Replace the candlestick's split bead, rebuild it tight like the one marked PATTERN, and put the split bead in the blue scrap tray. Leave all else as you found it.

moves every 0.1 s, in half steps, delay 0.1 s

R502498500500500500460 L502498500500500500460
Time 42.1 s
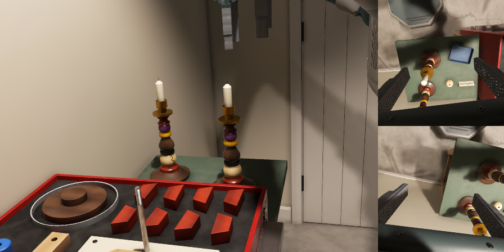C520 R525555564500600500476500403128e567496637 L535535477500600500476500403128e535484394

R498504496500500502460 L496508496500508500460
R493512491501498506460 L487524491500522500460
R480534480503494512476 L477538484500534500463
R465556469504490520500 L471546481500540500500
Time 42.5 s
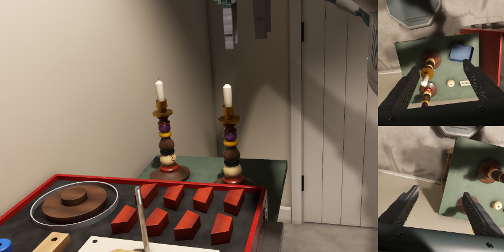C520 R524556563498600500477500403070e566497637 L534537476500600500470500405072e535486393

R448582453506486529500 L462558477500552500500
R433600440507484539500 L452572474500568500500
R424614429506480545500e442552455 L438588475500590502500e478586476
R418622425506480549500e440560449 L428600476500608502500e476592480
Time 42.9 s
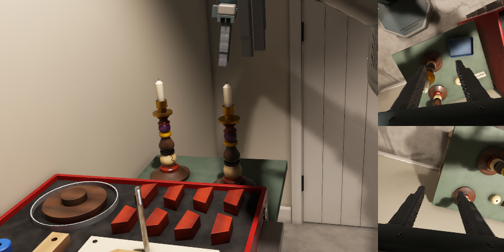C520 R514572554480598504485500401064e558503631 L525549472501600500437500422058e531499389

R416624422504478551500 L421602483500622502500e475590488
R417622420502478550500 L420598493500628502500e472584500
R416622422500478550500 L421588507500632502500e469574511
R414620424500478550500 L422576519500634502500e466562523
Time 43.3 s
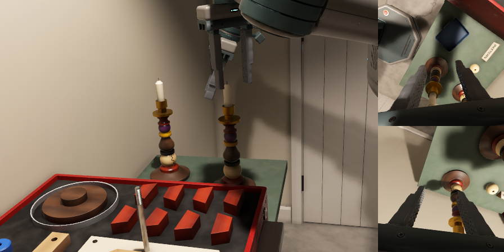C520 R501589543457590502495500400064e551512624 L514563470501600500405501470058e528509388

R417612435498480548500 L427564534500636502500e461552539
R422598449498482544500 L430550546500636502500e457542551
R435574466497486536500 L435538561500636502500e452534566
R451552482498490526500 L437526573502636502500e451526576
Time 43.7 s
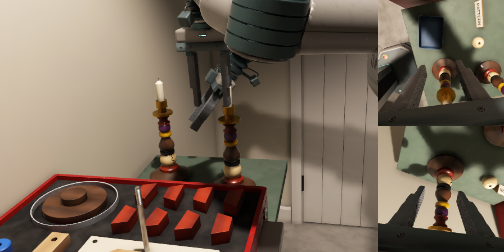C520 R487609532435576496507500400064e543532615 L500575476501600500414501551058e520520395

R468528493499494516500 L440512585502636502500e450518586
R484514499 L444502595502634502500e449514600
R494504499500498504500 L448490608502634502500e450508610
L452480618500634502500e453496622
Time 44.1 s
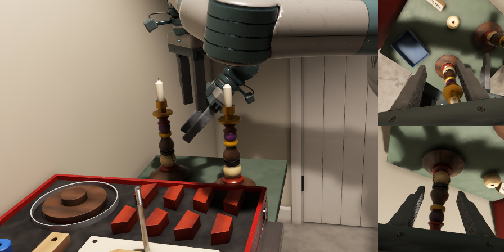C520 R482612531430571494509500400064e542537615 L492576488501600500463500593058e515522405

L457468627502632502500
L460458635502628502500
L466454632502618502500
L471454624500606502500
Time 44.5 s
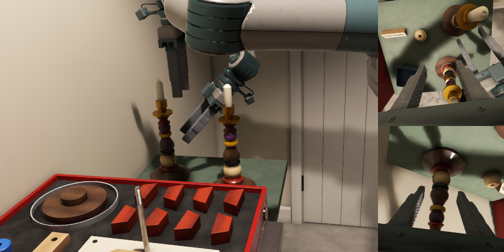C520 R482613531430571493510500400064e542538615 L484572508501600500534500594058e507520425

L479458607500588502500
L484462587500570502500
L490466571502556502500e499480578
L490470563502548500500e502482572
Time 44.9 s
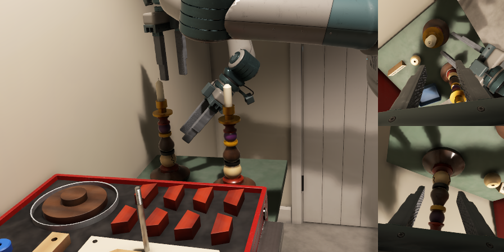C520 R482613531430571493510500400064e542537615 L480565526500600499576500565058e505517447

L494476550502536500500e503484556
L497484530500522500500
L501492512500510502500
L502496502
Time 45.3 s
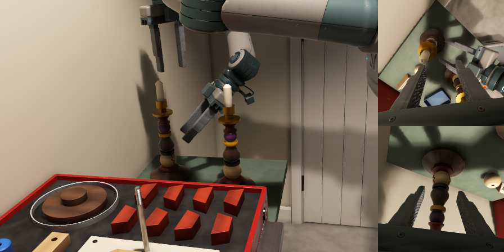C520 R482613531430571493510500400064e542538615 L479562533501600500586500552058e505514454

hold
hold
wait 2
R502496500 L504498500
L504496498
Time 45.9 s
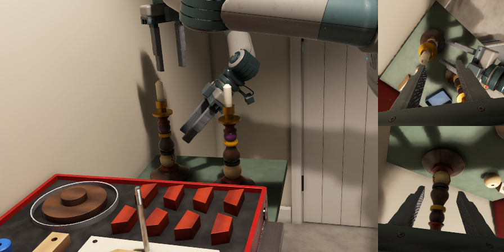C520 R482613531430571493510500400064e542537615 L479562533500600500586500551058e505514454

hold
hold
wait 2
R496504500
R488512499
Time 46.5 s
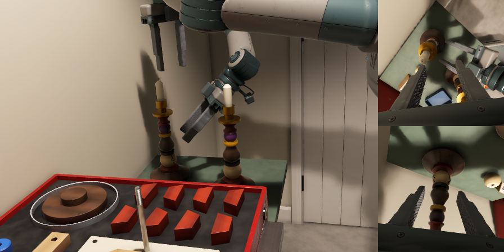C520 R482612531430571493510500400064e542537615 L479562532500600500586500551058e505514454

R474528498
R460542495
R450552494
R446552493
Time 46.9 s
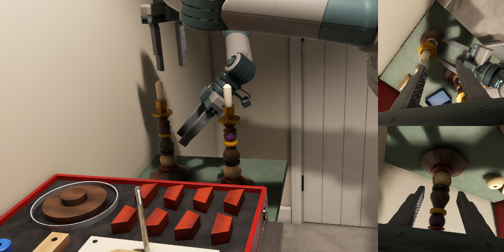C520 R478617531430571493510500400064e542541613 L479562532500600500586500551058e505514454

R456544496
R468530497 L504498500
R484516499
hold
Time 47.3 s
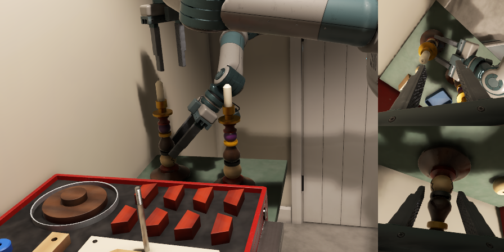C520 R471624530430571493510500400064e541545610 L479562532500600500586500551058e505514454

hold
hold
R502498500500500500460
R502498500500500500460
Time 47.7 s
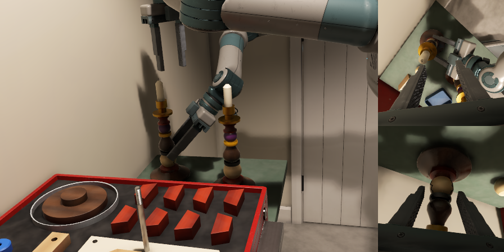C520 R470625530430571493510500400064e541546610 L479562532500600500586500551058e505514454

R502498500500500500460
R502498500500500500490
R502498500500500500490
R508496501500500500490
R514496503
R526496506
R539498509
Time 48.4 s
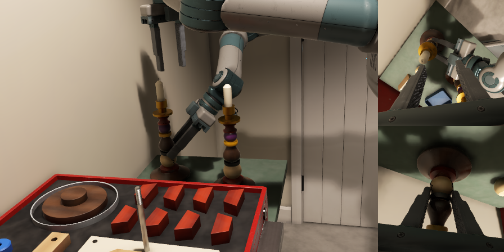C520 R470625530430571493510500400042e541546610 L479562532500600500586500551058e505514454

R549498512
R549496512500500500500
R539496509
R530496507
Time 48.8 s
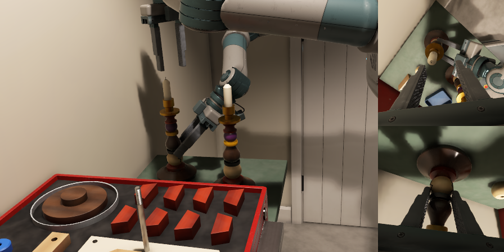C520 R476625532430571493510500400042e542546613 L479562532500600500586500551058e505514454

R520496504
hold
hold
hold
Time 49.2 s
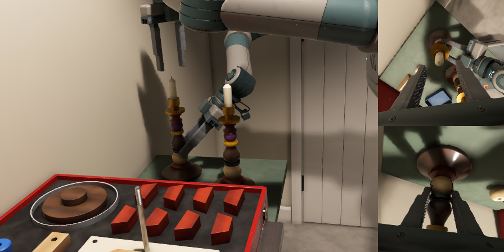C520 R479625532430571493510500400042e543547614 L479562532500600500586500551058e505514454

R504496500
R502496500
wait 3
L500508500
L498520500
L498544498
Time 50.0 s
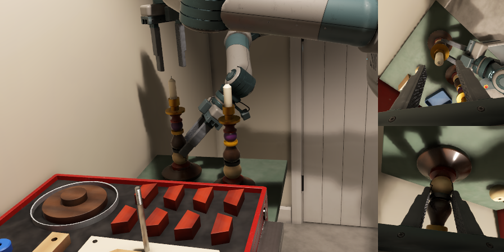C520 R479625532430571493510500400042e543547614 L479563532500600500586500551058e505515454

L498566498
L500584498
L502596500
L502596500
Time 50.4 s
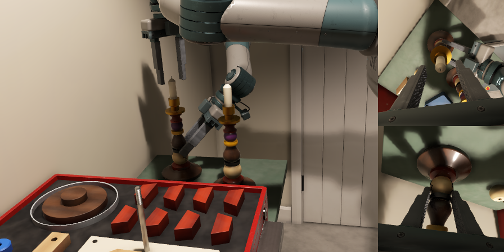C520 R479625532430571493510500400042e543547614 L478575532500600500586500551058e504522453

L502590500e497552492
L504572498
L502550498
L504526500
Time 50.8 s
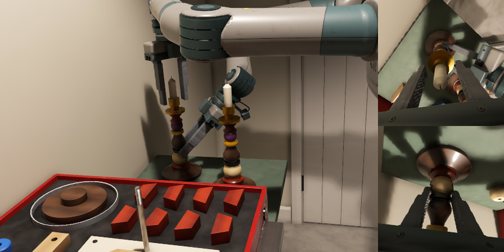C520 R479625532430571493510500400042e543547615 L478588532500600500586500551058e503529451

L504512500
hold
hold
hold
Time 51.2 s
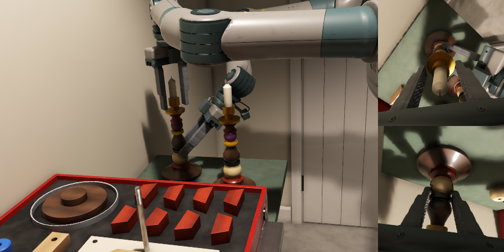C520 R479625532430571493510500400042e543547615 L478590532500600500586500551058e503530451

L502498500500500500466
hold
hold
hold
L504496500500494500500
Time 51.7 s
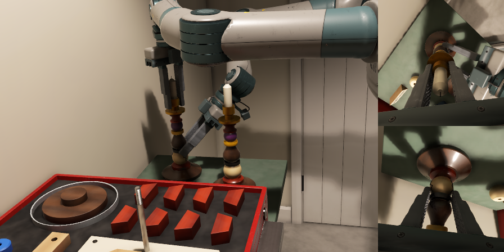C520 R479625532430571493510500400042e543547615 L478590532500600500586500551031e503530451

L502496500500456500500
L502496500500412500490
L502496500500376500500e499502506
L502496500500360500500
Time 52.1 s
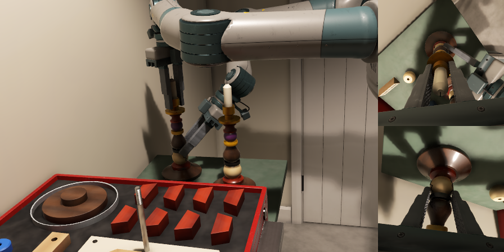C520 R479625533430571493510500400042e543547615 L478590532500600500569500572031e503531451

L502496500500354500500e500496504
R502498498 L502496498500354500500
L502496498500354502500
L502496498500354502500e502496504
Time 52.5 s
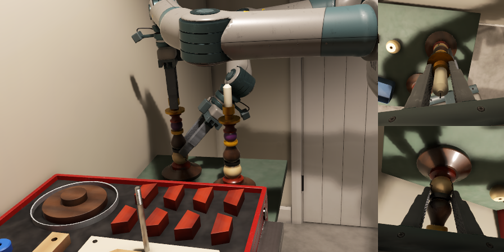C520 R479625533430571493510500400042e543547614 L478590533500600500497500600031e503530451

L502496498498352500500
L502496498498352500500
L502496496498352500500e499496506
L502496496498354500500
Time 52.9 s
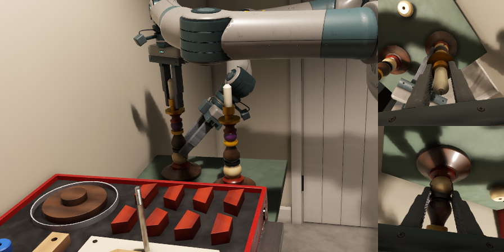C520 R479625533430571493510500400042e543547615 L478590533500600501419500558031e503530451

L504496496498354500500e499494506
L504496496498354500500
L504498496498352500500e502492504
L504498496498352498500
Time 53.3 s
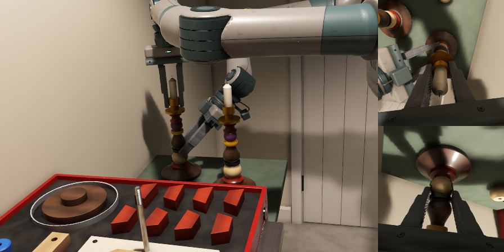C520 R479625532429570493510500400042e543547614 L478589533499600501402499481031e503529451

L504498496498352498500
L504498496498354498500e501492506
L506498497498354498500
L506498497498354498500
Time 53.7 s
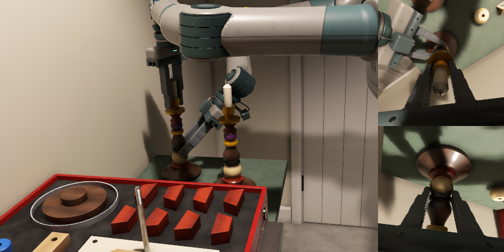C520 R479625532429570493510500400042e543547614 L478589533499600501446500416031e504527451

L506498497498352498500
L506498499500352498500e499496510
L506498499500354498500
L506498499500354498500
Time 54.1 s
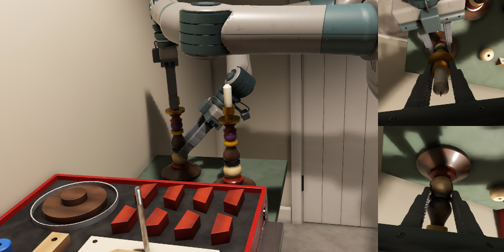C520 R479625532429571493510500400042e543547614 L478589532499600500524501403031e504526451

L506498499500354498500e502492504
L506498499500354498500
L506498501500354498500
L506496501500360498500
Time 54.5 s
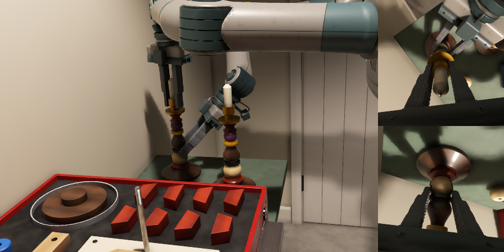C520 R479625532429570493510500400042e543547614 L478589532499600500581501442031e504525451

L506496501500398498500
L506496501500442498500
hold
hold
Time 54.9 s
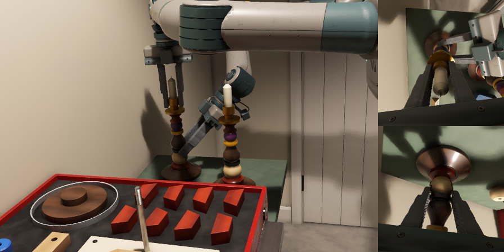C520 R479625532430571493510500400042e543547614 L478589532500600500600500493031e504525451

hold
hold
L506496501500544500511e499502506
L506496501500586500500
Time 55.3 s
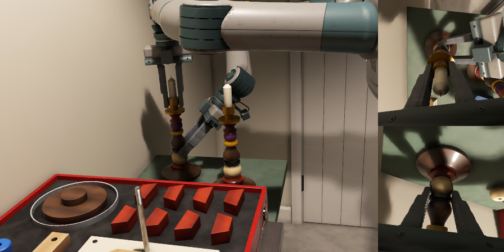C520 R479625532430571493510500400042e543547614 L478589532500600500600500493031e504525451

L506496501500622500500
L504498500500636498500e499510506
L504500500500638498500
L504500500500640500500
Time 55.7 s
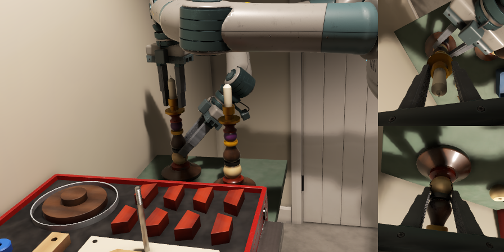C520 R479625532430571493510500400042e543547614 L478589532500600500576500436042e504525451

L504498500500640500500e500508504
L504498498500640500500
L502498498500640500500
L502498500500640500500
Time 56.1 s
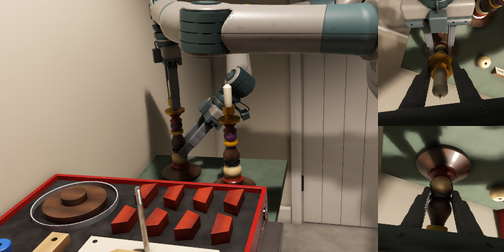C520 R479625532430571493510500400042e543547614 L478589532500600500510500400042e504526451

L502498500500640500500e499510506
L502498500500638502500
L502498500500638502500
L504498500500640500500e499506506
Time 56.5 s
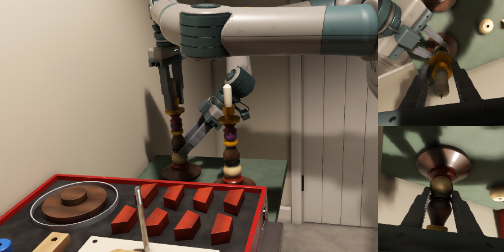C520 R479625532430571493510500400042e543547614 L478589532500600500438500422042e504528451

L504498498500640500500
L504498498500640500500
L502498498500640500500
L502498500500640500500e499506508
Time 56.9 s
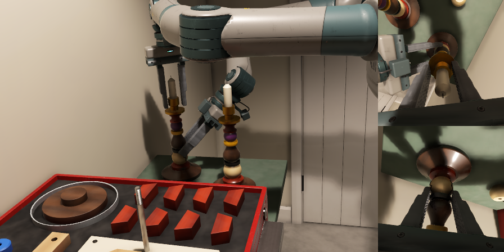C520 R479625532430571493510500400042e543547614 L478589532500600500400500497042e503529451

L502498500500640500500
L502496500500640502500
L502498500500638502500
L502496500502638500500e499504506
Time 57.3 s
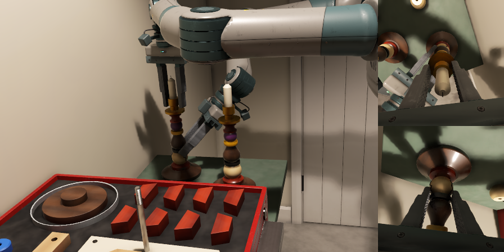C520 R479625532430571493510500400042e543547614 L478589532500600500420500561042e503529451

L502498500500640500500
L502498498500632500500
L504498498500598500500
hold
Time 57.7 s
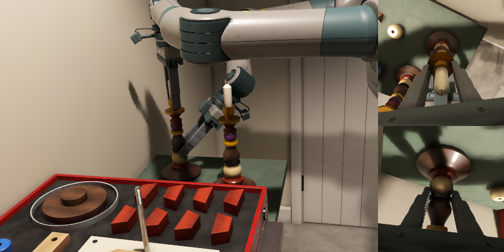C520 R479625532430571493510500400042e543547614 L478589532500600500489500599042e503530451

hold
L502498500
hold
hold
L502498500500458500481e502496500
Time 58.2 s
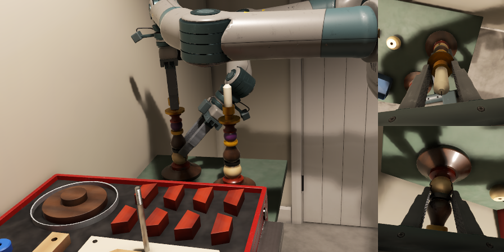C520 R479625532430571493510500400042e543547614 L478589532500600500499500600042e503530451

L502498498500414500500
L502496498500378500500
L502496498500366500500
L502496496500360500500e500496500
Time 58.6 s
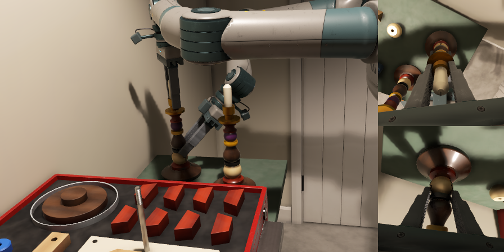C520 R479625532430571493510500400042e543547614 L478589533500600500465500594031e503530451

L502496496500360500500
L502496496498358500490
L502496496498360500500
R502498500 L502496496498360500500e499494510
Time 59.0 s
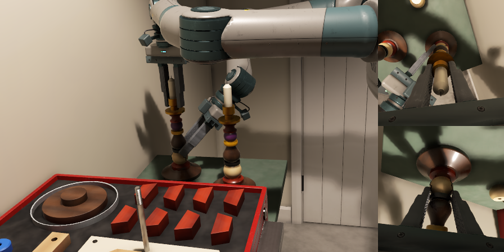C520 R479625532429571493510500400042e543547614 L478589533500600501410500543031e503529451

L504496496498360500500
L504496496498358498500
L504496496498358498500e501492506
L504498496498360498500
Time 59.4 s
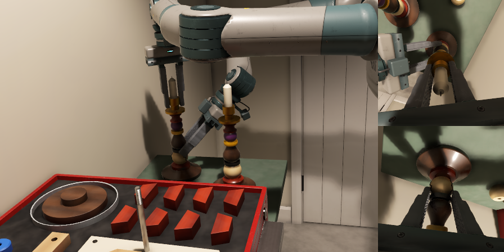C520 R479625532429571493510500401042e543547614 L478589533499600501405500468031e503528450

L504498496498360498500
L506498497498360498500
L506498497498360496500e501494506
L506498497498360496500
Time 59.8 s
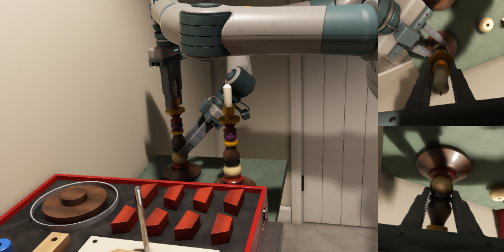C520 R479625532429571493510500401042e543547615 L478589532499600501463500407031e504527450

L506498499500358496500
L508496499500358496500
L508496499500360498500
L508496501500360498500e499496510
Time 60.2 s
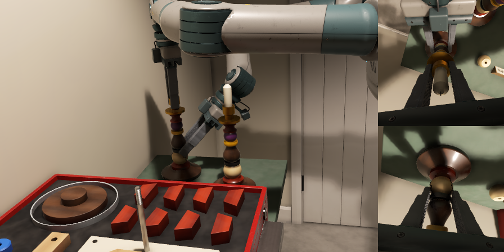C520 R479625532430571493510500400042e543547615 L477589532499600500539501408031e504526451

L508496501500360498500e501490506
L506496501500360498500
L506496501500366498500
L506496503500402498500
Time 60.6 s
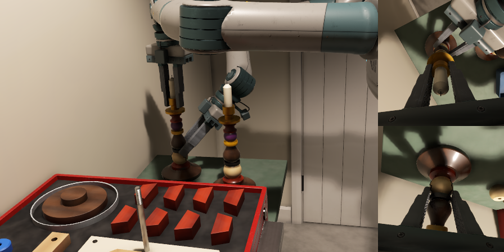C520 R479625532430571493510500400042e543547615 L478589532499600500588501452031e504524451

L506496503500444498500
hold
hold
hold
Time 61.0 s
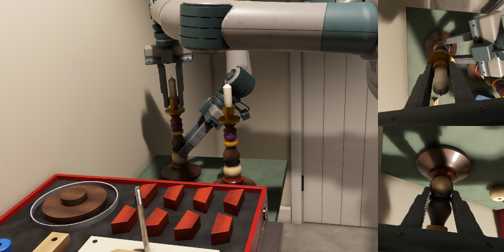C520 R479625532430571493510500400042e543547615 L478589532499600500600501493031e504524451

hold
L506496503500546498511
L506496503500592498500e499504506
L506496503500632498500
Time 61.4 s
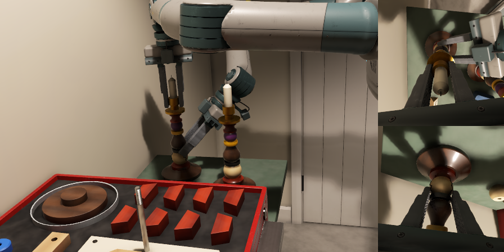C520 R479625532430571493510500400042e543547615 L478589532499600500599501490031e504524451

L504498500500646500500
L502500500500650500500
L502498498500650500500e500510502
L502498498500652500500
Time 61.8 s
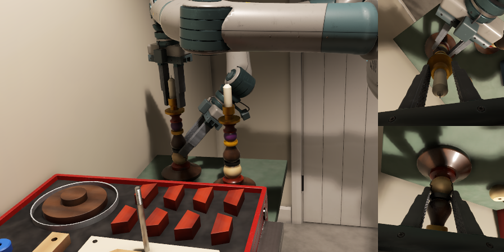C520 R479625532430571493510500400042e543547614 L478589532500600500566500425042e504525451

L502498500500652500500
L502498500500652500500
L502498500500650500500e500506504
L502498500500650500500
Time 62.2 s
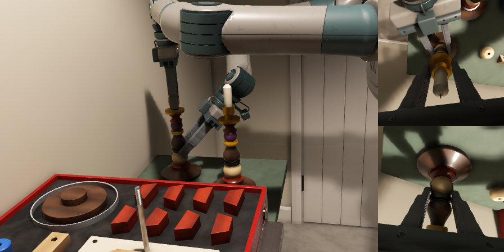C520 R479625532430571493510500400042e543547615 L478589532500600500488500401042e504527451

L502498500500650500500
L504498500500652500500
L504498500500652500500e499508506
L504498498500652502500
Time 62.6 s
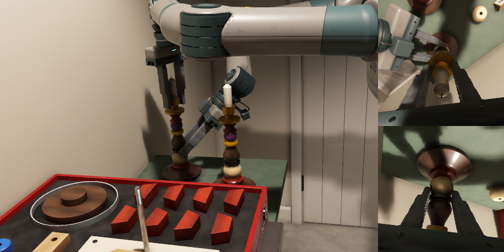C520 R479625532430571493510500400042e543547614 L478589532500600500413500451042e503528451

L502498498500652502500
L502498498500650500500
L502498500500650500500e499506506
L502498500500650500500
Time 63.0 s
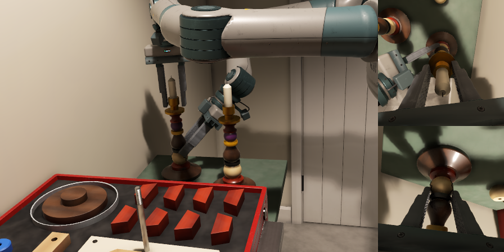C520 R479625532430571493510500400042e543547614 L478589532500600500402500522042e503529451

L502498500500652500500
L502498500500652500500e499506506
L502498500500652500500
L502498500502650500500
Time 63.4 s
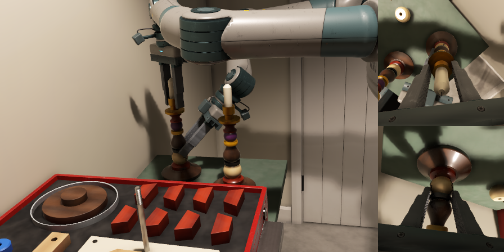C520 R479625532430571493510500400042e543547614 L478589532500600500451500587042e503530451

L504498498502644500500e500504500
L504498498500604500500
L502498498500560500500
hold
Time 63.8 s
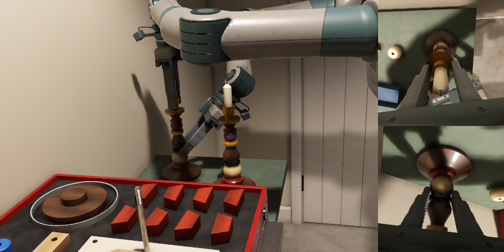C520 R479625532430571493510500400042e543547614 L478589532500600500531500595042e503530451

hold
hold
hold
L502498500500454502482
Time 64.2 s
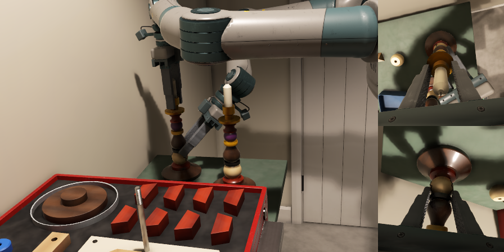C520 R479625532430571493510500400042e543547614 L478589532500600500536500593042e503530451

L504498500500406502500
L504498500500368500500e499500506
L504498500500354500500
L504498498500350500500
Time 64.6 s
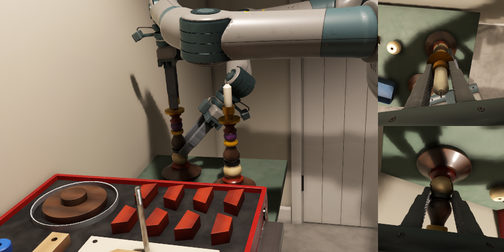C520 R479625532430571493510500400042e543547614 L478589532500600500489500599032e503530451

L504498498500350500490e499496506
L502498498500350500500
L502498498500350500500
L504498498500348500500
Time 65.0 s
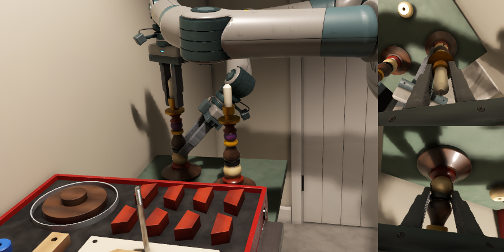C520 R479625532430571493510500400042e543547614 L478589533500600500426500567032e503529451

L504498498498348500500e502496504
L504498496498348500500
L504498496498348498500
L504498496500348498500e499494506
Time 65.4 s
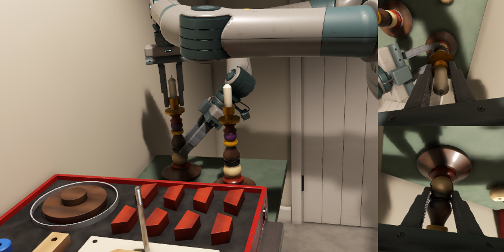C520 R479625532430571493510500400042e543547614 L478589533499600501401500490031e503528451

L506498497500350498500
L506498499500350498500
L506498499500350498500
L506498499500348498500e499494510
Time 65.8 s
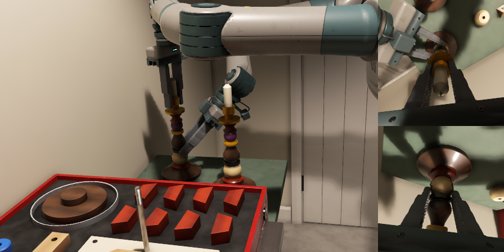C520 R479625532430571493510500400042e543547614 L478589532499600501441500419031e504527451

L506498499500348498500
L506498501500348498500
L506498501500348498500e501494506
L506498501500350498500
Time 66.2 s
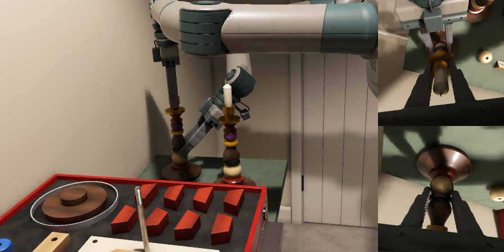C520 R479625532430571493510500400042e543547614 L478589532499600500531500405031e504526451

L506498501500350498500
L506498501500350498500e502494502
L506498501502356498500
L506498501502394500500
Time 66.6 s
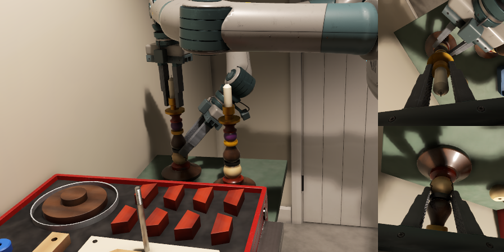C520 R479625532430571493510500400042e543547614 L478589532500600500591500458031e504524451

hold
L506498503500476500500
hold
hold
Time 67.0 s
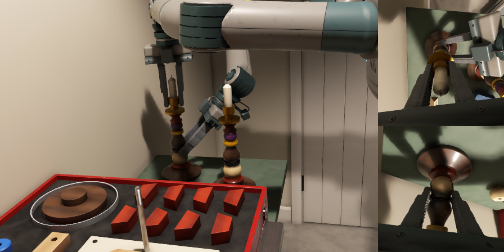C520 R479625532430571493510500400042e543547614 L478589532500600500600500493031e504524451

hold
L506498503500548500511
L506498503500594500500
L506498503500634498500e500510504
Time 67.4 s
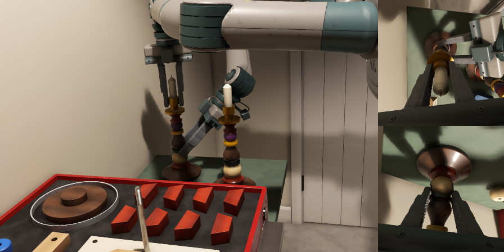C520 R479625532430571493510500400042e543547614 L478589532500600500600500490031e504524451

L506498503500648498500
L506498503500652498500
L504498500500652500500
L502498498500652500500e500508502
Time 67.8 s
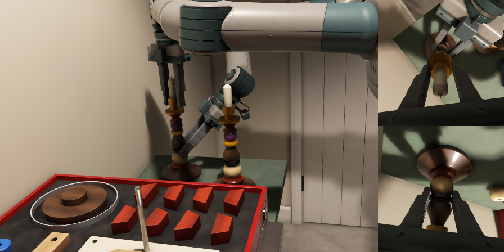C520 R479625532430571493510500400042e543547614 L478589532500600500558500418042e504526451

L502498498500652500500
L502498500500652500500
L502498500500650500500
L502498500500650500500e500506504
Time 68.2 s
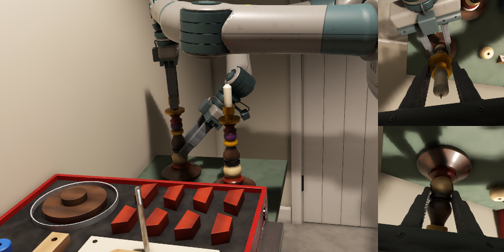C520 R479625532430571493510500400042e543547615 L478589532500600500478500403042e504527451

L502498500500650500500
L502498500500652500500
L502498500500652500500
L502498500500652500500e499508506
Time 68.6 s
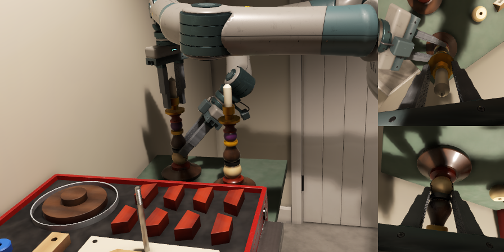C520 R479625532430571493510500400042e543547614 L478589532500600500418500442042e504528451

L502498498500652500500
L504498498500650500500
L504498498500650500500e500506504
L502498500500650502500
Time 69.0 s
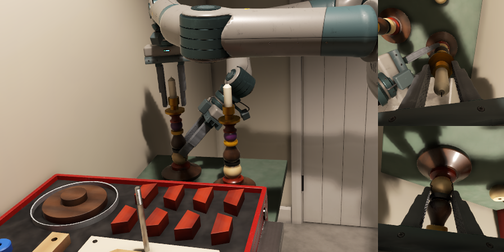C520 R479625532430571493510500400042e543547614 L478589532500600500402500522042e503529451

L502498500502652502500
L502498500502652500500
L502498500500652500500e499504506
L502498500500652500500
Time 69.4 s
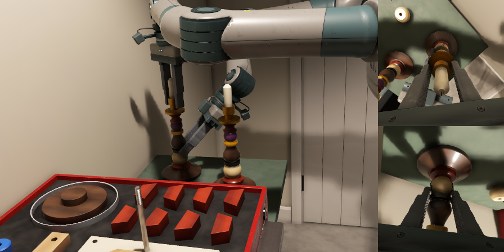C520 R479625532430571493510500400042e543547614 L478589532500600500460500592042e503530451

L504498500500652500500
L504498500500650500500
L502498498500642500500e499506506
L502498498500604500500
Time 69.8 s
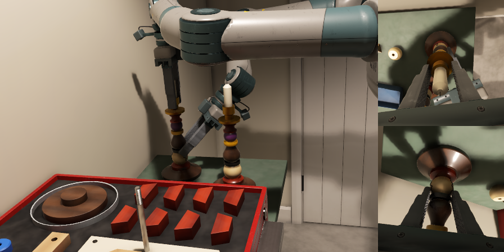C520 R479625532430571493510500400042e543547614 L478589532500600500541500591042e503531452

L502498498500560500500
hold
hold
hold
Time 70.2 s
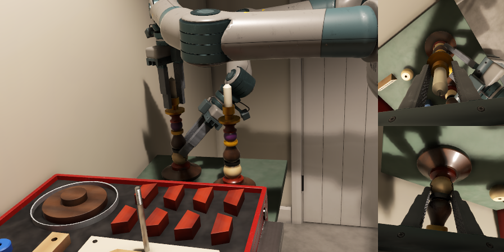C520 R479625532430571493510500400042e543547614 L478589532500600500570500571042e503530451

hold
L502498500500454500481
L502498500500406500500e502498500
L502498500500368500500
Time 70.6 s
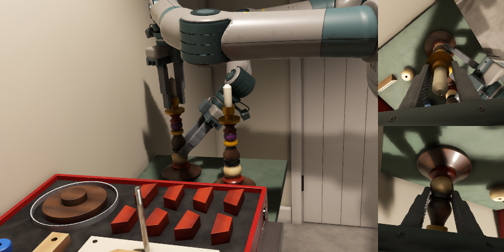C520 R479625532430571493510500400042e543547614 L478589532500600500568500573041e503531451

L504498502500354502500
L504498500500350502500
L504498500500350502500e500496502
L504498500500350500490
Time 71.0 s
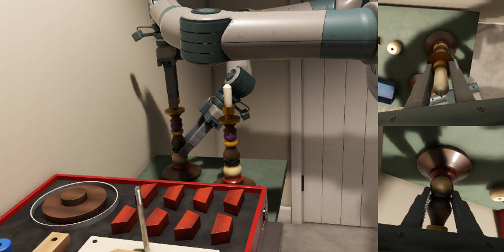C520 R479625532430571493510500400042e543547615 L478589532500600500500500600031e503530451

L502498498500350500500
L504498498500348500500e500496504
L504498498500348500500
L504498498498348500500
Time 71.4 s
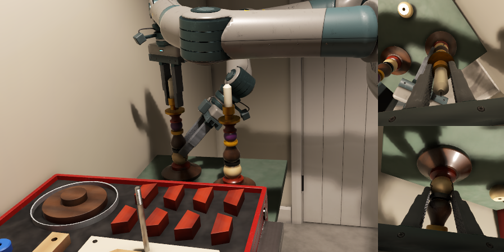C520 R479625532430571493510500400042e543547614 L478589532500600501426500567031e503529451

L504498498498348500500
L504498498498348498500e502494504
L504498498500348498500
L504498498500350498500
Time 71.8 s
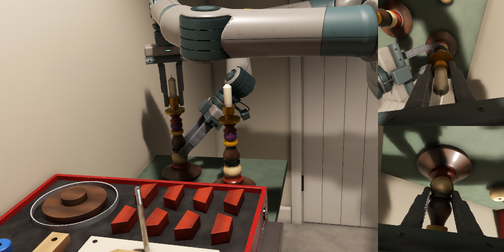C520 R479625532430571493510500400042e543547614 L478589533499600501402500479031e503528451

L506498499500350498500
L506498499500350498500e499498508
L506498499500348498500
L506498499500348498500e502490504
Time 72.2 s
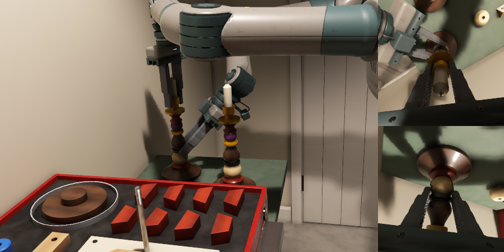C520 R479625532430571493510500400042e543547614 L478589532499600500450500414031e504527451

L506498499500348498500
L506498501500348498500
L506498501500350498500
L506498501500350498500e499498508
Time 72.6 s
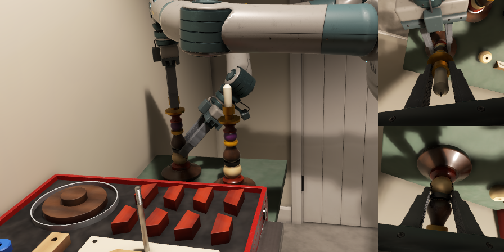C520 R479625532430571493510500400042e543547615 L478589532499600500531500405031e504526451

L506498501502350498500
L506498501502348498500e500492504
L506498501502356500500
L506498503502394500500
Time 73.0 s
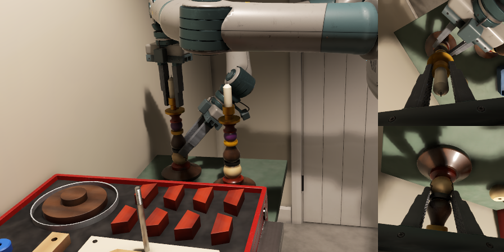C520 R479625532430571493510500400042e543547614 L478589532500600500591500459031e504524451

hold
L506498503
hold
hold
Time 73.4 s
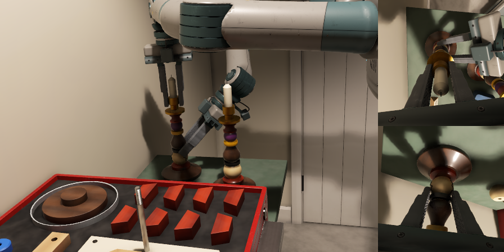C520 R479625532430571493510500400042e543547614 L478589532500600500600500493031e504524451

hold
L504498502500546500511
L504498502500594498500
L504498502500632498500e499510506
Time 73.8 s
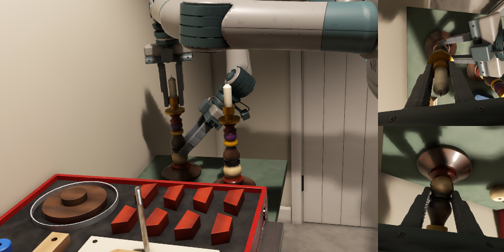C520 R479625532430571493510500400042e543547614 L478588532500600500600500490033e504524451

L504498500502646500500
L502498500502650500500
L502498498500652500500
L502498500500652500500e499508506
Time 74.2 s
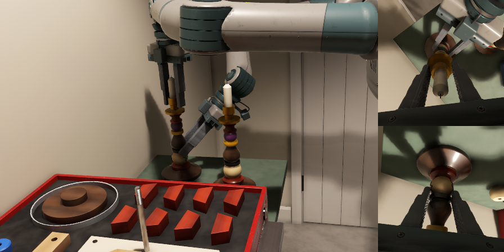C520 R479625532430571493510500400042e543547614 L478589532500600500566500425042e504525451

L504498500500652500500
L502498500500650500500
L502498500500650500500
L502498500500650500500e499508506
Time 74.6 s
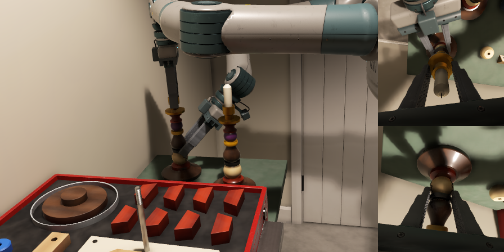C520 R479625532430571493510500400042e543547614 L478588532500600500488500401042e504527451

L502498500500652500500
L504496500500652502500
L504498498500652502500e500504502
L504498498500650500500
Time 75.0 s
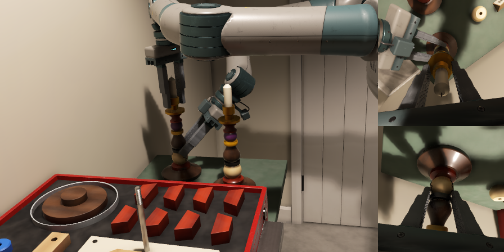C520 R479625532430571493510500400042e543547614 L478588532500600500413500451042e503528451

L502498498500650500500
L502498500500650500500
L502498500500652500500e499508506
L502498500500652500500
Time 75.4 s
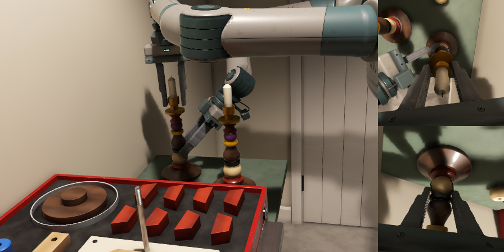C520 R479625532430571493510500400042e543547614 L478588532500600500405500532042e503529451

L502498500500652500500
L502498500500652500500e499508506
L502498500502650500500
L502498500502650500500e500504502
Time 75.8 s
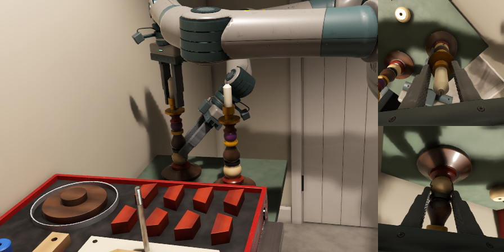C520 R479625532430571493510500400042e543547614 L478589532500600500460500592042e503530452

L502498498502650500500
L504498498500652502500
L502498498500644502500e500504504
L504498500500606500500
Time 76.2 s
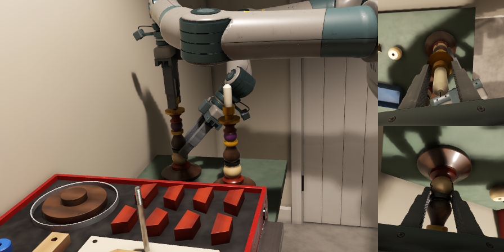C520 R479625532430571493510500400042e543547614 L478589532500600500531500595042e503530451

L502498500500560500500
hold
hold
hold
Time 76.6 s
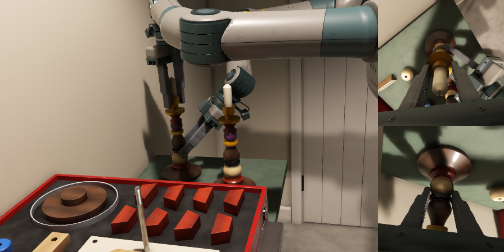C520 R479625532430571493510500400042e543547614 L478589532500600500571500571042e503530451

hold
L504498500500454500481
L504498500500406500500
L504498500500368500500e499500506
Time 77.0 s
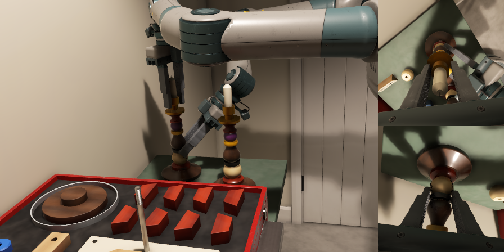C520 R479625532430571493510500400042e543547614 L478589532500600500568500573031e503530451

L504498500500354500500
L504498500500350500500e499496506
L504498500500350500500
L504498500500348500500e502492502
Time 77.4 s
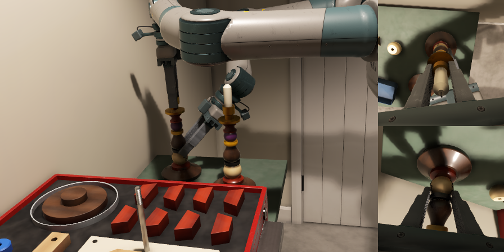C520 R479625532430571493510500400042e543547614 L478589532500600500500500600031e503530451

L504498500500348500500
L504498498500348500500
L504498498500348500500
L504498498500348500500e499498506
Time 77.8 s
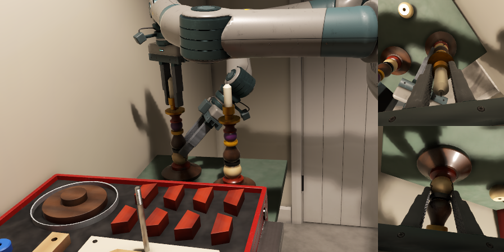C520 R479625532430571493510500400042e543547615 L478588532500600500426500567031e503529451

L504498498500348498500
L504498498500350498500
L504498498500350498500e499496508
L504498498500350498500
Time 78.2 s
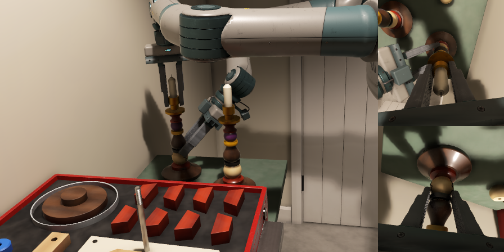C520 R479625532430571493510500400042e543547614 L478588532499600500402499479031e503528451

L506498499500348498500
L506498499500348498500e499498508
L506498499500348498500
L506498501500348498500e502492504
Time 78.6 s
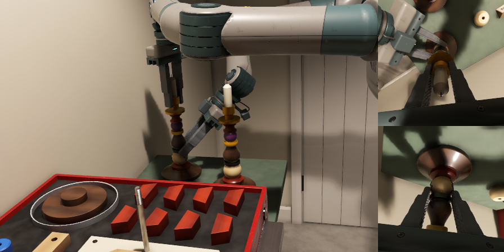C520 R479625532430571493510500400042e543547614 L478588532499600500441500419031e504527451

L506498501500348498500
L506498501500350498500
L506498501500350498500
L506498501500350498500e499496506
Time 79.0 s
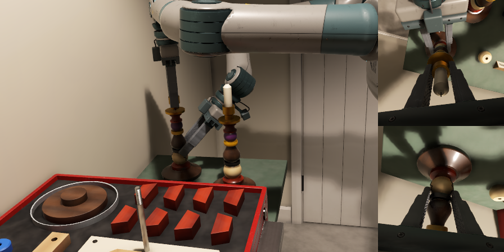C520 R479625532430571493510500400042e543547615 L478588532499600500521500402031e504526451

L506498501500348500500
L506498501500348500500
L506496501500356500500e502492504
L504492500500396500500
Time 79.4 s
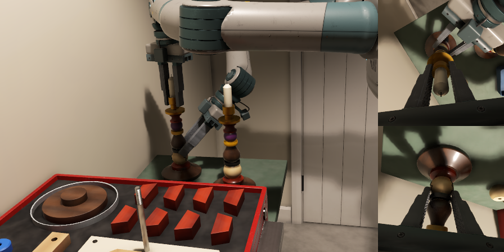C520 R479625532430571493510500400042e543547614 L478588532500600500591500459031e504524451

L504488500500440500500
hold
hold
hold
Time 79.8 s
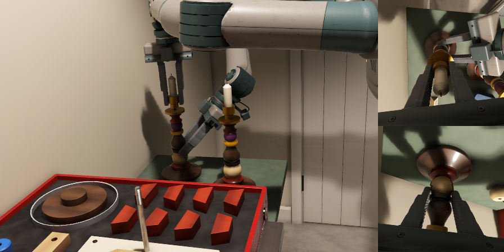C520 R479625532430571493510500400042e543547614 L478587532500600499600500493031e504523451

hold
L504484500
L504468500
L504436500502498500500
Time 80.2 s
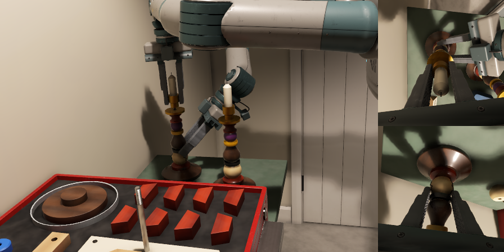C520 R479625532430571493510500400042e543547614 L478586532500600500600500494031e504522451

L502408500502494500500
L500388498500492500500
L497388492500492500500
L488410475500492500500e510450497
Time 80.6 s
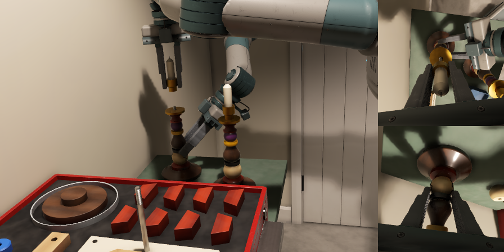C520 R479625532430571493510500400042e543547614 L478573532500600500600500497031e505517451

L474442456500492500500
L462486434500490500500
R502496500 L452526424500490500500
R502490500 L454574426500488500500
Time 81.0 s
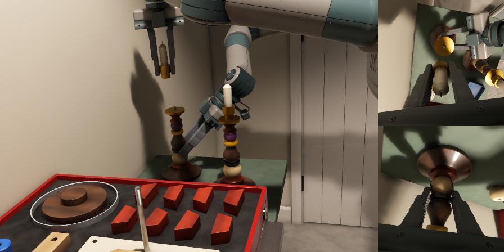C520 R479625532430571493510500400042e543547614 L473565525500600500600500502031e506511448

R502482500 L460610434500488500500
R502464500 L467638445498488500500
R502448500 L470648451500488502500e491582465
R502432500 L474654454500488502500e495582467
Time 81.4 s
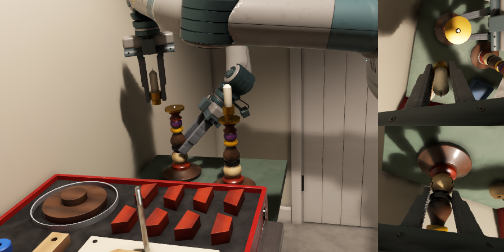C520 R479622532430571493510500400042e543546615 L466582515500600500600500508031e505520440

R502420500 L474654454500486502500e499580470
R504412500 L476654454500488500500
R504410500 L476654458500488500500
R502416500 L479654464500490500500
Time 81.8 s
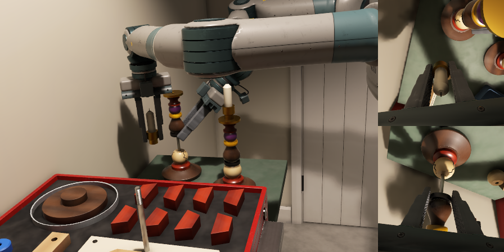C520 R479609532430571493510500400042e543535616 L461611506501600500599499516031e505536433

R504428500 L484652473500492502500
R502444500 L491636483e505578508
R504458502 L497616492e505562514
L500584498
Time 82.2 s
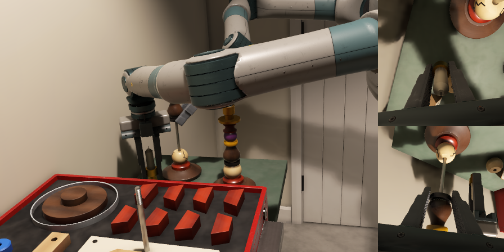C520 R479599532430571493510500400042e544528617 L459634503500600500598500519031e505549433

L504556500
R502494500 L504530500
R502494500
hold
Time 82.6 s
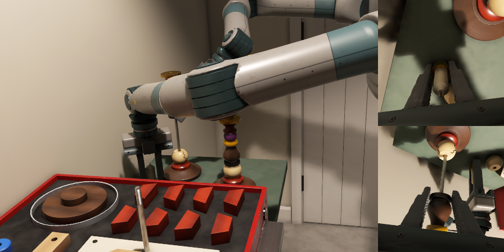C520 R479598532430571493510500400042e544527617 L459641503500600500598500519031e506553434

hold
hold
L502498500500500500535
hold
hold
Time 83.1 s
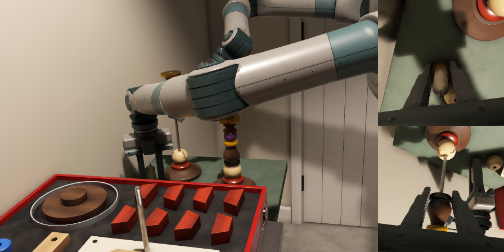C520 R479598532430571493510500400042e544527617 L459642503500600500598500519049e506553434

hold
hold
R504488500
R504478500
R502456500 L502490500500508500500
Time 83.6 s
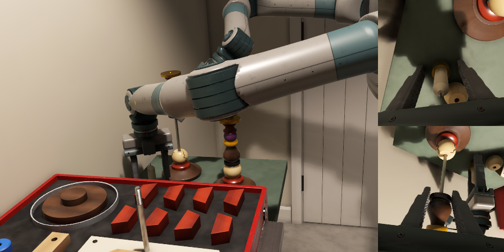C520 R479597532430571493510500400042e544527617 L459642503500600500598500519066e506553434

R502438502 L502482500500518500500
R504420504 L502462500500540500500
R507412513 L504446500500560500500
R512416529 L504424500500584500500e496462496
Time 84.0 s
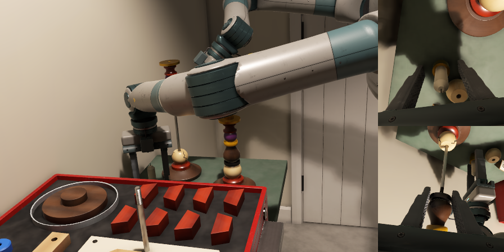C520 R479586533430571493510500400042e546519618 L459637503500600500600500502066e506551433

R516428548 L502410500500600500500e494450499
R522446570 L502400500500610500500e496446496
R527458587 L502398502500614500500e496446500
R528468589 L502402502500612500500e498452500
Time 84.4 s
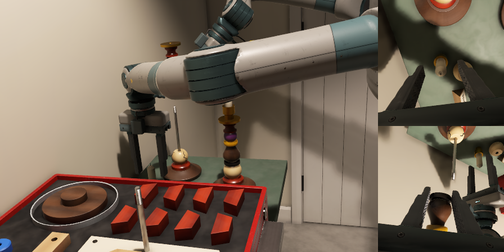C520 R481577542430571493510500401042e552513627 L459623503500600500585500447066e505542432

R527474581 L500412504498606500500e497456508
R521480562 L493434507498592504500
R514486543 L487460513495578506500
R508490523 L476484524495574512500
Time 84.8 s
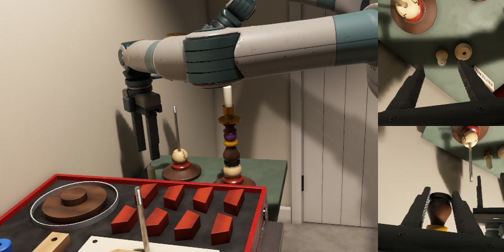C520 R485574553430571493510500401042e559512635 L458612503499600500550500414066e505537431

L471500534494578518500
L470510542496590526500e496504524
L478516544497600530500e500504504
L492516545503608532500
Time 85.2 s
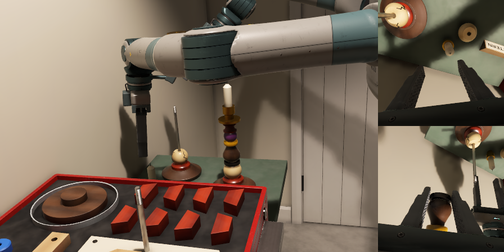C520 R485573555430571493510500400042e562511638 L453612509489599500508501400066e504536435

L504514545507610533500
L520514544513612531500
L534514543517612530500e516534431
L549512540522612526500e521538424
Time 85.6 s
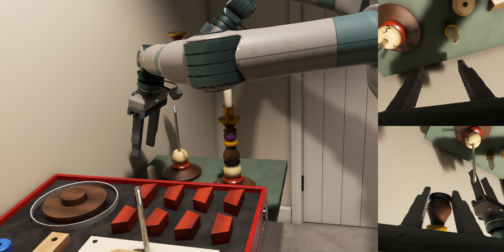C520 R485573555430571493510500400042e562511638 L454615516476596515449500414066e505538430

L561510537526612522500e523540426
L571510532529610517500
L578508527529606513500
R502496500 L576506523527594508500
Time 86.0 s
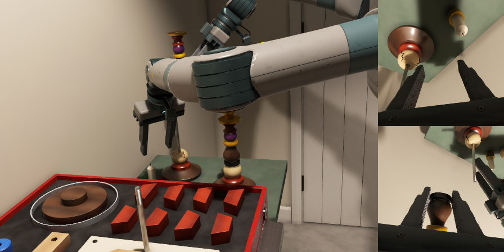C520 R485573555430571493510500400042e562511638 L465617523485588545406501467066e510546415

L569504516524580506500
L561502513520564504500
L551502508516552501500
L538500507512534499500
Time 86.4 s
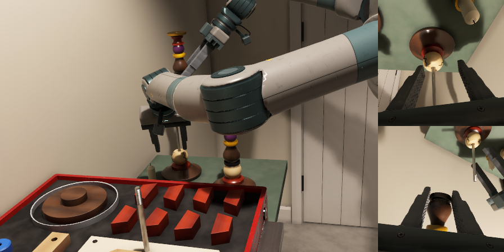C520 R485573555430571493510500400042e562511638 L474618525501583556400500503066e512552412

hold
hold
L504498500500502500500
hold
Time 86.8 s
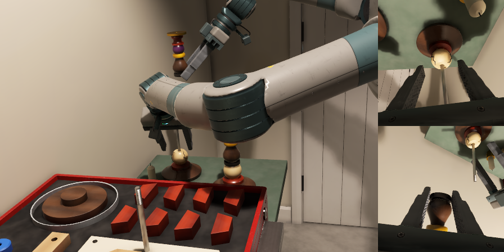C520 R485573555430571493510500400042e562511638 L477618525509580559401500514066e513555411

hold
L503508506
L505522516e492510523
L507544533e491520533
L508558545
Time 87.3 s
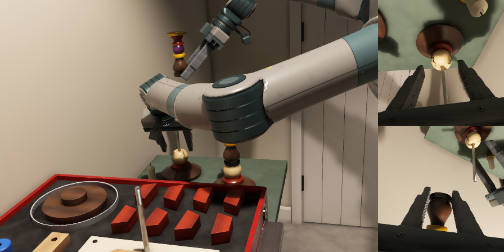C520 R485573555430571493510500400042e562511638 L477621527509580559401500514066e512556413

L508558545
L507546537
L506528523
hold
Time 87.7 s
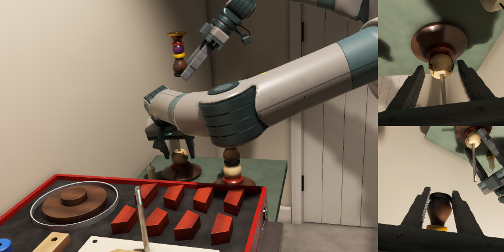C520 R485573555430571493510500400042e562511638 L478629534509580559401500514066e511560418

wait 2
L502498500
hold
L502498500500500500471
hold
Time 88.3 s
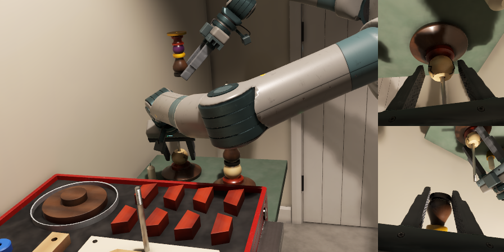C520 R485573555430571493510500400042e562511638 L478631534509580559401500514066e511561420

hold
hold
L502490500
L502478500500496500500
L502452500500488500500
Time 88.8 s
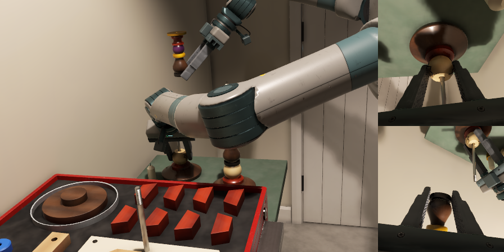C520 R485573555430571493510500400042e562511638 L478631534509581559401500514049e511561420

L500420500500480500500
L500386500500470500500e494428479
L500356500500464500500
L502338500500460500500
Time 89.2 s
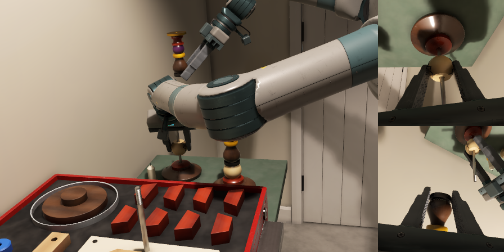C520 R485573555430571493510500400042e562511638 L478620534503581559400500505049e510555417

L502328500500456500500
Re498504498 L500334498500458500500e499400490
L501348494500460500500e503404492
L504378478500464500500
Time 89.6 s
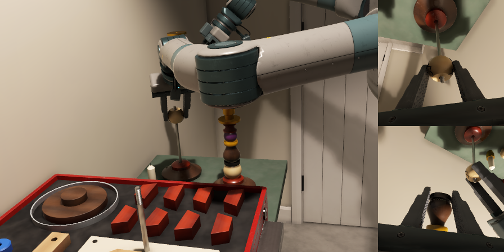C520 R485573555430571493510500400042e562511638 L477594534489581558402500482049e510539414

L508416457500468500500
L513452423500468500500
L516482387500464500500
L520510361500460500500
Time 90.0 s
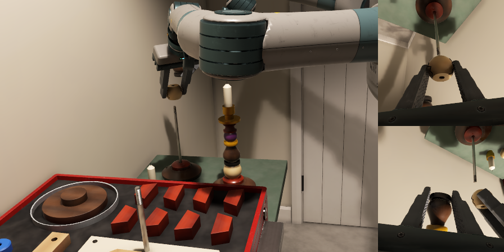C520 R485573555430571493510500400042e562512638 L478578529478581555407500463049e512528409

L521536349500456500500
L523566351500452498500e568534389
L520592361500450498500e564546405
L519614373500450498500e557554423
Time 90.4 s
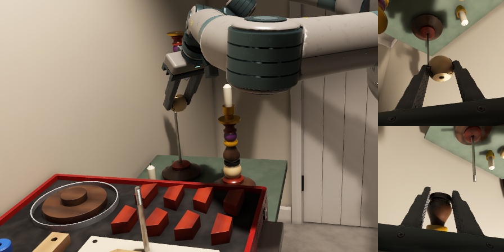C520 R485573554430571493510500400042e562512638 L481583506465580549418500442049e522531390

Re498498498 L518628385498450500500
L515634397498452500500
L514636407500454500500
L513638423500460500500
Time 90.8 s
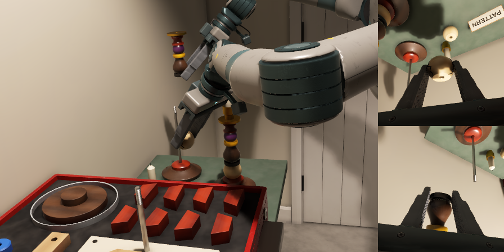C520 R485573555430571493510500400042e562511638 L483602486454581537437500422049e531540379

L511640441500470500500
L509634463500480502500
L506626480500488502500
L507604493e499554516
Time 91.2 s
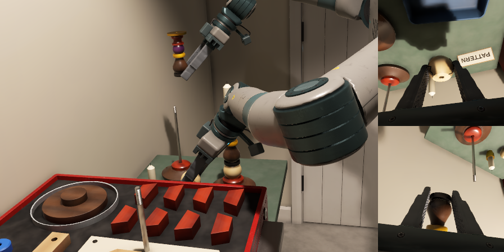C520 R485573554430571493510500400042e562511638 L484625476448581528453501412049e536552375

L504578496
L504548498
hold
hold
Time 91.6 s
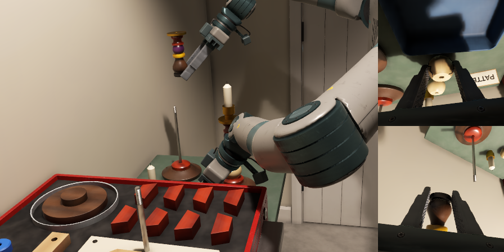C520 R485573555430571493510500400042e562511638 L485640474447580527455500410049e537560377

hold
hold
L502498502498500500517
hold
hold
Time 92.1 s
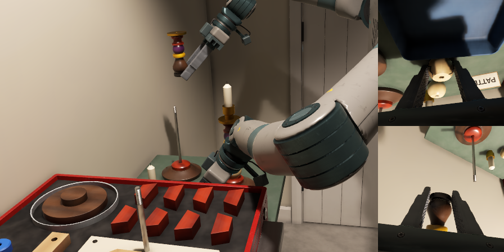C520 R485573555430571493510500400042e562511638 L485641474447580526455500410065e536560377

L502498500500500500500
L506492499
L510484495
L521468492
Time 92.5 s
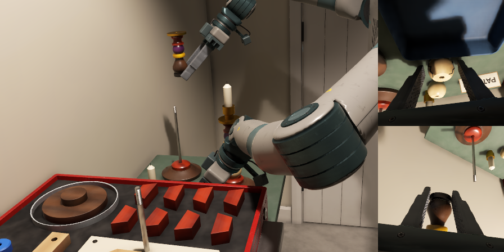C520 R485573555430571493510500400042e562511638 L485640474447581526455500410066e537560377

L531450487
L533440487500506500500
L523440492500516500500
L497452506498532498500
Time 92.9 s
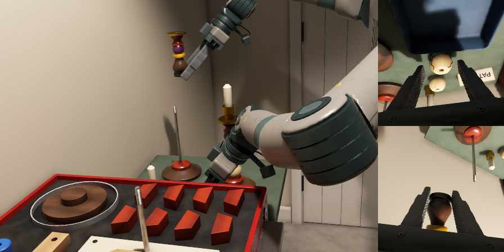C520 R485573555430571493510500400042e562511638 L490632472448580528453500412066e540555373

L470468521498548498500
L447482534498558496500e479450510
L434490540498564496500e462442527
L428492542498566498500
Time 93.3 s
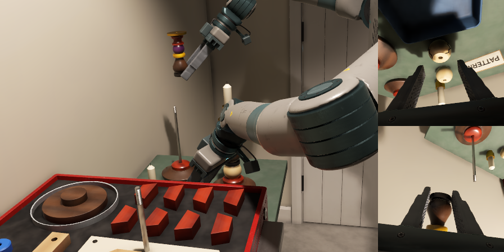C520 R485573555430571493510500400042e562511638 L483629476459582540430500429066e538548373

L430492542498564500500
L435494536498558500500
L449494530500546500500
L464494521500534500500
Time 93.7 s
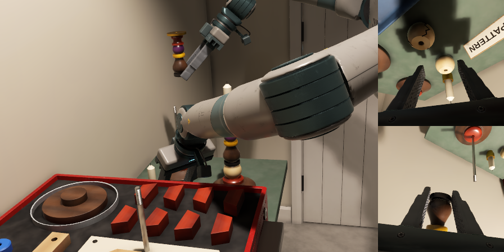C520 R485573555430571493510500400042e562511638 L473629481474583549412500453066e532542378

L483496513
L493496507500510502500
hold
hold
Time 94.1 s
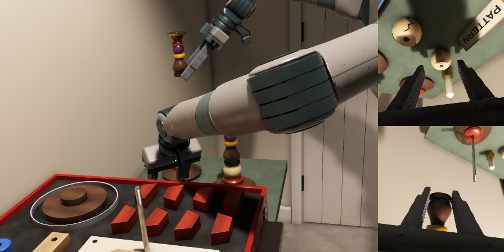C520 R485573554430571493510500400042e562511638 L470628483480583552407500463066e528541382

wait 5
L504496502
hold
hold
hold
L499508508
L497522516
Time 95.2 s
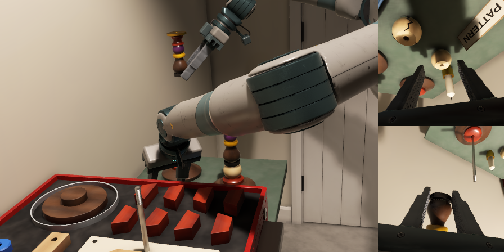C520 R485573555430571493510500400042e562511638 L470628484479583552407500463066e528541382

L491544531
L486560541e463528551
L486562541
L489548533
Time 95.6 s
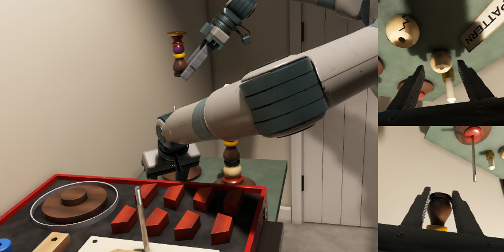C520 R485573554430571493510500400042e562511638 L468634487480583552407500463066e525544386

L494528520
hold
hold
hold
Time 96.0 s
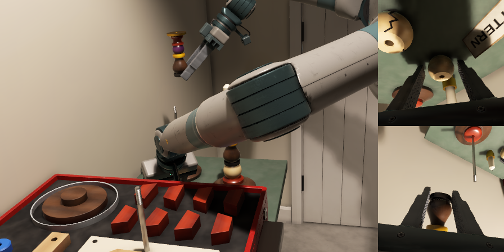C520 R485573555430571493510500400042e562511638 L466641492480583552407500463066e522547391

hold
L502498502500500500472
hold
hold
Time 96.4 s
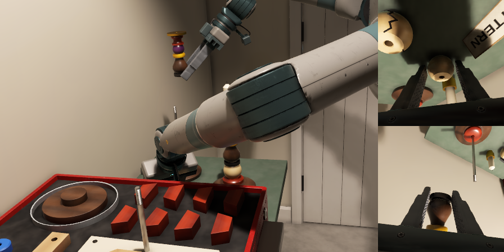C520 R485573555430571493510500400042e562511638 L466641492480583552407500463048e522547392

hold
L504496500
L504484500500502500500
L504468500500506500500
L504436504500512500500
L505406508500520500500
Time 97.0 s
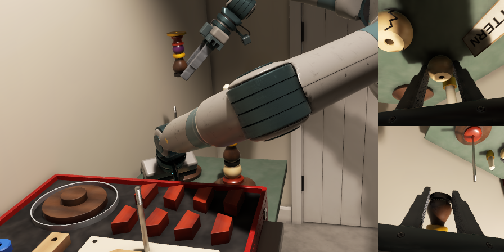C520 R485573555430571493510500400042e562511638 L466639492480583553407500464048e522547391

L510376523500528500500e494448503
L514356541500534500500e489444513
L521348562500536500500e479442530
L525346576500536500500e470444548
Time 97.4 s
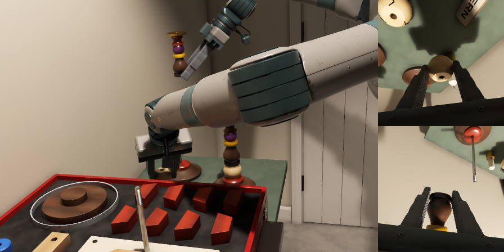C520 R485573554430571493510500400042e562511638 L467622494487583555403500477048e522540390

L527350585500536500500e467442557
L528352589500536500500
L530356593500538500500
L532364597500538500500
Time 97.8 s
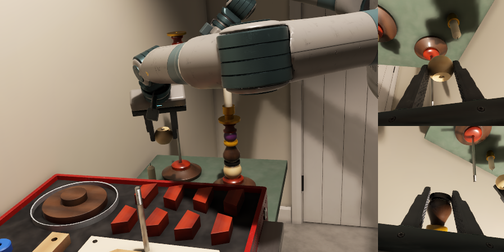C520 R485573555430571493510500400042e562511638 L471596508499583556400500499048e516528400

L535390607500536500500e459460599
L534424613500534500500e458468611
L531468605500528500500
L525502584500520500500
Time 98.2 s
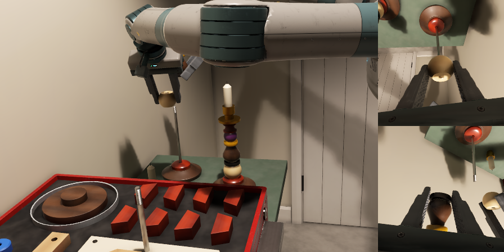C520 R485573555430571493510500400042e562511638 L475580523510583555401500517048e512523412

L517524554502512500500
L510532527
L505524508
L504514500
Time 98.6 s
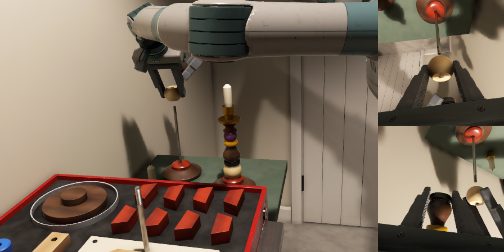C520 R485573555430571493510500400042e562511638 L478582534515583554403500526048e508524422

hold
hold
L502498500
hold
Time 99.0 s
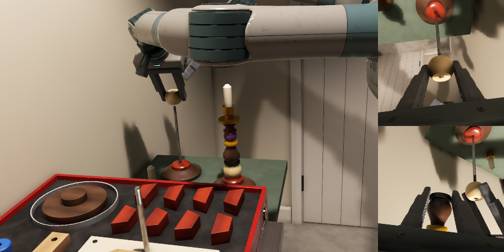C520 R485573555430571493510500400042e562511638 L478584534515583554403500526048e508526422

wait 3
L502498498
hold
hold
L502502498
L502508498
L502516498
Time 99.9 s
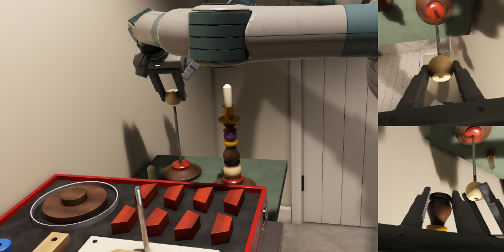C520 R485573555430571493510500400042e562511638 L478584534515583554403500526048e508526422

L502520498
L502528498
L502538500e498520504
L504562500e495528510
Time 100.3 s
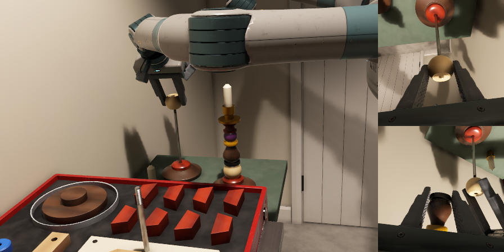C520 R485573555430571493510500400042e562511638 L478588534515583554403500526048e508528422

L504584500
L502602500
L502612498
L502618498e497570512
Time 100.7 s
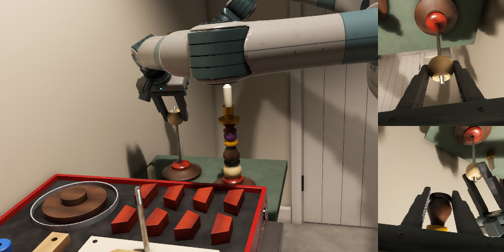C520 R485573555430571493510500400042e562511638 L478604534515583554404500526048e507536422

L504620498e499568514
L502616498e498566520
L502606498e500560518
L502584498e501550516
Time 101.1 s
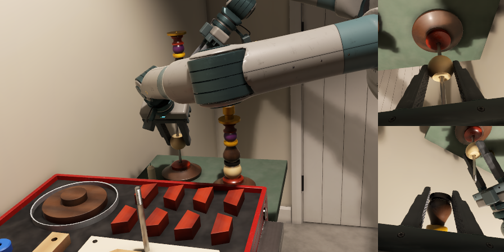C520 R485573555430571493510500400042e562511638 L478623534515583554404501526048e507546424

L502558498e501536512
L502530498e499522512
Le499512508
hold
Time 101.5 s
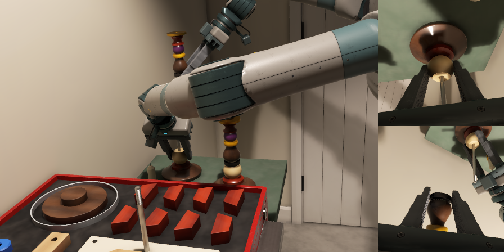C520 R485573555430571493510500400042e562511638 L478630534515583554403500526048e507550425

hold
L502498498500500500518
hold
L502498500
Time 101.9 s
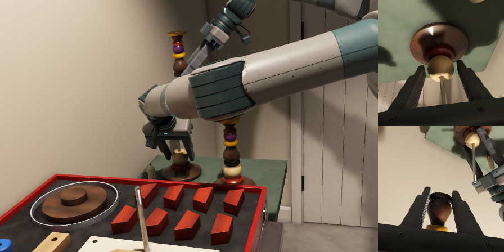C520 R485573555430571493510500400042e562511638 L478631534515583554403500526066e507550425

hold
L502496500
R501498494 L501488494
R497500484 L497474484
R493506465 L493452467498502502500
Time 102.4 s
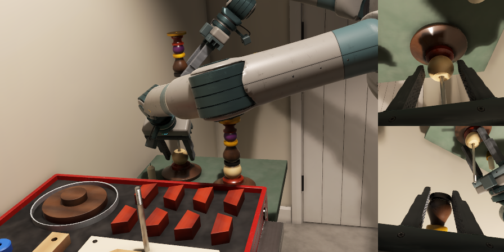C520 R485573554430571493510500400042e562511638 L478630534515583554403500526066e507550425

R489510447 L486434451494506503500
R484516426 L474432431481516506500
R479522414 L459440414467530513500e490430519
R479528414 L444458403450546522500
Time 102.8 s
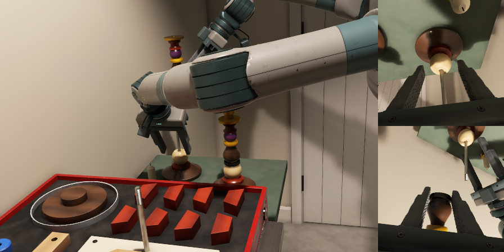C520 R482576544430571493510500400042e554512628 L474620524516587547406499533066e508542421

R481534424 L433472398439558531500
R489544445 L430482404437558535500
R495548465 L437486416445554535500
R500546482 L451488438457540528500
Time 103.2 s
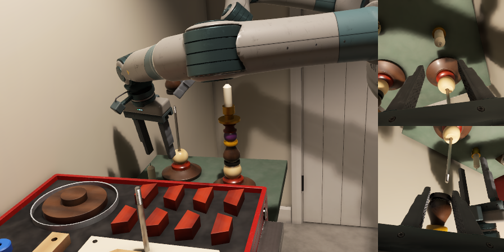C520 R479583534430571493510500400042e546517618 L463617508509599513420499560066e505531431

R503534492 L466492457472528522500e497470530
R502520498 L482494476485516513500e498482520
hold
hold
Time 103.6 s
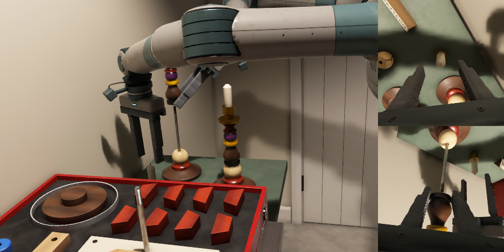C520 R479588533430571493510500400042e545520618 L459616503501600501428500569066e505528433

hold
hold
R504496500
hold
R506496501 L504500502
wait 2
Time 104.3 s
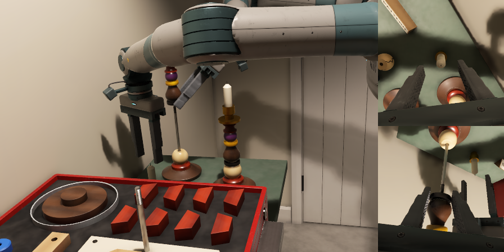C520 R479588533430571493510500400042e545521618 L459616503500600500428500570066e505527433

hold
L502498500
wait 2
R502498500 L504510500
R500502498 L504528500
R500508498 L504558500
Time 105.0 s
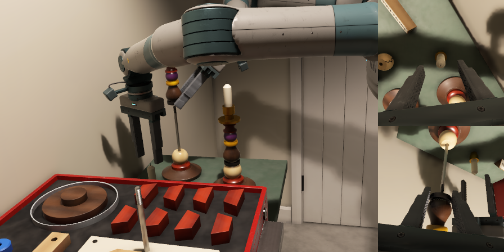C520 R479588533430571493510500400042e545521618 L459617503500600500428500570066e505528434

R502516498e496510496 L504584500
R502520500 L504604500
R502520500 L504606500e496562524
R502520500 L502590500e496554526
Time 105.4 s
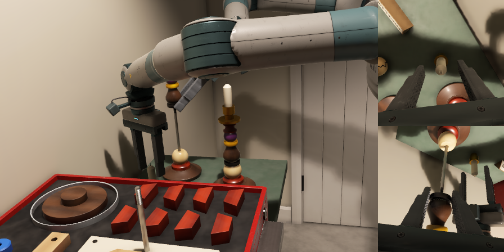C520 R479591532430571493510500400042e545522617 L459630503500600500429500570066e504537436

R504520500 L502566500e498540520
R504518500 L502538500e499532514
R504512500
R504506500
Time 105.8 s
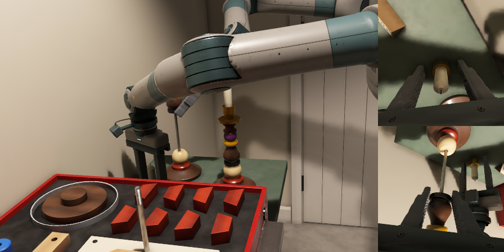C520 R479594532430571493510500400042e544524617 L459641503500600500428500570066e504541437

R504502500
hold
hold
hold
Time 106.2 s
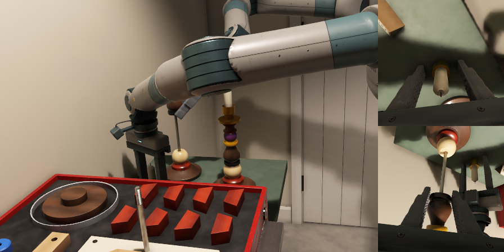C520 R479596532430571493510500400042e544525617 L459641503500600501428500570066e504542437

L504496500498500500460
L504496500498500500460
L502496500500500500473
hold
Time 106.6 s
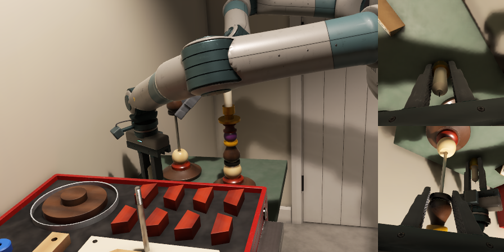C520 R479596532430571493510500400042e544525617 L459641503500600500429500570031e504542438

hold
R502502500
R502510500 L504496500500498502490
R502518500 L504492500500492502500
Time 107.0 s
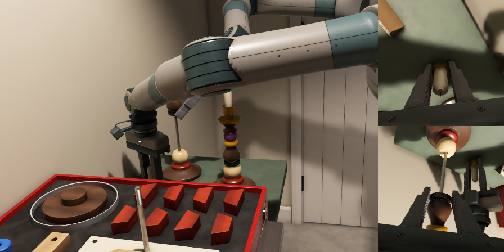C520 R479596532430571493510500400042e544526617 L459641503500600500428500570031e504542437

R504522500 L504484500500482500500
R504524500 L502468500500464500500
R504524500 L502452500500442500500
R504526500 L502434500500418500500e498462500
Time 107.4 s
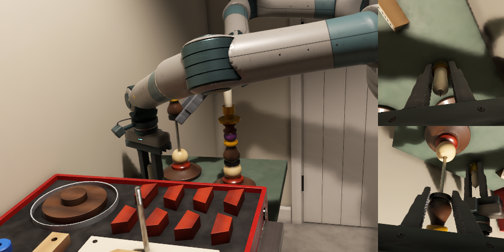C520 R479600532430571493510500400042e544528617 L459639503500600500421500561031e504541437

R502526500 L502420500500398500500e500448500
R502526500 L504410500498384500500e502442500
R502526500 L502404500498376500500e504442498
R504524500 L504400502500372498500e504442500
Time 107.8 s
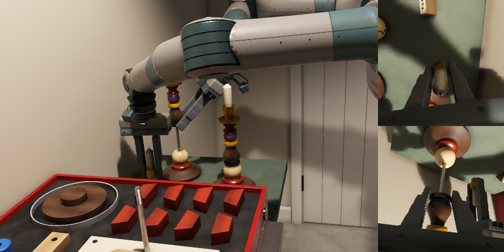C520 R479605532430571493510500400042e543532616 L459627503500600500400500510031e504533435

R504526500 L506402505500370498500e506440503
R504526500 L509404509500368498500e505442508
R504526502 L513408515500368500500e507440513
R504526502 L518410524498370500500e508438521
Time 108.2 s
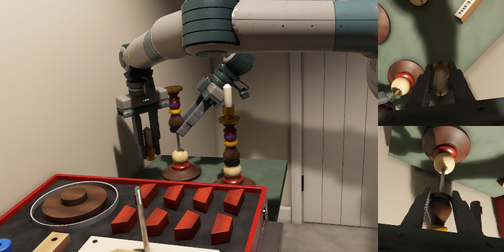C520 R479610532430571493510500400042e543536616 L460610504500600500425500434031e506520435

R504526502 L521412530500370500500e508440525
R502526500 L527412536500370500500e509438531
R502526500 L529414541500368500500e511438535
R502526500 L530416543500368500500e513438539
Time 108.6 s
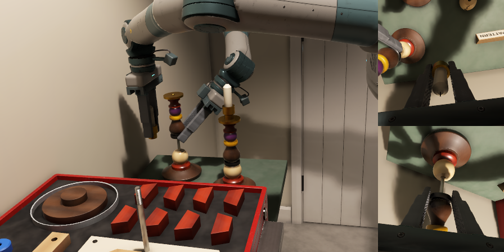C520 R479615532430571493510500400042e543540615 L463597509500600500487500401031e507510438

R504526500 L532418545500370500500e514438541
R504526500 L534424549500370500500e516442546
R504526500 L536430551500370500500e518442550
R504526500 L539442556500370500500e517446556
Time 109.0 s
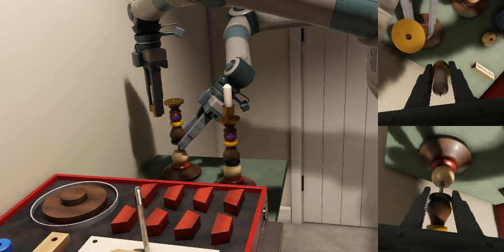C520 R479619532430571493510500400042e543542615 L467586516500600500548500412031e509501442

R502526500 L541454560500370500500e519450560
R502522500 L545468564500376500500e519456564
R502518500 L545482564502384500500e517464564
R504510500 L537500555502404500500e513478557
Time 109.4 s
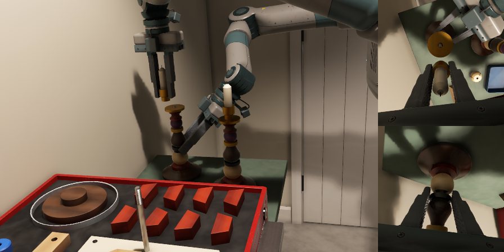C520 R479624532430571493510500400042e543546615 L474579527500600500596500472031e514490454

L530518543502424500500
L520530526500452500500
L513532513500474500500
L508524505
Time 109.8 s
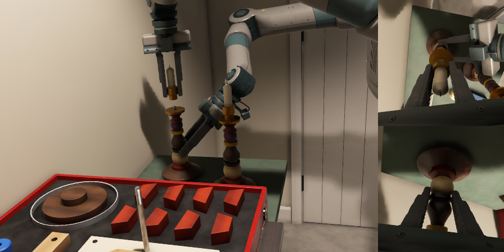C520 R479625532430571493510500401042e543547615 L478583532500600500600500505031e515489459

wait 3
L502496500
hold
L502498500
L500502498
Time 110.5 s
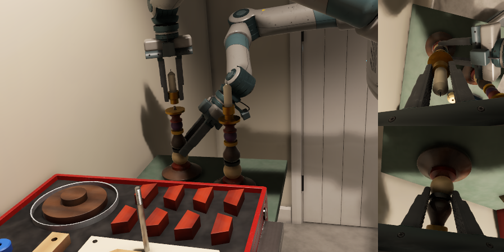C520 R479625532430571493510500400042e543547615 L478585532500600500600500507031e514490460

L500506496
L500512496
L502514498
L502516500
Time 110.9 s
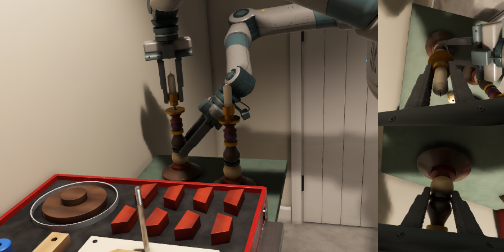C520 R479625532430571493510500400042e543547615 L478586532500600500600500507031e514491459

L502510500500524500500
L504506500500568500500e486528497
L504500500500608500500
L502498500500634500500e483538486
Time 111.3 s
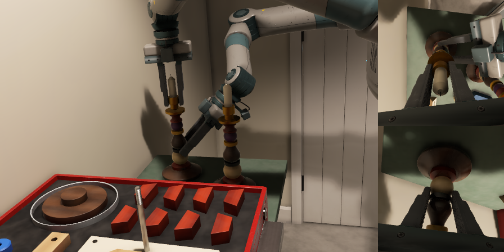C520 R479625532430571493510500400042e543547615 L478588532500600500598500479031e512494458

L502498500500644500500
L502498500500648500500e483542488
R502496500 L502498500500648500500
L504498500500648500500e487536493
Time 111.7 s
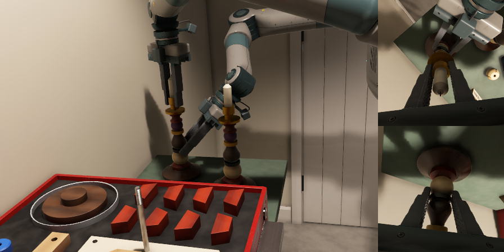C520 R479625532430571493510500400042e543547615 L478588532500600500561500421031e510498456

L504498500500648500500
L504498500500648500500
L504498500500648500500e488536495
L504498498500648500500
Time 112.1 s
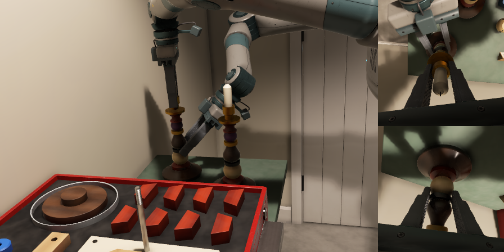C520 R479625532430571493510500400042e543547615 L478588532500600500484500401031e508504454

L504498498500648500500e492528497
L504498498500648500500
L502498498500648500500
L502498498500648500500e492532499
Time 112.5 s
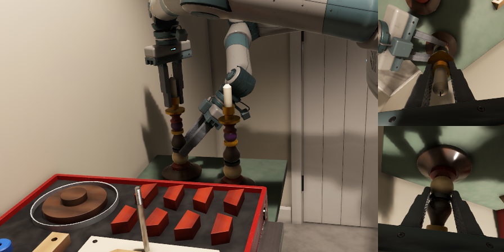C520 R479625532430571493510500400042e543547614 L478588532500600500417500444031e507508453

L502498498500648500500
L502498498500648500500e494526501
L502498498500648500500e496522498
L502498498500648500500
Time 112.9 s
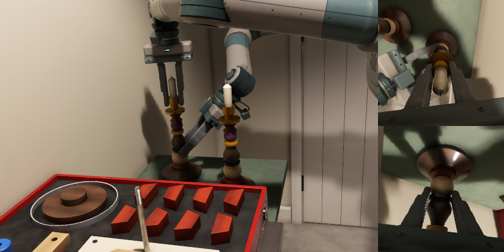C520 R479625532430571493510500400042e543547614 L478588532500600500403500522031e506512452

L502498498500648500500e496522500
L500498498500648500500
L500498498500648500500e496522502
L500498498500648500500
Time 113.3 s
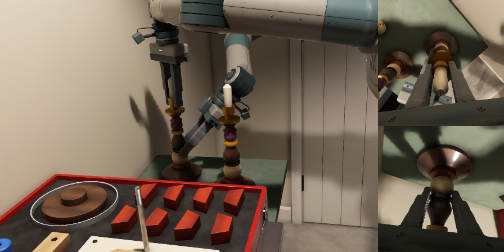C520 R479625532430571493510500400042e543547615 L478588532500600500450500586031e505515452

L502498498500648500500e498516502
L502500498500648500500
L502500498500650500500
L502498500500650500500e498516504
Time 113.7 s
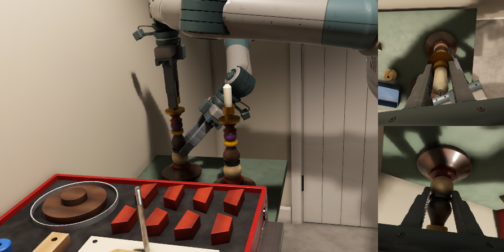C520 R479625532430571493510500400042e543547614 L478588532500600500529500596031e505518451

L500498500500624500500
L502498500500580500500
hold
hold
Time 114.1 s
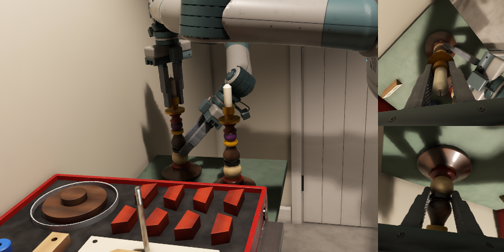C520 R479625532430571493510500400042e543547615 L478589532500600500580500560031e504520451

L502498500
hold
L502500500500494500511
L502500500500454500500
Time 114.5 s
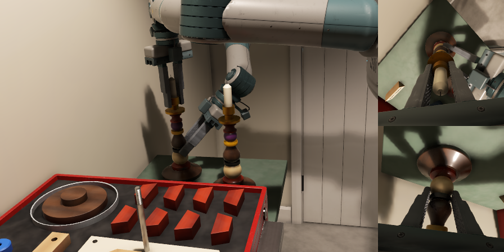C520 R479625532430571493510500400042e543547615 L478589532500600500581500558042e504520451

L502500500500410500500e502494504
L502498500500374500500
L504496500500358500500
L504496500500352500500e501488506
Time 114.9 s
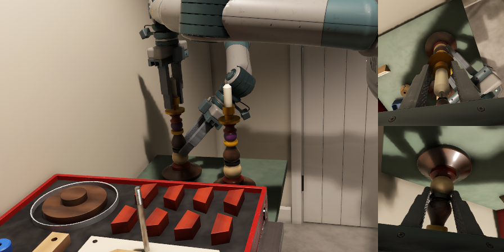C520 R479625532430571493510500400042e543547615 L478589532500600500537500593042e505519451

L502496500500352500500
L502498498500352500500e504482504
L502498498500350500500
L502498500500350500500
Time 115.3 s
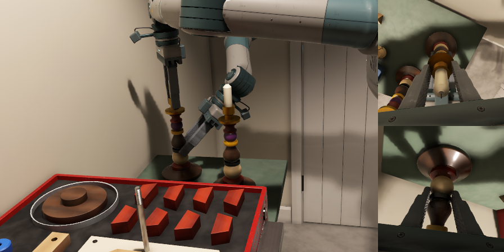C520 R479625532430571493510500400042e543547615 L478589532500600500467500594042e505517451

L502498500498350500500e503486510
L504498500500350500500
L504498500500350500500e503482510
L502498498500350500500
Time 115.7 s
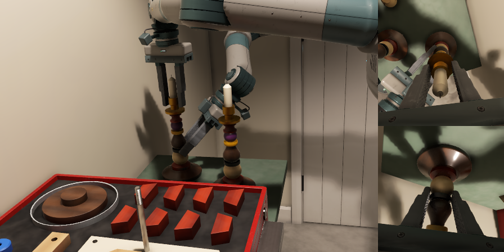C520 R479625532430571493510500400042e543547615 L478589532500600500408500539042e506514452

L502496498500352500500e505478510
L502498500500352500500
L502498500500352500500e507474513
L504498500500350500500
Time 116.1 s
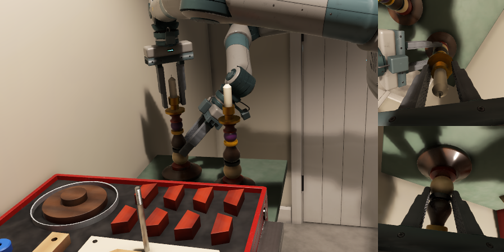C520 R479625532430571493510500400042e543547615 L478589532500600500409500459042e506510452

L504496500500350500500
L504498500500350500500e507478515
L502496500500350500500
L502498498500350500500
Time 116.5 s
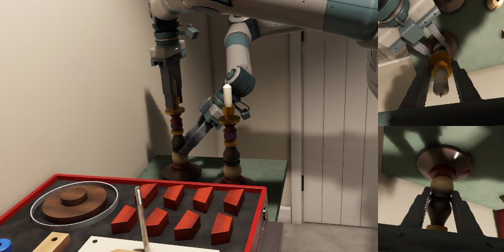C520 R479625532430571493510500400042e543547615 L478589532500600500468500405042e508506453

L502496500500350500500e509476515
L502498498500352500500
L502498500500358500500e510472519
L502498500500396500500
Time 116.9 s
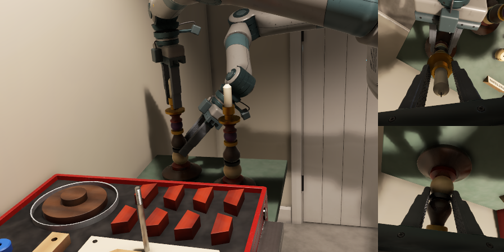C520 R479625532430571493510500400042e543547615 L478589532500600500548500412042e509501455

hold
hold
hold
hold
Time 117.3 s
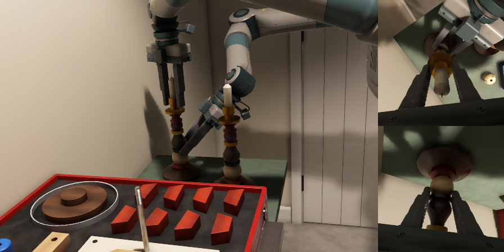C520 R479625532430571493510500400042e543547615 L478589532500600500576500435042e510498457

hold
L504498498500546500478
L504498498500592500500e491526493
L502498498500630500500
L502498500500644500500e489534493
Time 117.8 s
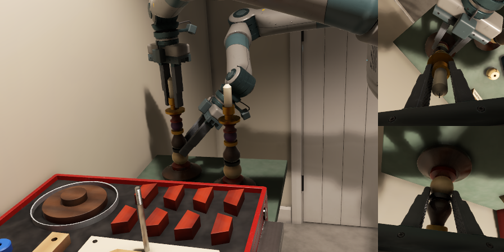C520 R479625532430571493510500400042e543547615 L478589532500600500555500416031e509501455

L502498500500648500500
L502498500500648500500
L502498498500648500500e490534495
L502498498500648500500
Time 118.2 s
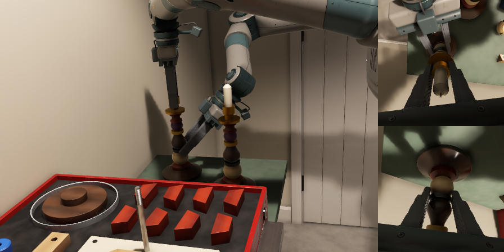C520 R479625532430571493510500400042e543547615 L478589532500600500487500401031e508505454

L502498498500650500500e492528499
L502498498500650500500
L502498498500650500500
L502498498500650500500e494526499
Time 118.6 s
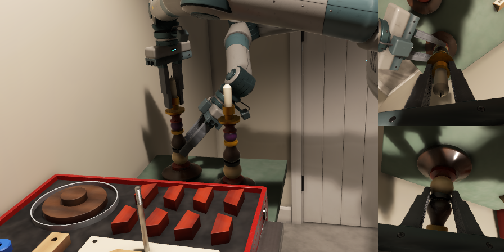C520 R479625532430571493510500401042e543547614 L478589532500600500419500442031e507509453

L502498498500650500500
L502498498500650500500
L502498498500650500500e494526501
L502498498500648500500
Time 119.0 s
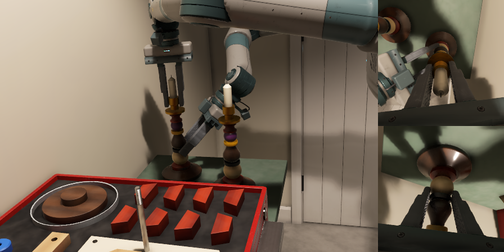C520 R479625532430571493510500401042e543547615 L478589532500600500402500521031e506513452

L502498498500648500500e496520504
L502498498500650500500
L502498498500650500500
L502498498500650500500e495522506
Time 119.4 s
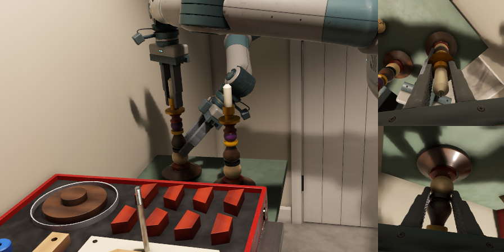C520 R479625532430571493510500400042e543547615 L478589532500600500458500591031e505517451

L502498498500650500500
L502498500500650500500e497516506
L502498500500650500500
L502498500500642500500e497516506
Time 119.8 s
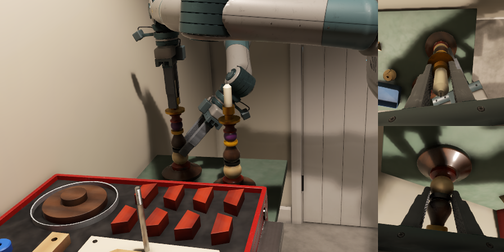C520 R479625532430571493510500400042e543547615 L478589532500600500529500596031e505519451

L502498500500604500500
hold
hold
hold
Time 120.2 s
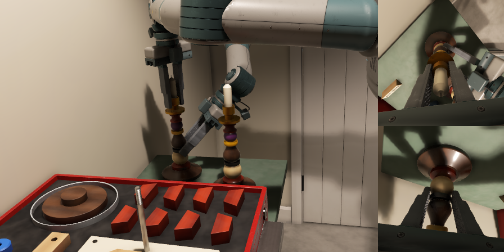C520 R479625532430571493510500400042e543547614 L478589532500600500581500559031e504521451

L502498500500502500500
hold
hold
L502498500500454500511
L502498500500408500500e502492504
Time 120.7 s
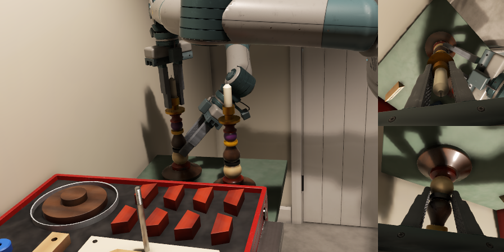C520 R479625532430571493510500400042e543547614 L478589532500600500582500558031e504521451

L502498500500368500500
L502498500500354500500
L504498500500350500500e504484504
L502498500500350500500
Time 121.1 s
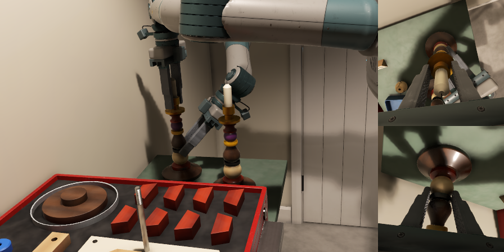C520 R479625532430571493510500400042e543547614 L478589532500600500536500593042e504519451

L502496498500350500500
L504496498500350500500e501488506
L504498498500348500500
L502498500500348500500e503482510
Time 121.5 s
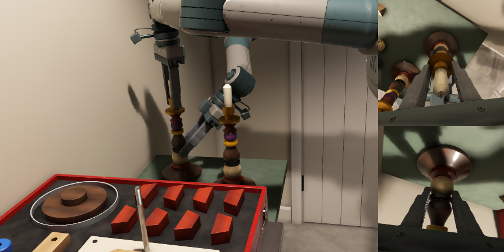C520 R479625532430571493510500400042e543547615 L478589532500600500456500590042e505517451

L502498500500348500500
L502496500500350500500e505476512
L504498498498350500500
L502498500500350500500
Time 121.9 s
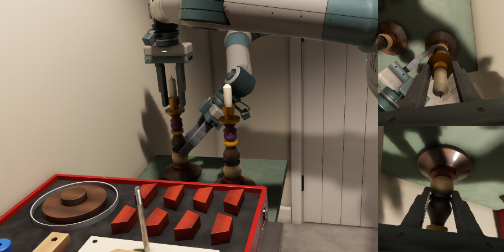C520 R479625532430571493510500400042e543547615 L478589532500600500404500527042e506513451

L504498500500348500500e505482510
L502498500500348500500
L502496500500348500500e507476511
L502496500500348500500
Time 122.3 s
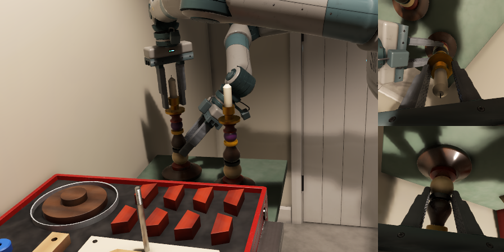C520 R479625532430571493510500400042e543547615 L478589532500600500415500447042e507510452

L502498500500350500500e507476513
L504498500500350500500
L502498498500350500500e509474515
L504498498500348500500
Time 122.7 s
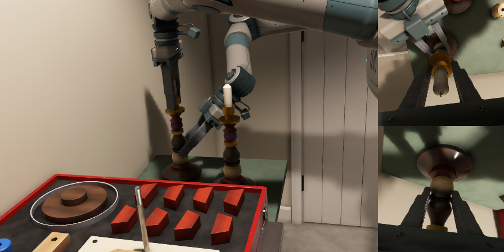C520 R479625532430571493510500400042e543547615 L478589532500600500483500402042e508505454

L502498498500348500500
L502498500500348500500e511474517
L502496500500350500500
L502496500500358500500e512470521
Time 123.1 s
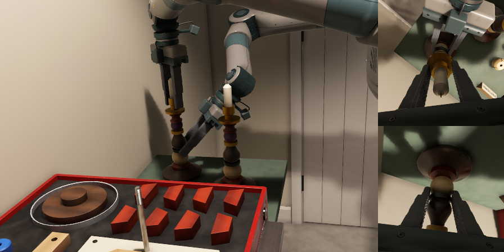C520 R479625532430571493510500400042e543547615 L478589532500600500562500421042e510501456

L504496500500396500500
L502498500500440500500
hold
L502498500
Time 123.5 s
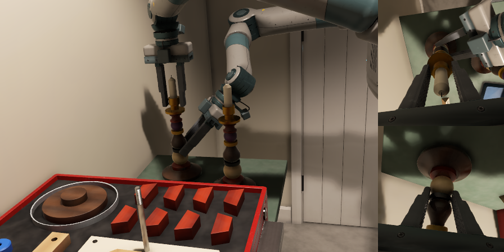C520 R479625532430571493510500400042e543547615 L478589532500600500597499475042e511496458

hold
hold
L504498498502546502478
L502498498502592502500e489526491
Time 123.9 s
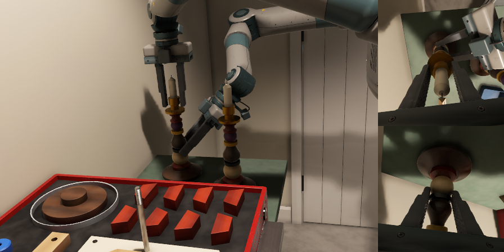C520 R479625532430571493510500400042e543547615 L478589532501600500597499477042e511496458

L502498498500632500500
L500498498500646500500
L502498498500650500500e485540489
L502498498500650500500
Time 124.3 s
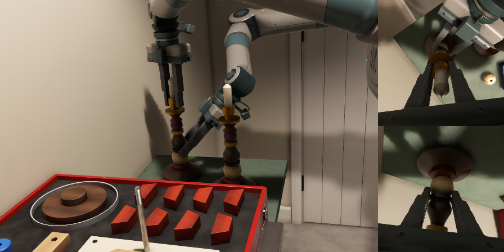C520 R479625532430571493510500400042e543547615 L478589532500600500568500427031e510500456

L502498498500650500500e488534495
L502498498500652500500
L502498498500652500500e490534495
L502498498500652500500
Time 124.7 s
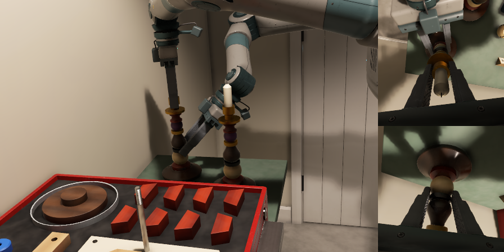C520 R479625532430571493510500400042e543547615 L478589532500600500482500402031e508506453

L502498500500650500500e492530497
L502498500500650500500
L502498498500652500500e492530499
L502498498500652500500
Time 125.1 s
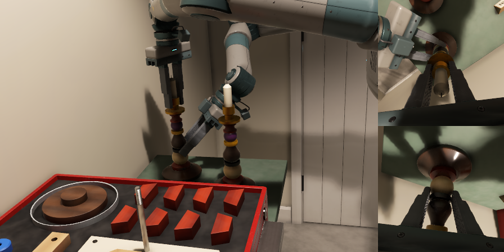C520 R479625532430571493510500400042e543547615 L478589532500600500415500448031e506511452

L502498498500652500500e494526501
L502498498500650500500
L502498498500650500500e496520502
L502498498500652500500
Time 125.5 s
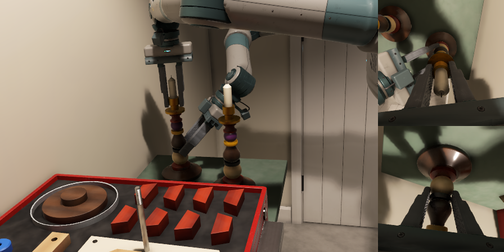C520 R479625532430571493510500400042e543547615 L478589532500600500402500518031e506513452

L502498498500652500500
L502498498500652500500e496522504
L502498498500652500500
L502498498500650500500
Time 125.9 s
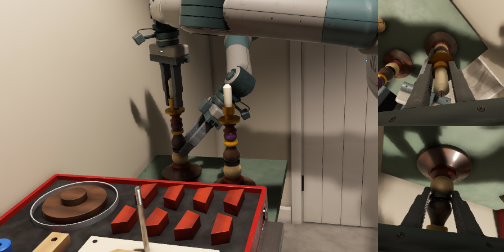C520 R479625532430571493510500400042e543547615 L478589532500600500457500590031e505517451

L502498498500650500500e495522506
L502498500500650500500
L502498498500652500500e497514506
L502498498500644500500
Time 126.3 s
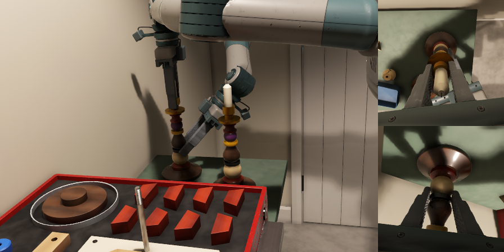C520 R479625532430571493510500400042e543547615 L478589532500600500537500593031e504520451

L502498498500606500500
L502498500500560500500
hold
hold
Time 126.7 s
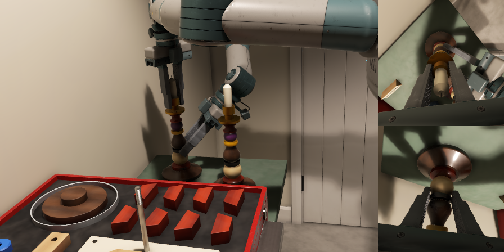C520 R479625532430571493510500400042e543547615 L478589532500600500581500559031e504521451

hold
hold
L502498498500454500511
L502498498500408500500e502490504
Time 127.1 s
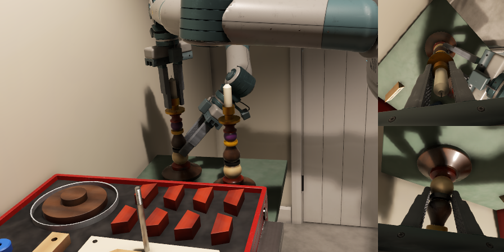C520 R479625532430571493510500400042e543547615 L478589532500600500581500558031e504521451

L502498498500368500500
L502498498500354500500
L502498498500350500500e501486506
L502498500500348500500
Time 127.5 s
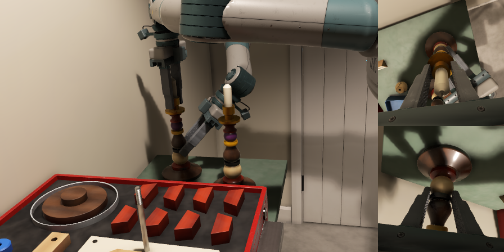C520 R479625532430571493510500400042e543547615 L478589532500600500537500593042e505520451

L504498500500348500500
L504498500500348500500e501488510
L504498500500350500500
L502498500500350500500e503482510
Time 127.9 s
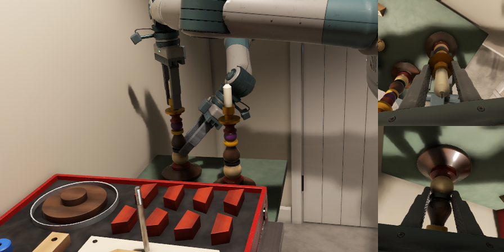C520 R479625532430571493510500400042e543547615 L478589532500600500446500584042e505516451

L502498500500350500500
L502498500500348500500e505478510
L504498500500348500500
L504498498500348500500
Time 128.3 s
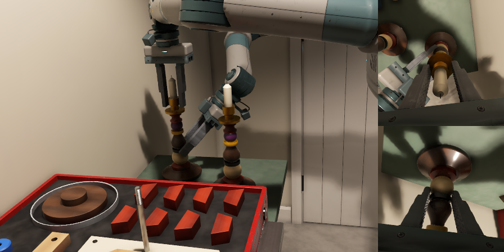C520 R479625532430571493510500400042e543547615 L478589532500600500404500527042e506514451

L502496500500350500500e505480510
L502496498500350500500
L502498500500348500500e507476511
L502498500500348500500
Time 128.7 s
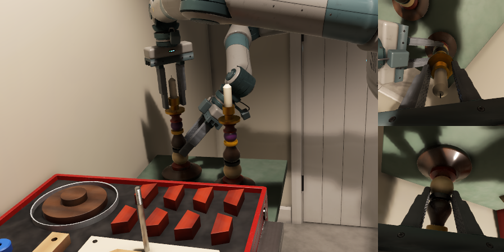C520 R479625532430571493510500400042e543547615 L478589532500600500415500447042e506510452

L504498500500348500500e507478513
L502498500500350500500
L504496500500350500500e509474513
L502498498500350500500
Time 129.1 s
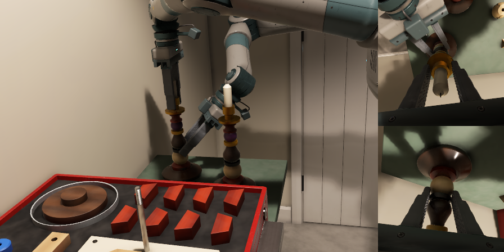C520 R479625532430571493510500400042e543547615 L478589532500600500483500401042e508506454

L502496498500348500500e511472515
L502498500502348500500
L502498500502348500500e510470519
L504498500500356500500
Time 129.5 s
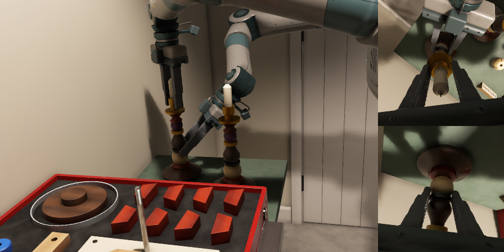C520 R479625532430571493510500400042e543547615 L478589532500600500570500428042e510500456

L504498498500396500500
L502496500500440500500
hold
hold
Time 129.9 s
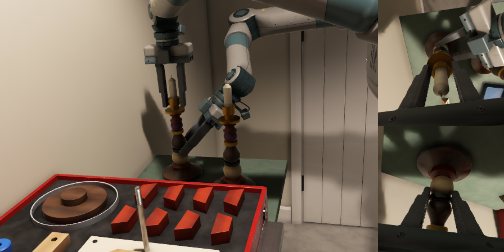C520 R479625532430571493510500400042e543547614 L478589532500600500597500474042e511497457

L502498498
hold
L502498498500526500478
L502498500500570500500e492522497
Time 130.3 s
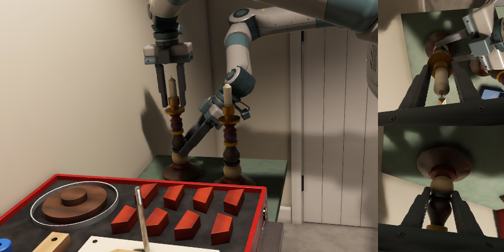C520 R479625532430571493510500400042e543547615 L478589532500600500597500477040e511497457

L502498500500612500500
L502498500500638500500e487536493
L502498500500648500500
L502498500500650500500
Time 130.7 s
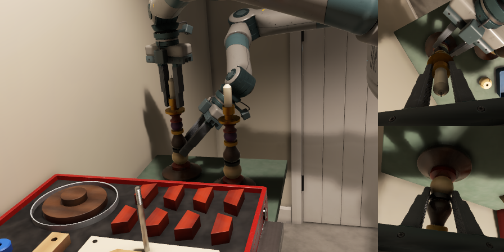C520 R479625532430571493510500400042e543547615 L478589532500600500568500427031e509501455

L502498500500650500500e489536493
L502498500500650500500
L502498500500652500500e492530495
L502498498500652500500
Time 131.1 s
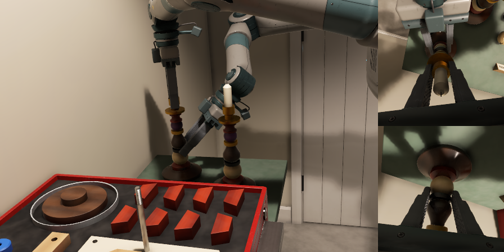C520 R479625532430571493510500400042e543547615 L478589532500600500492500400031e508506454

L502498498500652500500
L502498498500650500500e492530495
L502498498500650500500
L502498498500652500500e494526499
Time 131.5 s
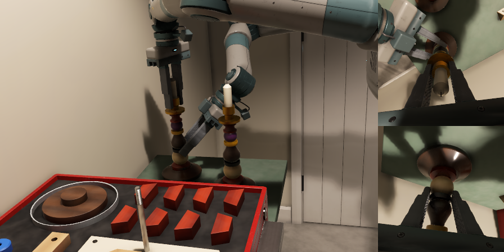C520 R479625532430571493510500401042e543547614 L478589532500600500421500439031e506511452

L502498498500652500500
L502498498500652500500e494526499
L502498498500650500500
L502498498500650500500e496520502
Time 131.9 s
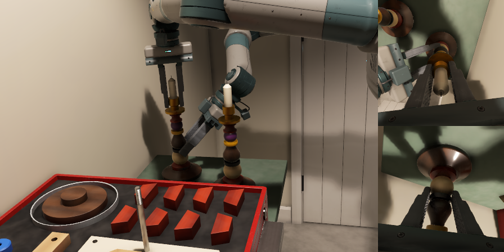C520 R479625532430571493510500401042e543547615 L478589532500600500400500508031e506513452

L502498498500652500500
L502498498500652500500
L502498498500652500500e496522504
L502498498500650500500
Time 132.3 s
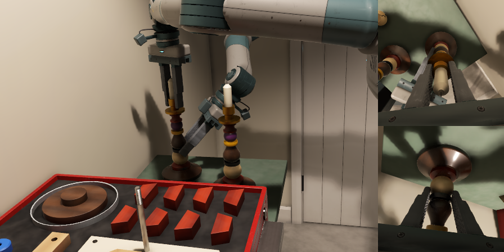C520 R479625532430571493510500400042e543547615 L478589532500600500448500585031e505518451

L502498498500650500500e498514502
L502498498500652500500
L502498500500652500500
L502498500500652500500e497518506
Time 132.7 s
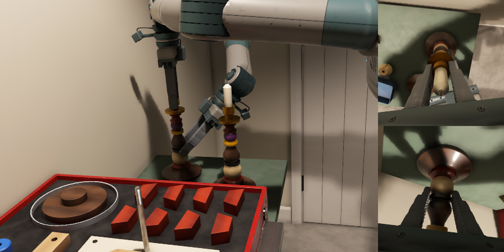C520 R479625532430571493510500400042e543547615 L478589532500600500517500598031e505519451

L502498500500626500500
L502498500500582500500
hold
hold
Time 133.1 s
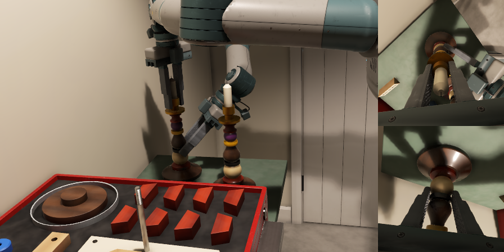C520 R479625532430571493510500400042e543547615 L478589532500600500580500560031e504521451

hold
hold
L502498500500454500511
L502498500500408500500e502492504
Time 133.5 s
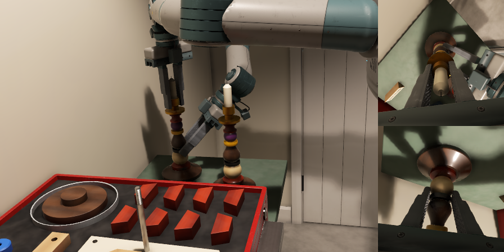C520 R479625532430571493510500400042e543547615 L478589532500600500582500558031e504521451

L502498500500368500500
L504498500500354500500
L504498500500350500500e501488508
L504498500500350500500
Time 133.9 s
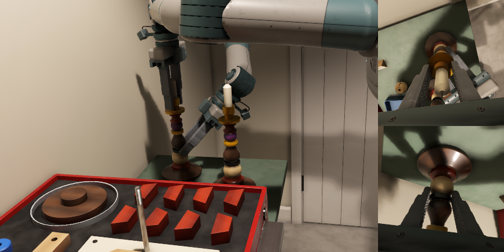C520 R479625532430571493510500400042e543547615 L478589532500600500536500593042e504520451

L502498500498350500500
L504498498500350500500e501488508
L502498500500348500500
L504498500500348500500e503482508
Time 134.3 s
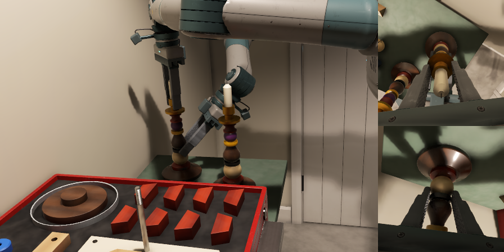C520 R479625532430571493510500400042e543547615 L478590532500600500447500585042e505517451

L502498498500348500500
L502498498500350500500e503482508
L502496498500350500500
L504498500500350500500e505480510
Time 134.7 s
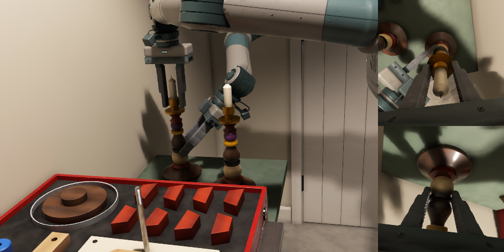C520 R479625532430571493510500400042e543547615 L478590532500600500401500517042e506514452

L504498500500348500500
L502498500500348500500e505478512
L502498498500348500500
L502496500500348500500e505480514
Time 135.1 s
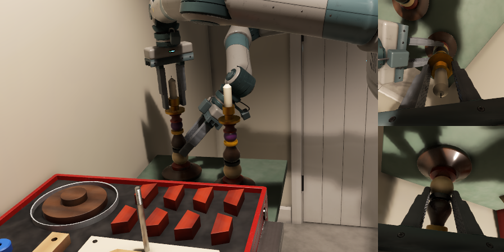C520 R479625532430571493510500400042e543547615 L478590532500600500421500438042e507510452

L504498500500350500500
L504498500500350500500e507478515
L502498500500350500500
L502496498500348500500e509472515
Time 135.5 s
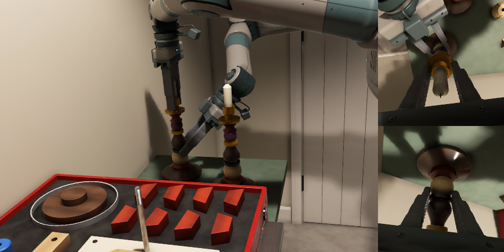C520 R479625532430571493510500400042e543547615 L478590532500600500493500400042e508505454

L502498500502348500500
L502496498500348500500e511470515
L504498500500350500500
L502496500500356500500
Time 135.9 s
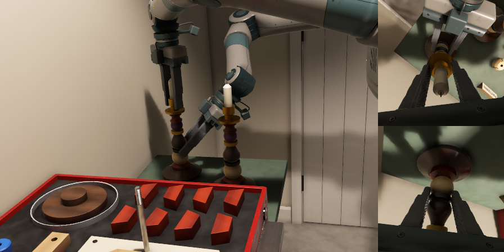C520 R479625532430571493510500400042e543547614 L478590532500600500562500421042e509502455

L502498500500396500500e509480517
L502498498500440500500
hold
hold
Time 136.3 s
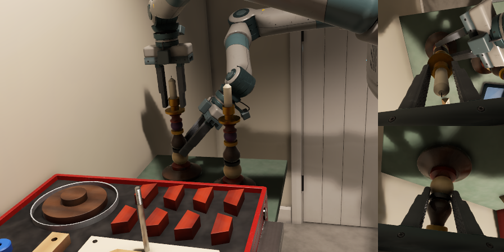C520 R479625532430571493510500400042e543547614 L478590532500600500597500475042e511497457

hold
hold
L502498500500546502478
L502498500500594500500
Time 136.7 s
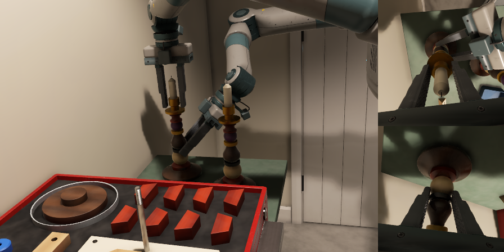C520 R479625532430571493510500400042e543547614 L478590532500600500597500476042e511497457

L504498500500632500500e487538487
L502498500500646500500
L502498500500650500500e487538493
L502498500500650500500
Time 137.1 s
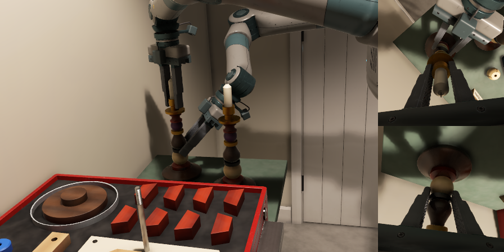C520 R479625532430571493510500400042e543547615 L478590532500600500552500414031e509502455

L502498500500650500500e488536495
L504498498500650500500
L504498498500652500500e490534497
L504498498500652500500
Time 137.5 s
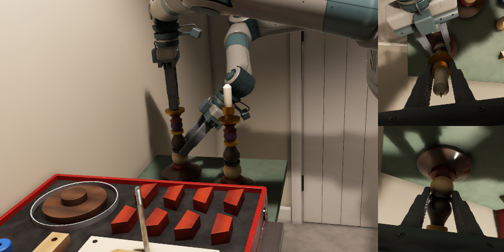C520 R479625532430571493510500400042e543547615 L478590532500600500472500404031e507507453

L502498498500652500500e492530499
L502498498500652500500
L502498498500650500500e494526501
L502498498500650500500
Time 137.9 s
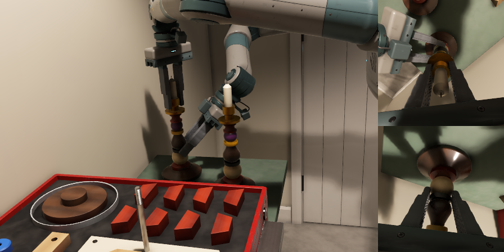C520 R479625532430571493510500401042e543547614 L478590532500600500410500457031e506512452

L502498498500650500500e494524503
L502498498500652500500
L502498498500652500500
L502498498500652500500e496524504
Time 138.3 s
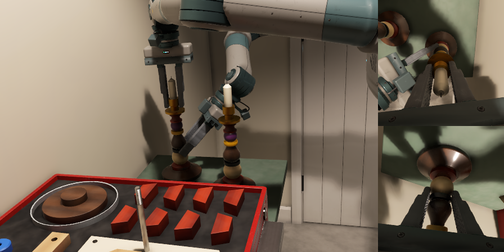C520 R479625532430571493510500401042e543547614 L478590532500600500404500528031e505514452

L502498498500652502500
L502498498500652502500e498516502
L502498498500652502500
L502498500500650500500
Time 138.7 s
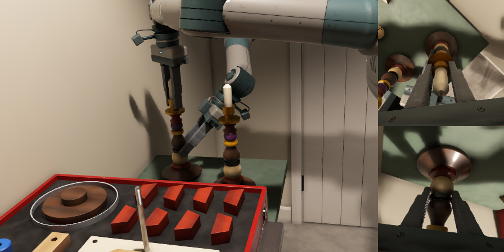C520 R479625532430571493510500400042e543547614 L478590532500600500457500590031e505517451

L502498500500650502500e498516504
L502498500500652502500
L502498500500652500500
L502498500500646500500e498516504
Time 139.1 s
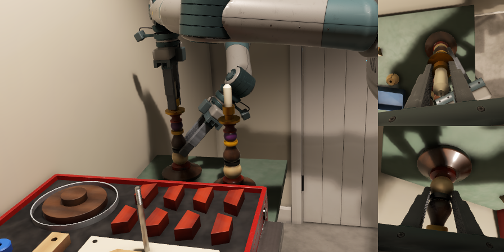C520 R479625532430571493510500400042e543547614 L478590532500600500547500588031e504521451

L502498500500606500500
hold
hold
L502498500500510500500
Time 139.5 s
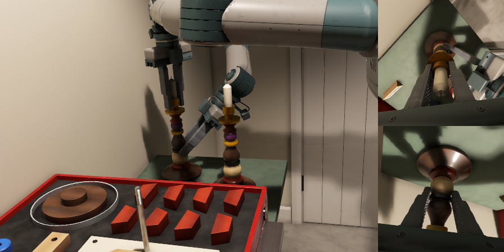C520 R479625532430571493510500400042e543547614 L478590532500600500581500559031e504521451

hold
hold
hold
hold
R502496500500500502522 L502498500500500500535
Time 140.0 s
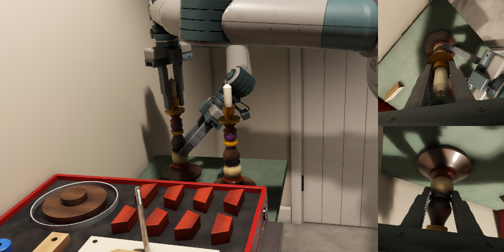C520 R479625532430571493509500400042e543547614 L478590532500600500582500558031e504521451

hold
hold
hold
R508496501 L502494498500498500500
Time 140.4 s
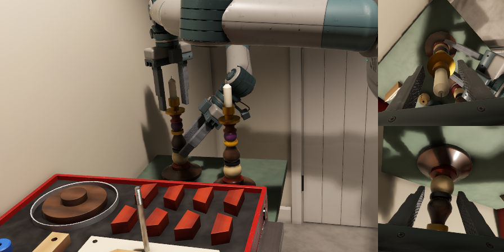C520 R479625532429570493509500400064e543547614 L478590532500600500581500558066e504522451

R516486501 L502484498500490500500
R534468503 L502466500500476502500
R554446505 L504444500500458502500
R577424513 L504418500500438500500
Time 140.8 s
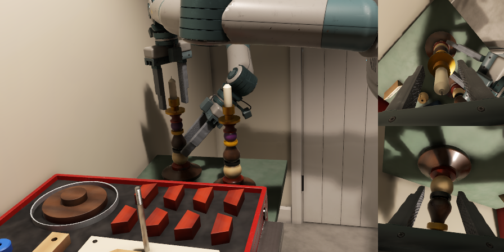C520 R481623533429570493509500400064e543546615 L478588532500600500579500562066e504521451

R596406522 L504392500500418500500e513438511
R603404535 L502378498500406500500e517426512
R600412545 L502378498500404500500e519426516
R582430545 L497402492500410500500e517440510
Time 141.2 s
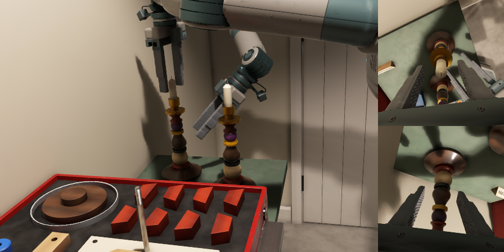C520 R496608536429570493510500400064e547536623 L478571532500600500542500591066e507508452

R561450537 L491440487500420500500e512462503
R538470525 L482484476500428500500
L475524466500430500500
L468556451500422500500
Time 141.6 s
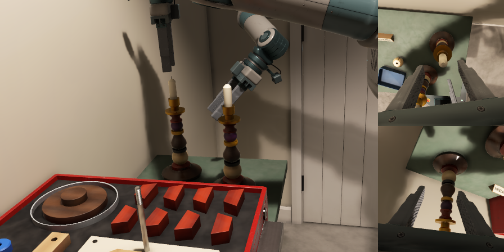C520 R505601542429570493510500400064e550531628 L477561531500600500504500600066e508503452

L467578437500410500500e492532451
L470592427500398500500
L477596422500390500500
L485598418500386500500
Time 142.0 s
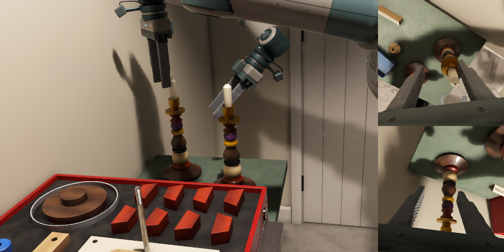C520 R506600542429571493509500400064e551531628 L470574520500600500451500587066e507509442

L495600417500386500500e498544432
R502498500 L503598416500384500500e504534428
L513598415500384500500
L522596414500384500500
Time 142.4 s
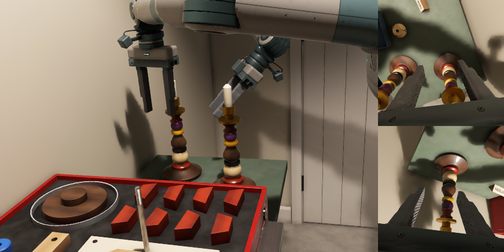C520 R506600542429571493509500400064e551531628 L469588509500600500412500548066e507514433

L530594414500384500500
L536592413500384500500e514536427
L544592413500384500500e519534425
L550588412500386498500e523534424
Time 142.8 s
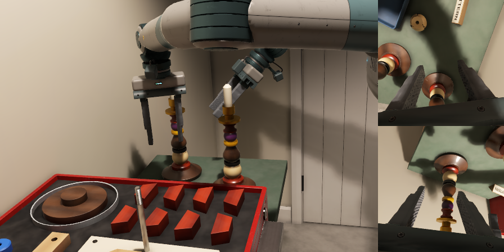C520 R506600542429571493509500400064e551531629 L473606493500600500403500478066e510521416

L554586414500388498500e525536426
L553576424500400498500
L548560438498418500500
L538546451498438500500
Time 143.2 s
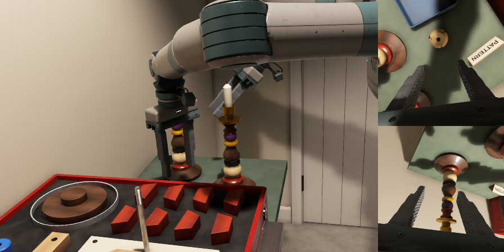C520 R506600542429571493509500400064e551531629 L481620480500600501432500427066e514526405

L532536461500450500500
L525528472500462500500
L517516483
hold
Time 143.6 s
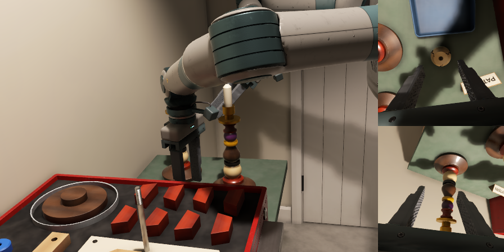C520 R506600542429571493509500400064e551531629 L486625474500600500453500412066e516528400

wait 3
L502498500500500500500
hold
hold
L500496500
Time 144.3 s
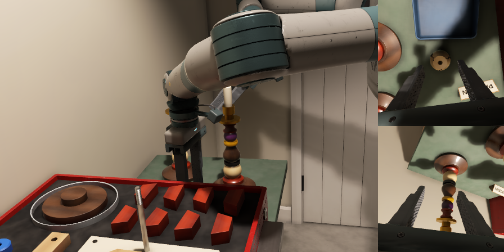C520 R506600542429571493509500400064e551531629 L486626473500600500457500410066e517529399

hold
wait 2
L504512502
L506528503
L508556503e488526519
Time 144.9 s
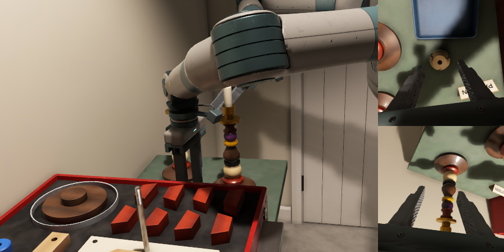C520 R506600542429571493509500400064e551531628 L486628473500600500457500410066e517530399

L506574503
L504574502
L502560502
L504536502
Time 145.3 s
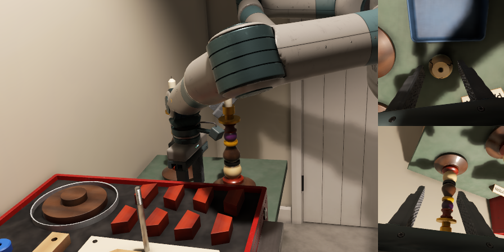C520 R506600542429571493509500400064e551531629 L487639473500600500457500410066e515535402

hold
hold
L502498500
hold
hold
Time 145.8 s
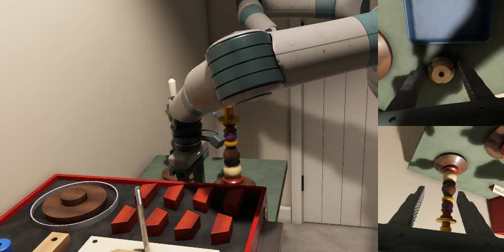C520 R506600542429571493509500400064e551531629 L487642473500600500457500410066e515536402

L502498500500500500471
hold
hold
hold
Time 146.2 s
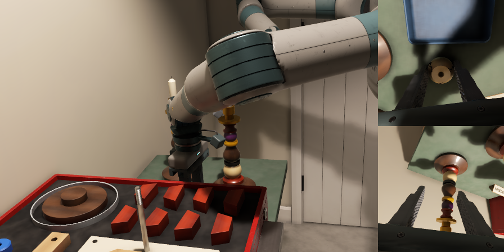C520 R506600542429571493509500400064e551531629 L487642473500600500457500410049e515536402

L502490500
L502480500500498500500
L504456500500496500500
L506428497500492500500
L519412486500490500500e516450475
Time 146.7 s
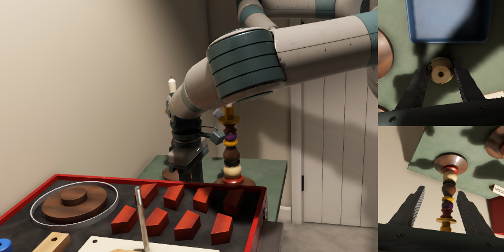C520 R506600542429571493509500400064e551531629 L487638473500600500458500409049e515535401

L539410467500490500500e528454458
L563428449500488500500e542464437
L582456431498488500500e553482420
L587494427500490498500e555500422
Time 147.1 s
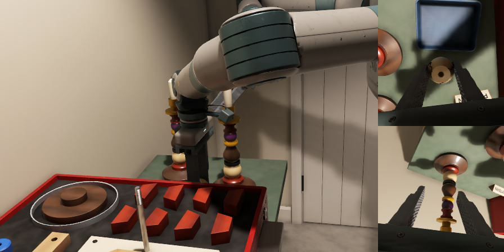C520 R506600542429571493509500400064e551531629 L495624467499600500465500406049e522527391

L576532434500492498500
L556560455500494498500
L534580473
L517578489
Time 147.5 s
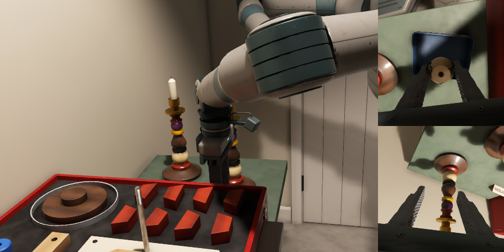C520 R506600542429571493509500400064e551531629 L504630458500600501468500405049e528529383

L508564497
L504542498
hold
hold
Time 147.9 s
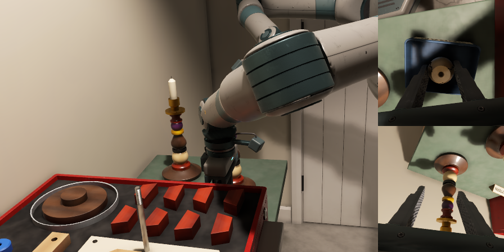C520 R506600542429571493509500400064e551531629 L505640457500600500469500405049e527535383

hold
hold
L502498502500500500514
hold
hold
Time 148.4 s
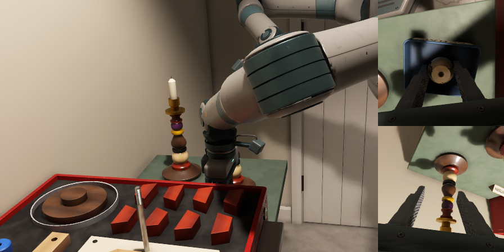C520 R506600542429571493509500400064e551531629 L505641457500600500469500405057e527536383

hold
hold
L502486502
L502472502
L504442502
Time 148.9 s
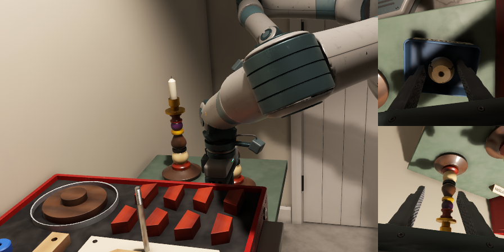C520 R506600542429571493509500400064e551531629 L505640457500600500469500405063e527536383

L508414503e511456489
L521386508e515442485
L539370513
L555376519
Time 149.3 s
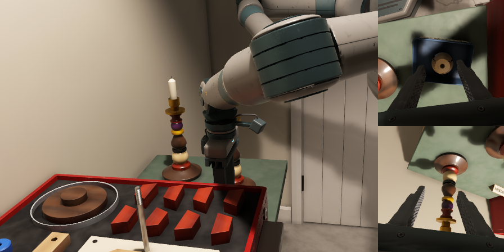C520 R506600542429571493509500400064e551531629 L508624458500600501469501405063e530528380

L562394521
L555422519
L543448514
L525472508
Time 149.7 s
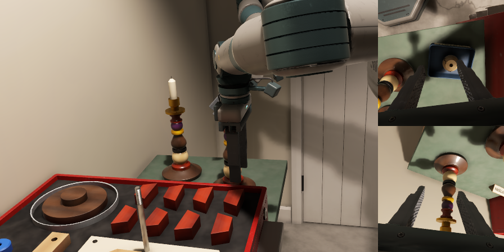C520 R506600542429571493509500400064e551531629 L515610460499600500469500405063e532522379

hold
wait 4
L504496502
hold
hold
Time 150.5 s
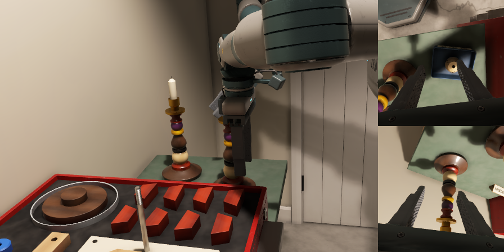C520 R506600542429571493509500400064e551531629 L518608461500600500469500405063e532521380

L502498502
hold
hold
hold
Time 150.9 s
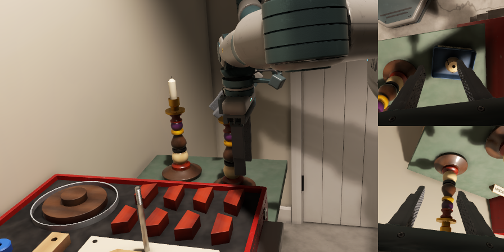C520 R506600542429571493509500400064e551531629 L518608461500600500469500405063e532521380

hold
hold
hold
hold
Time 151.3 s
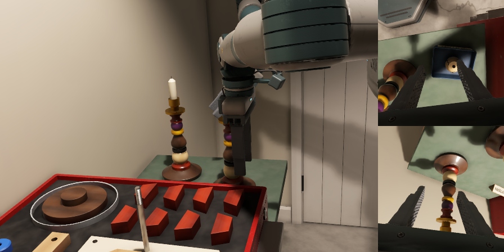C520 R506600542429571493509500400064e551531629 L518608461500600500469500405063e532521380

done
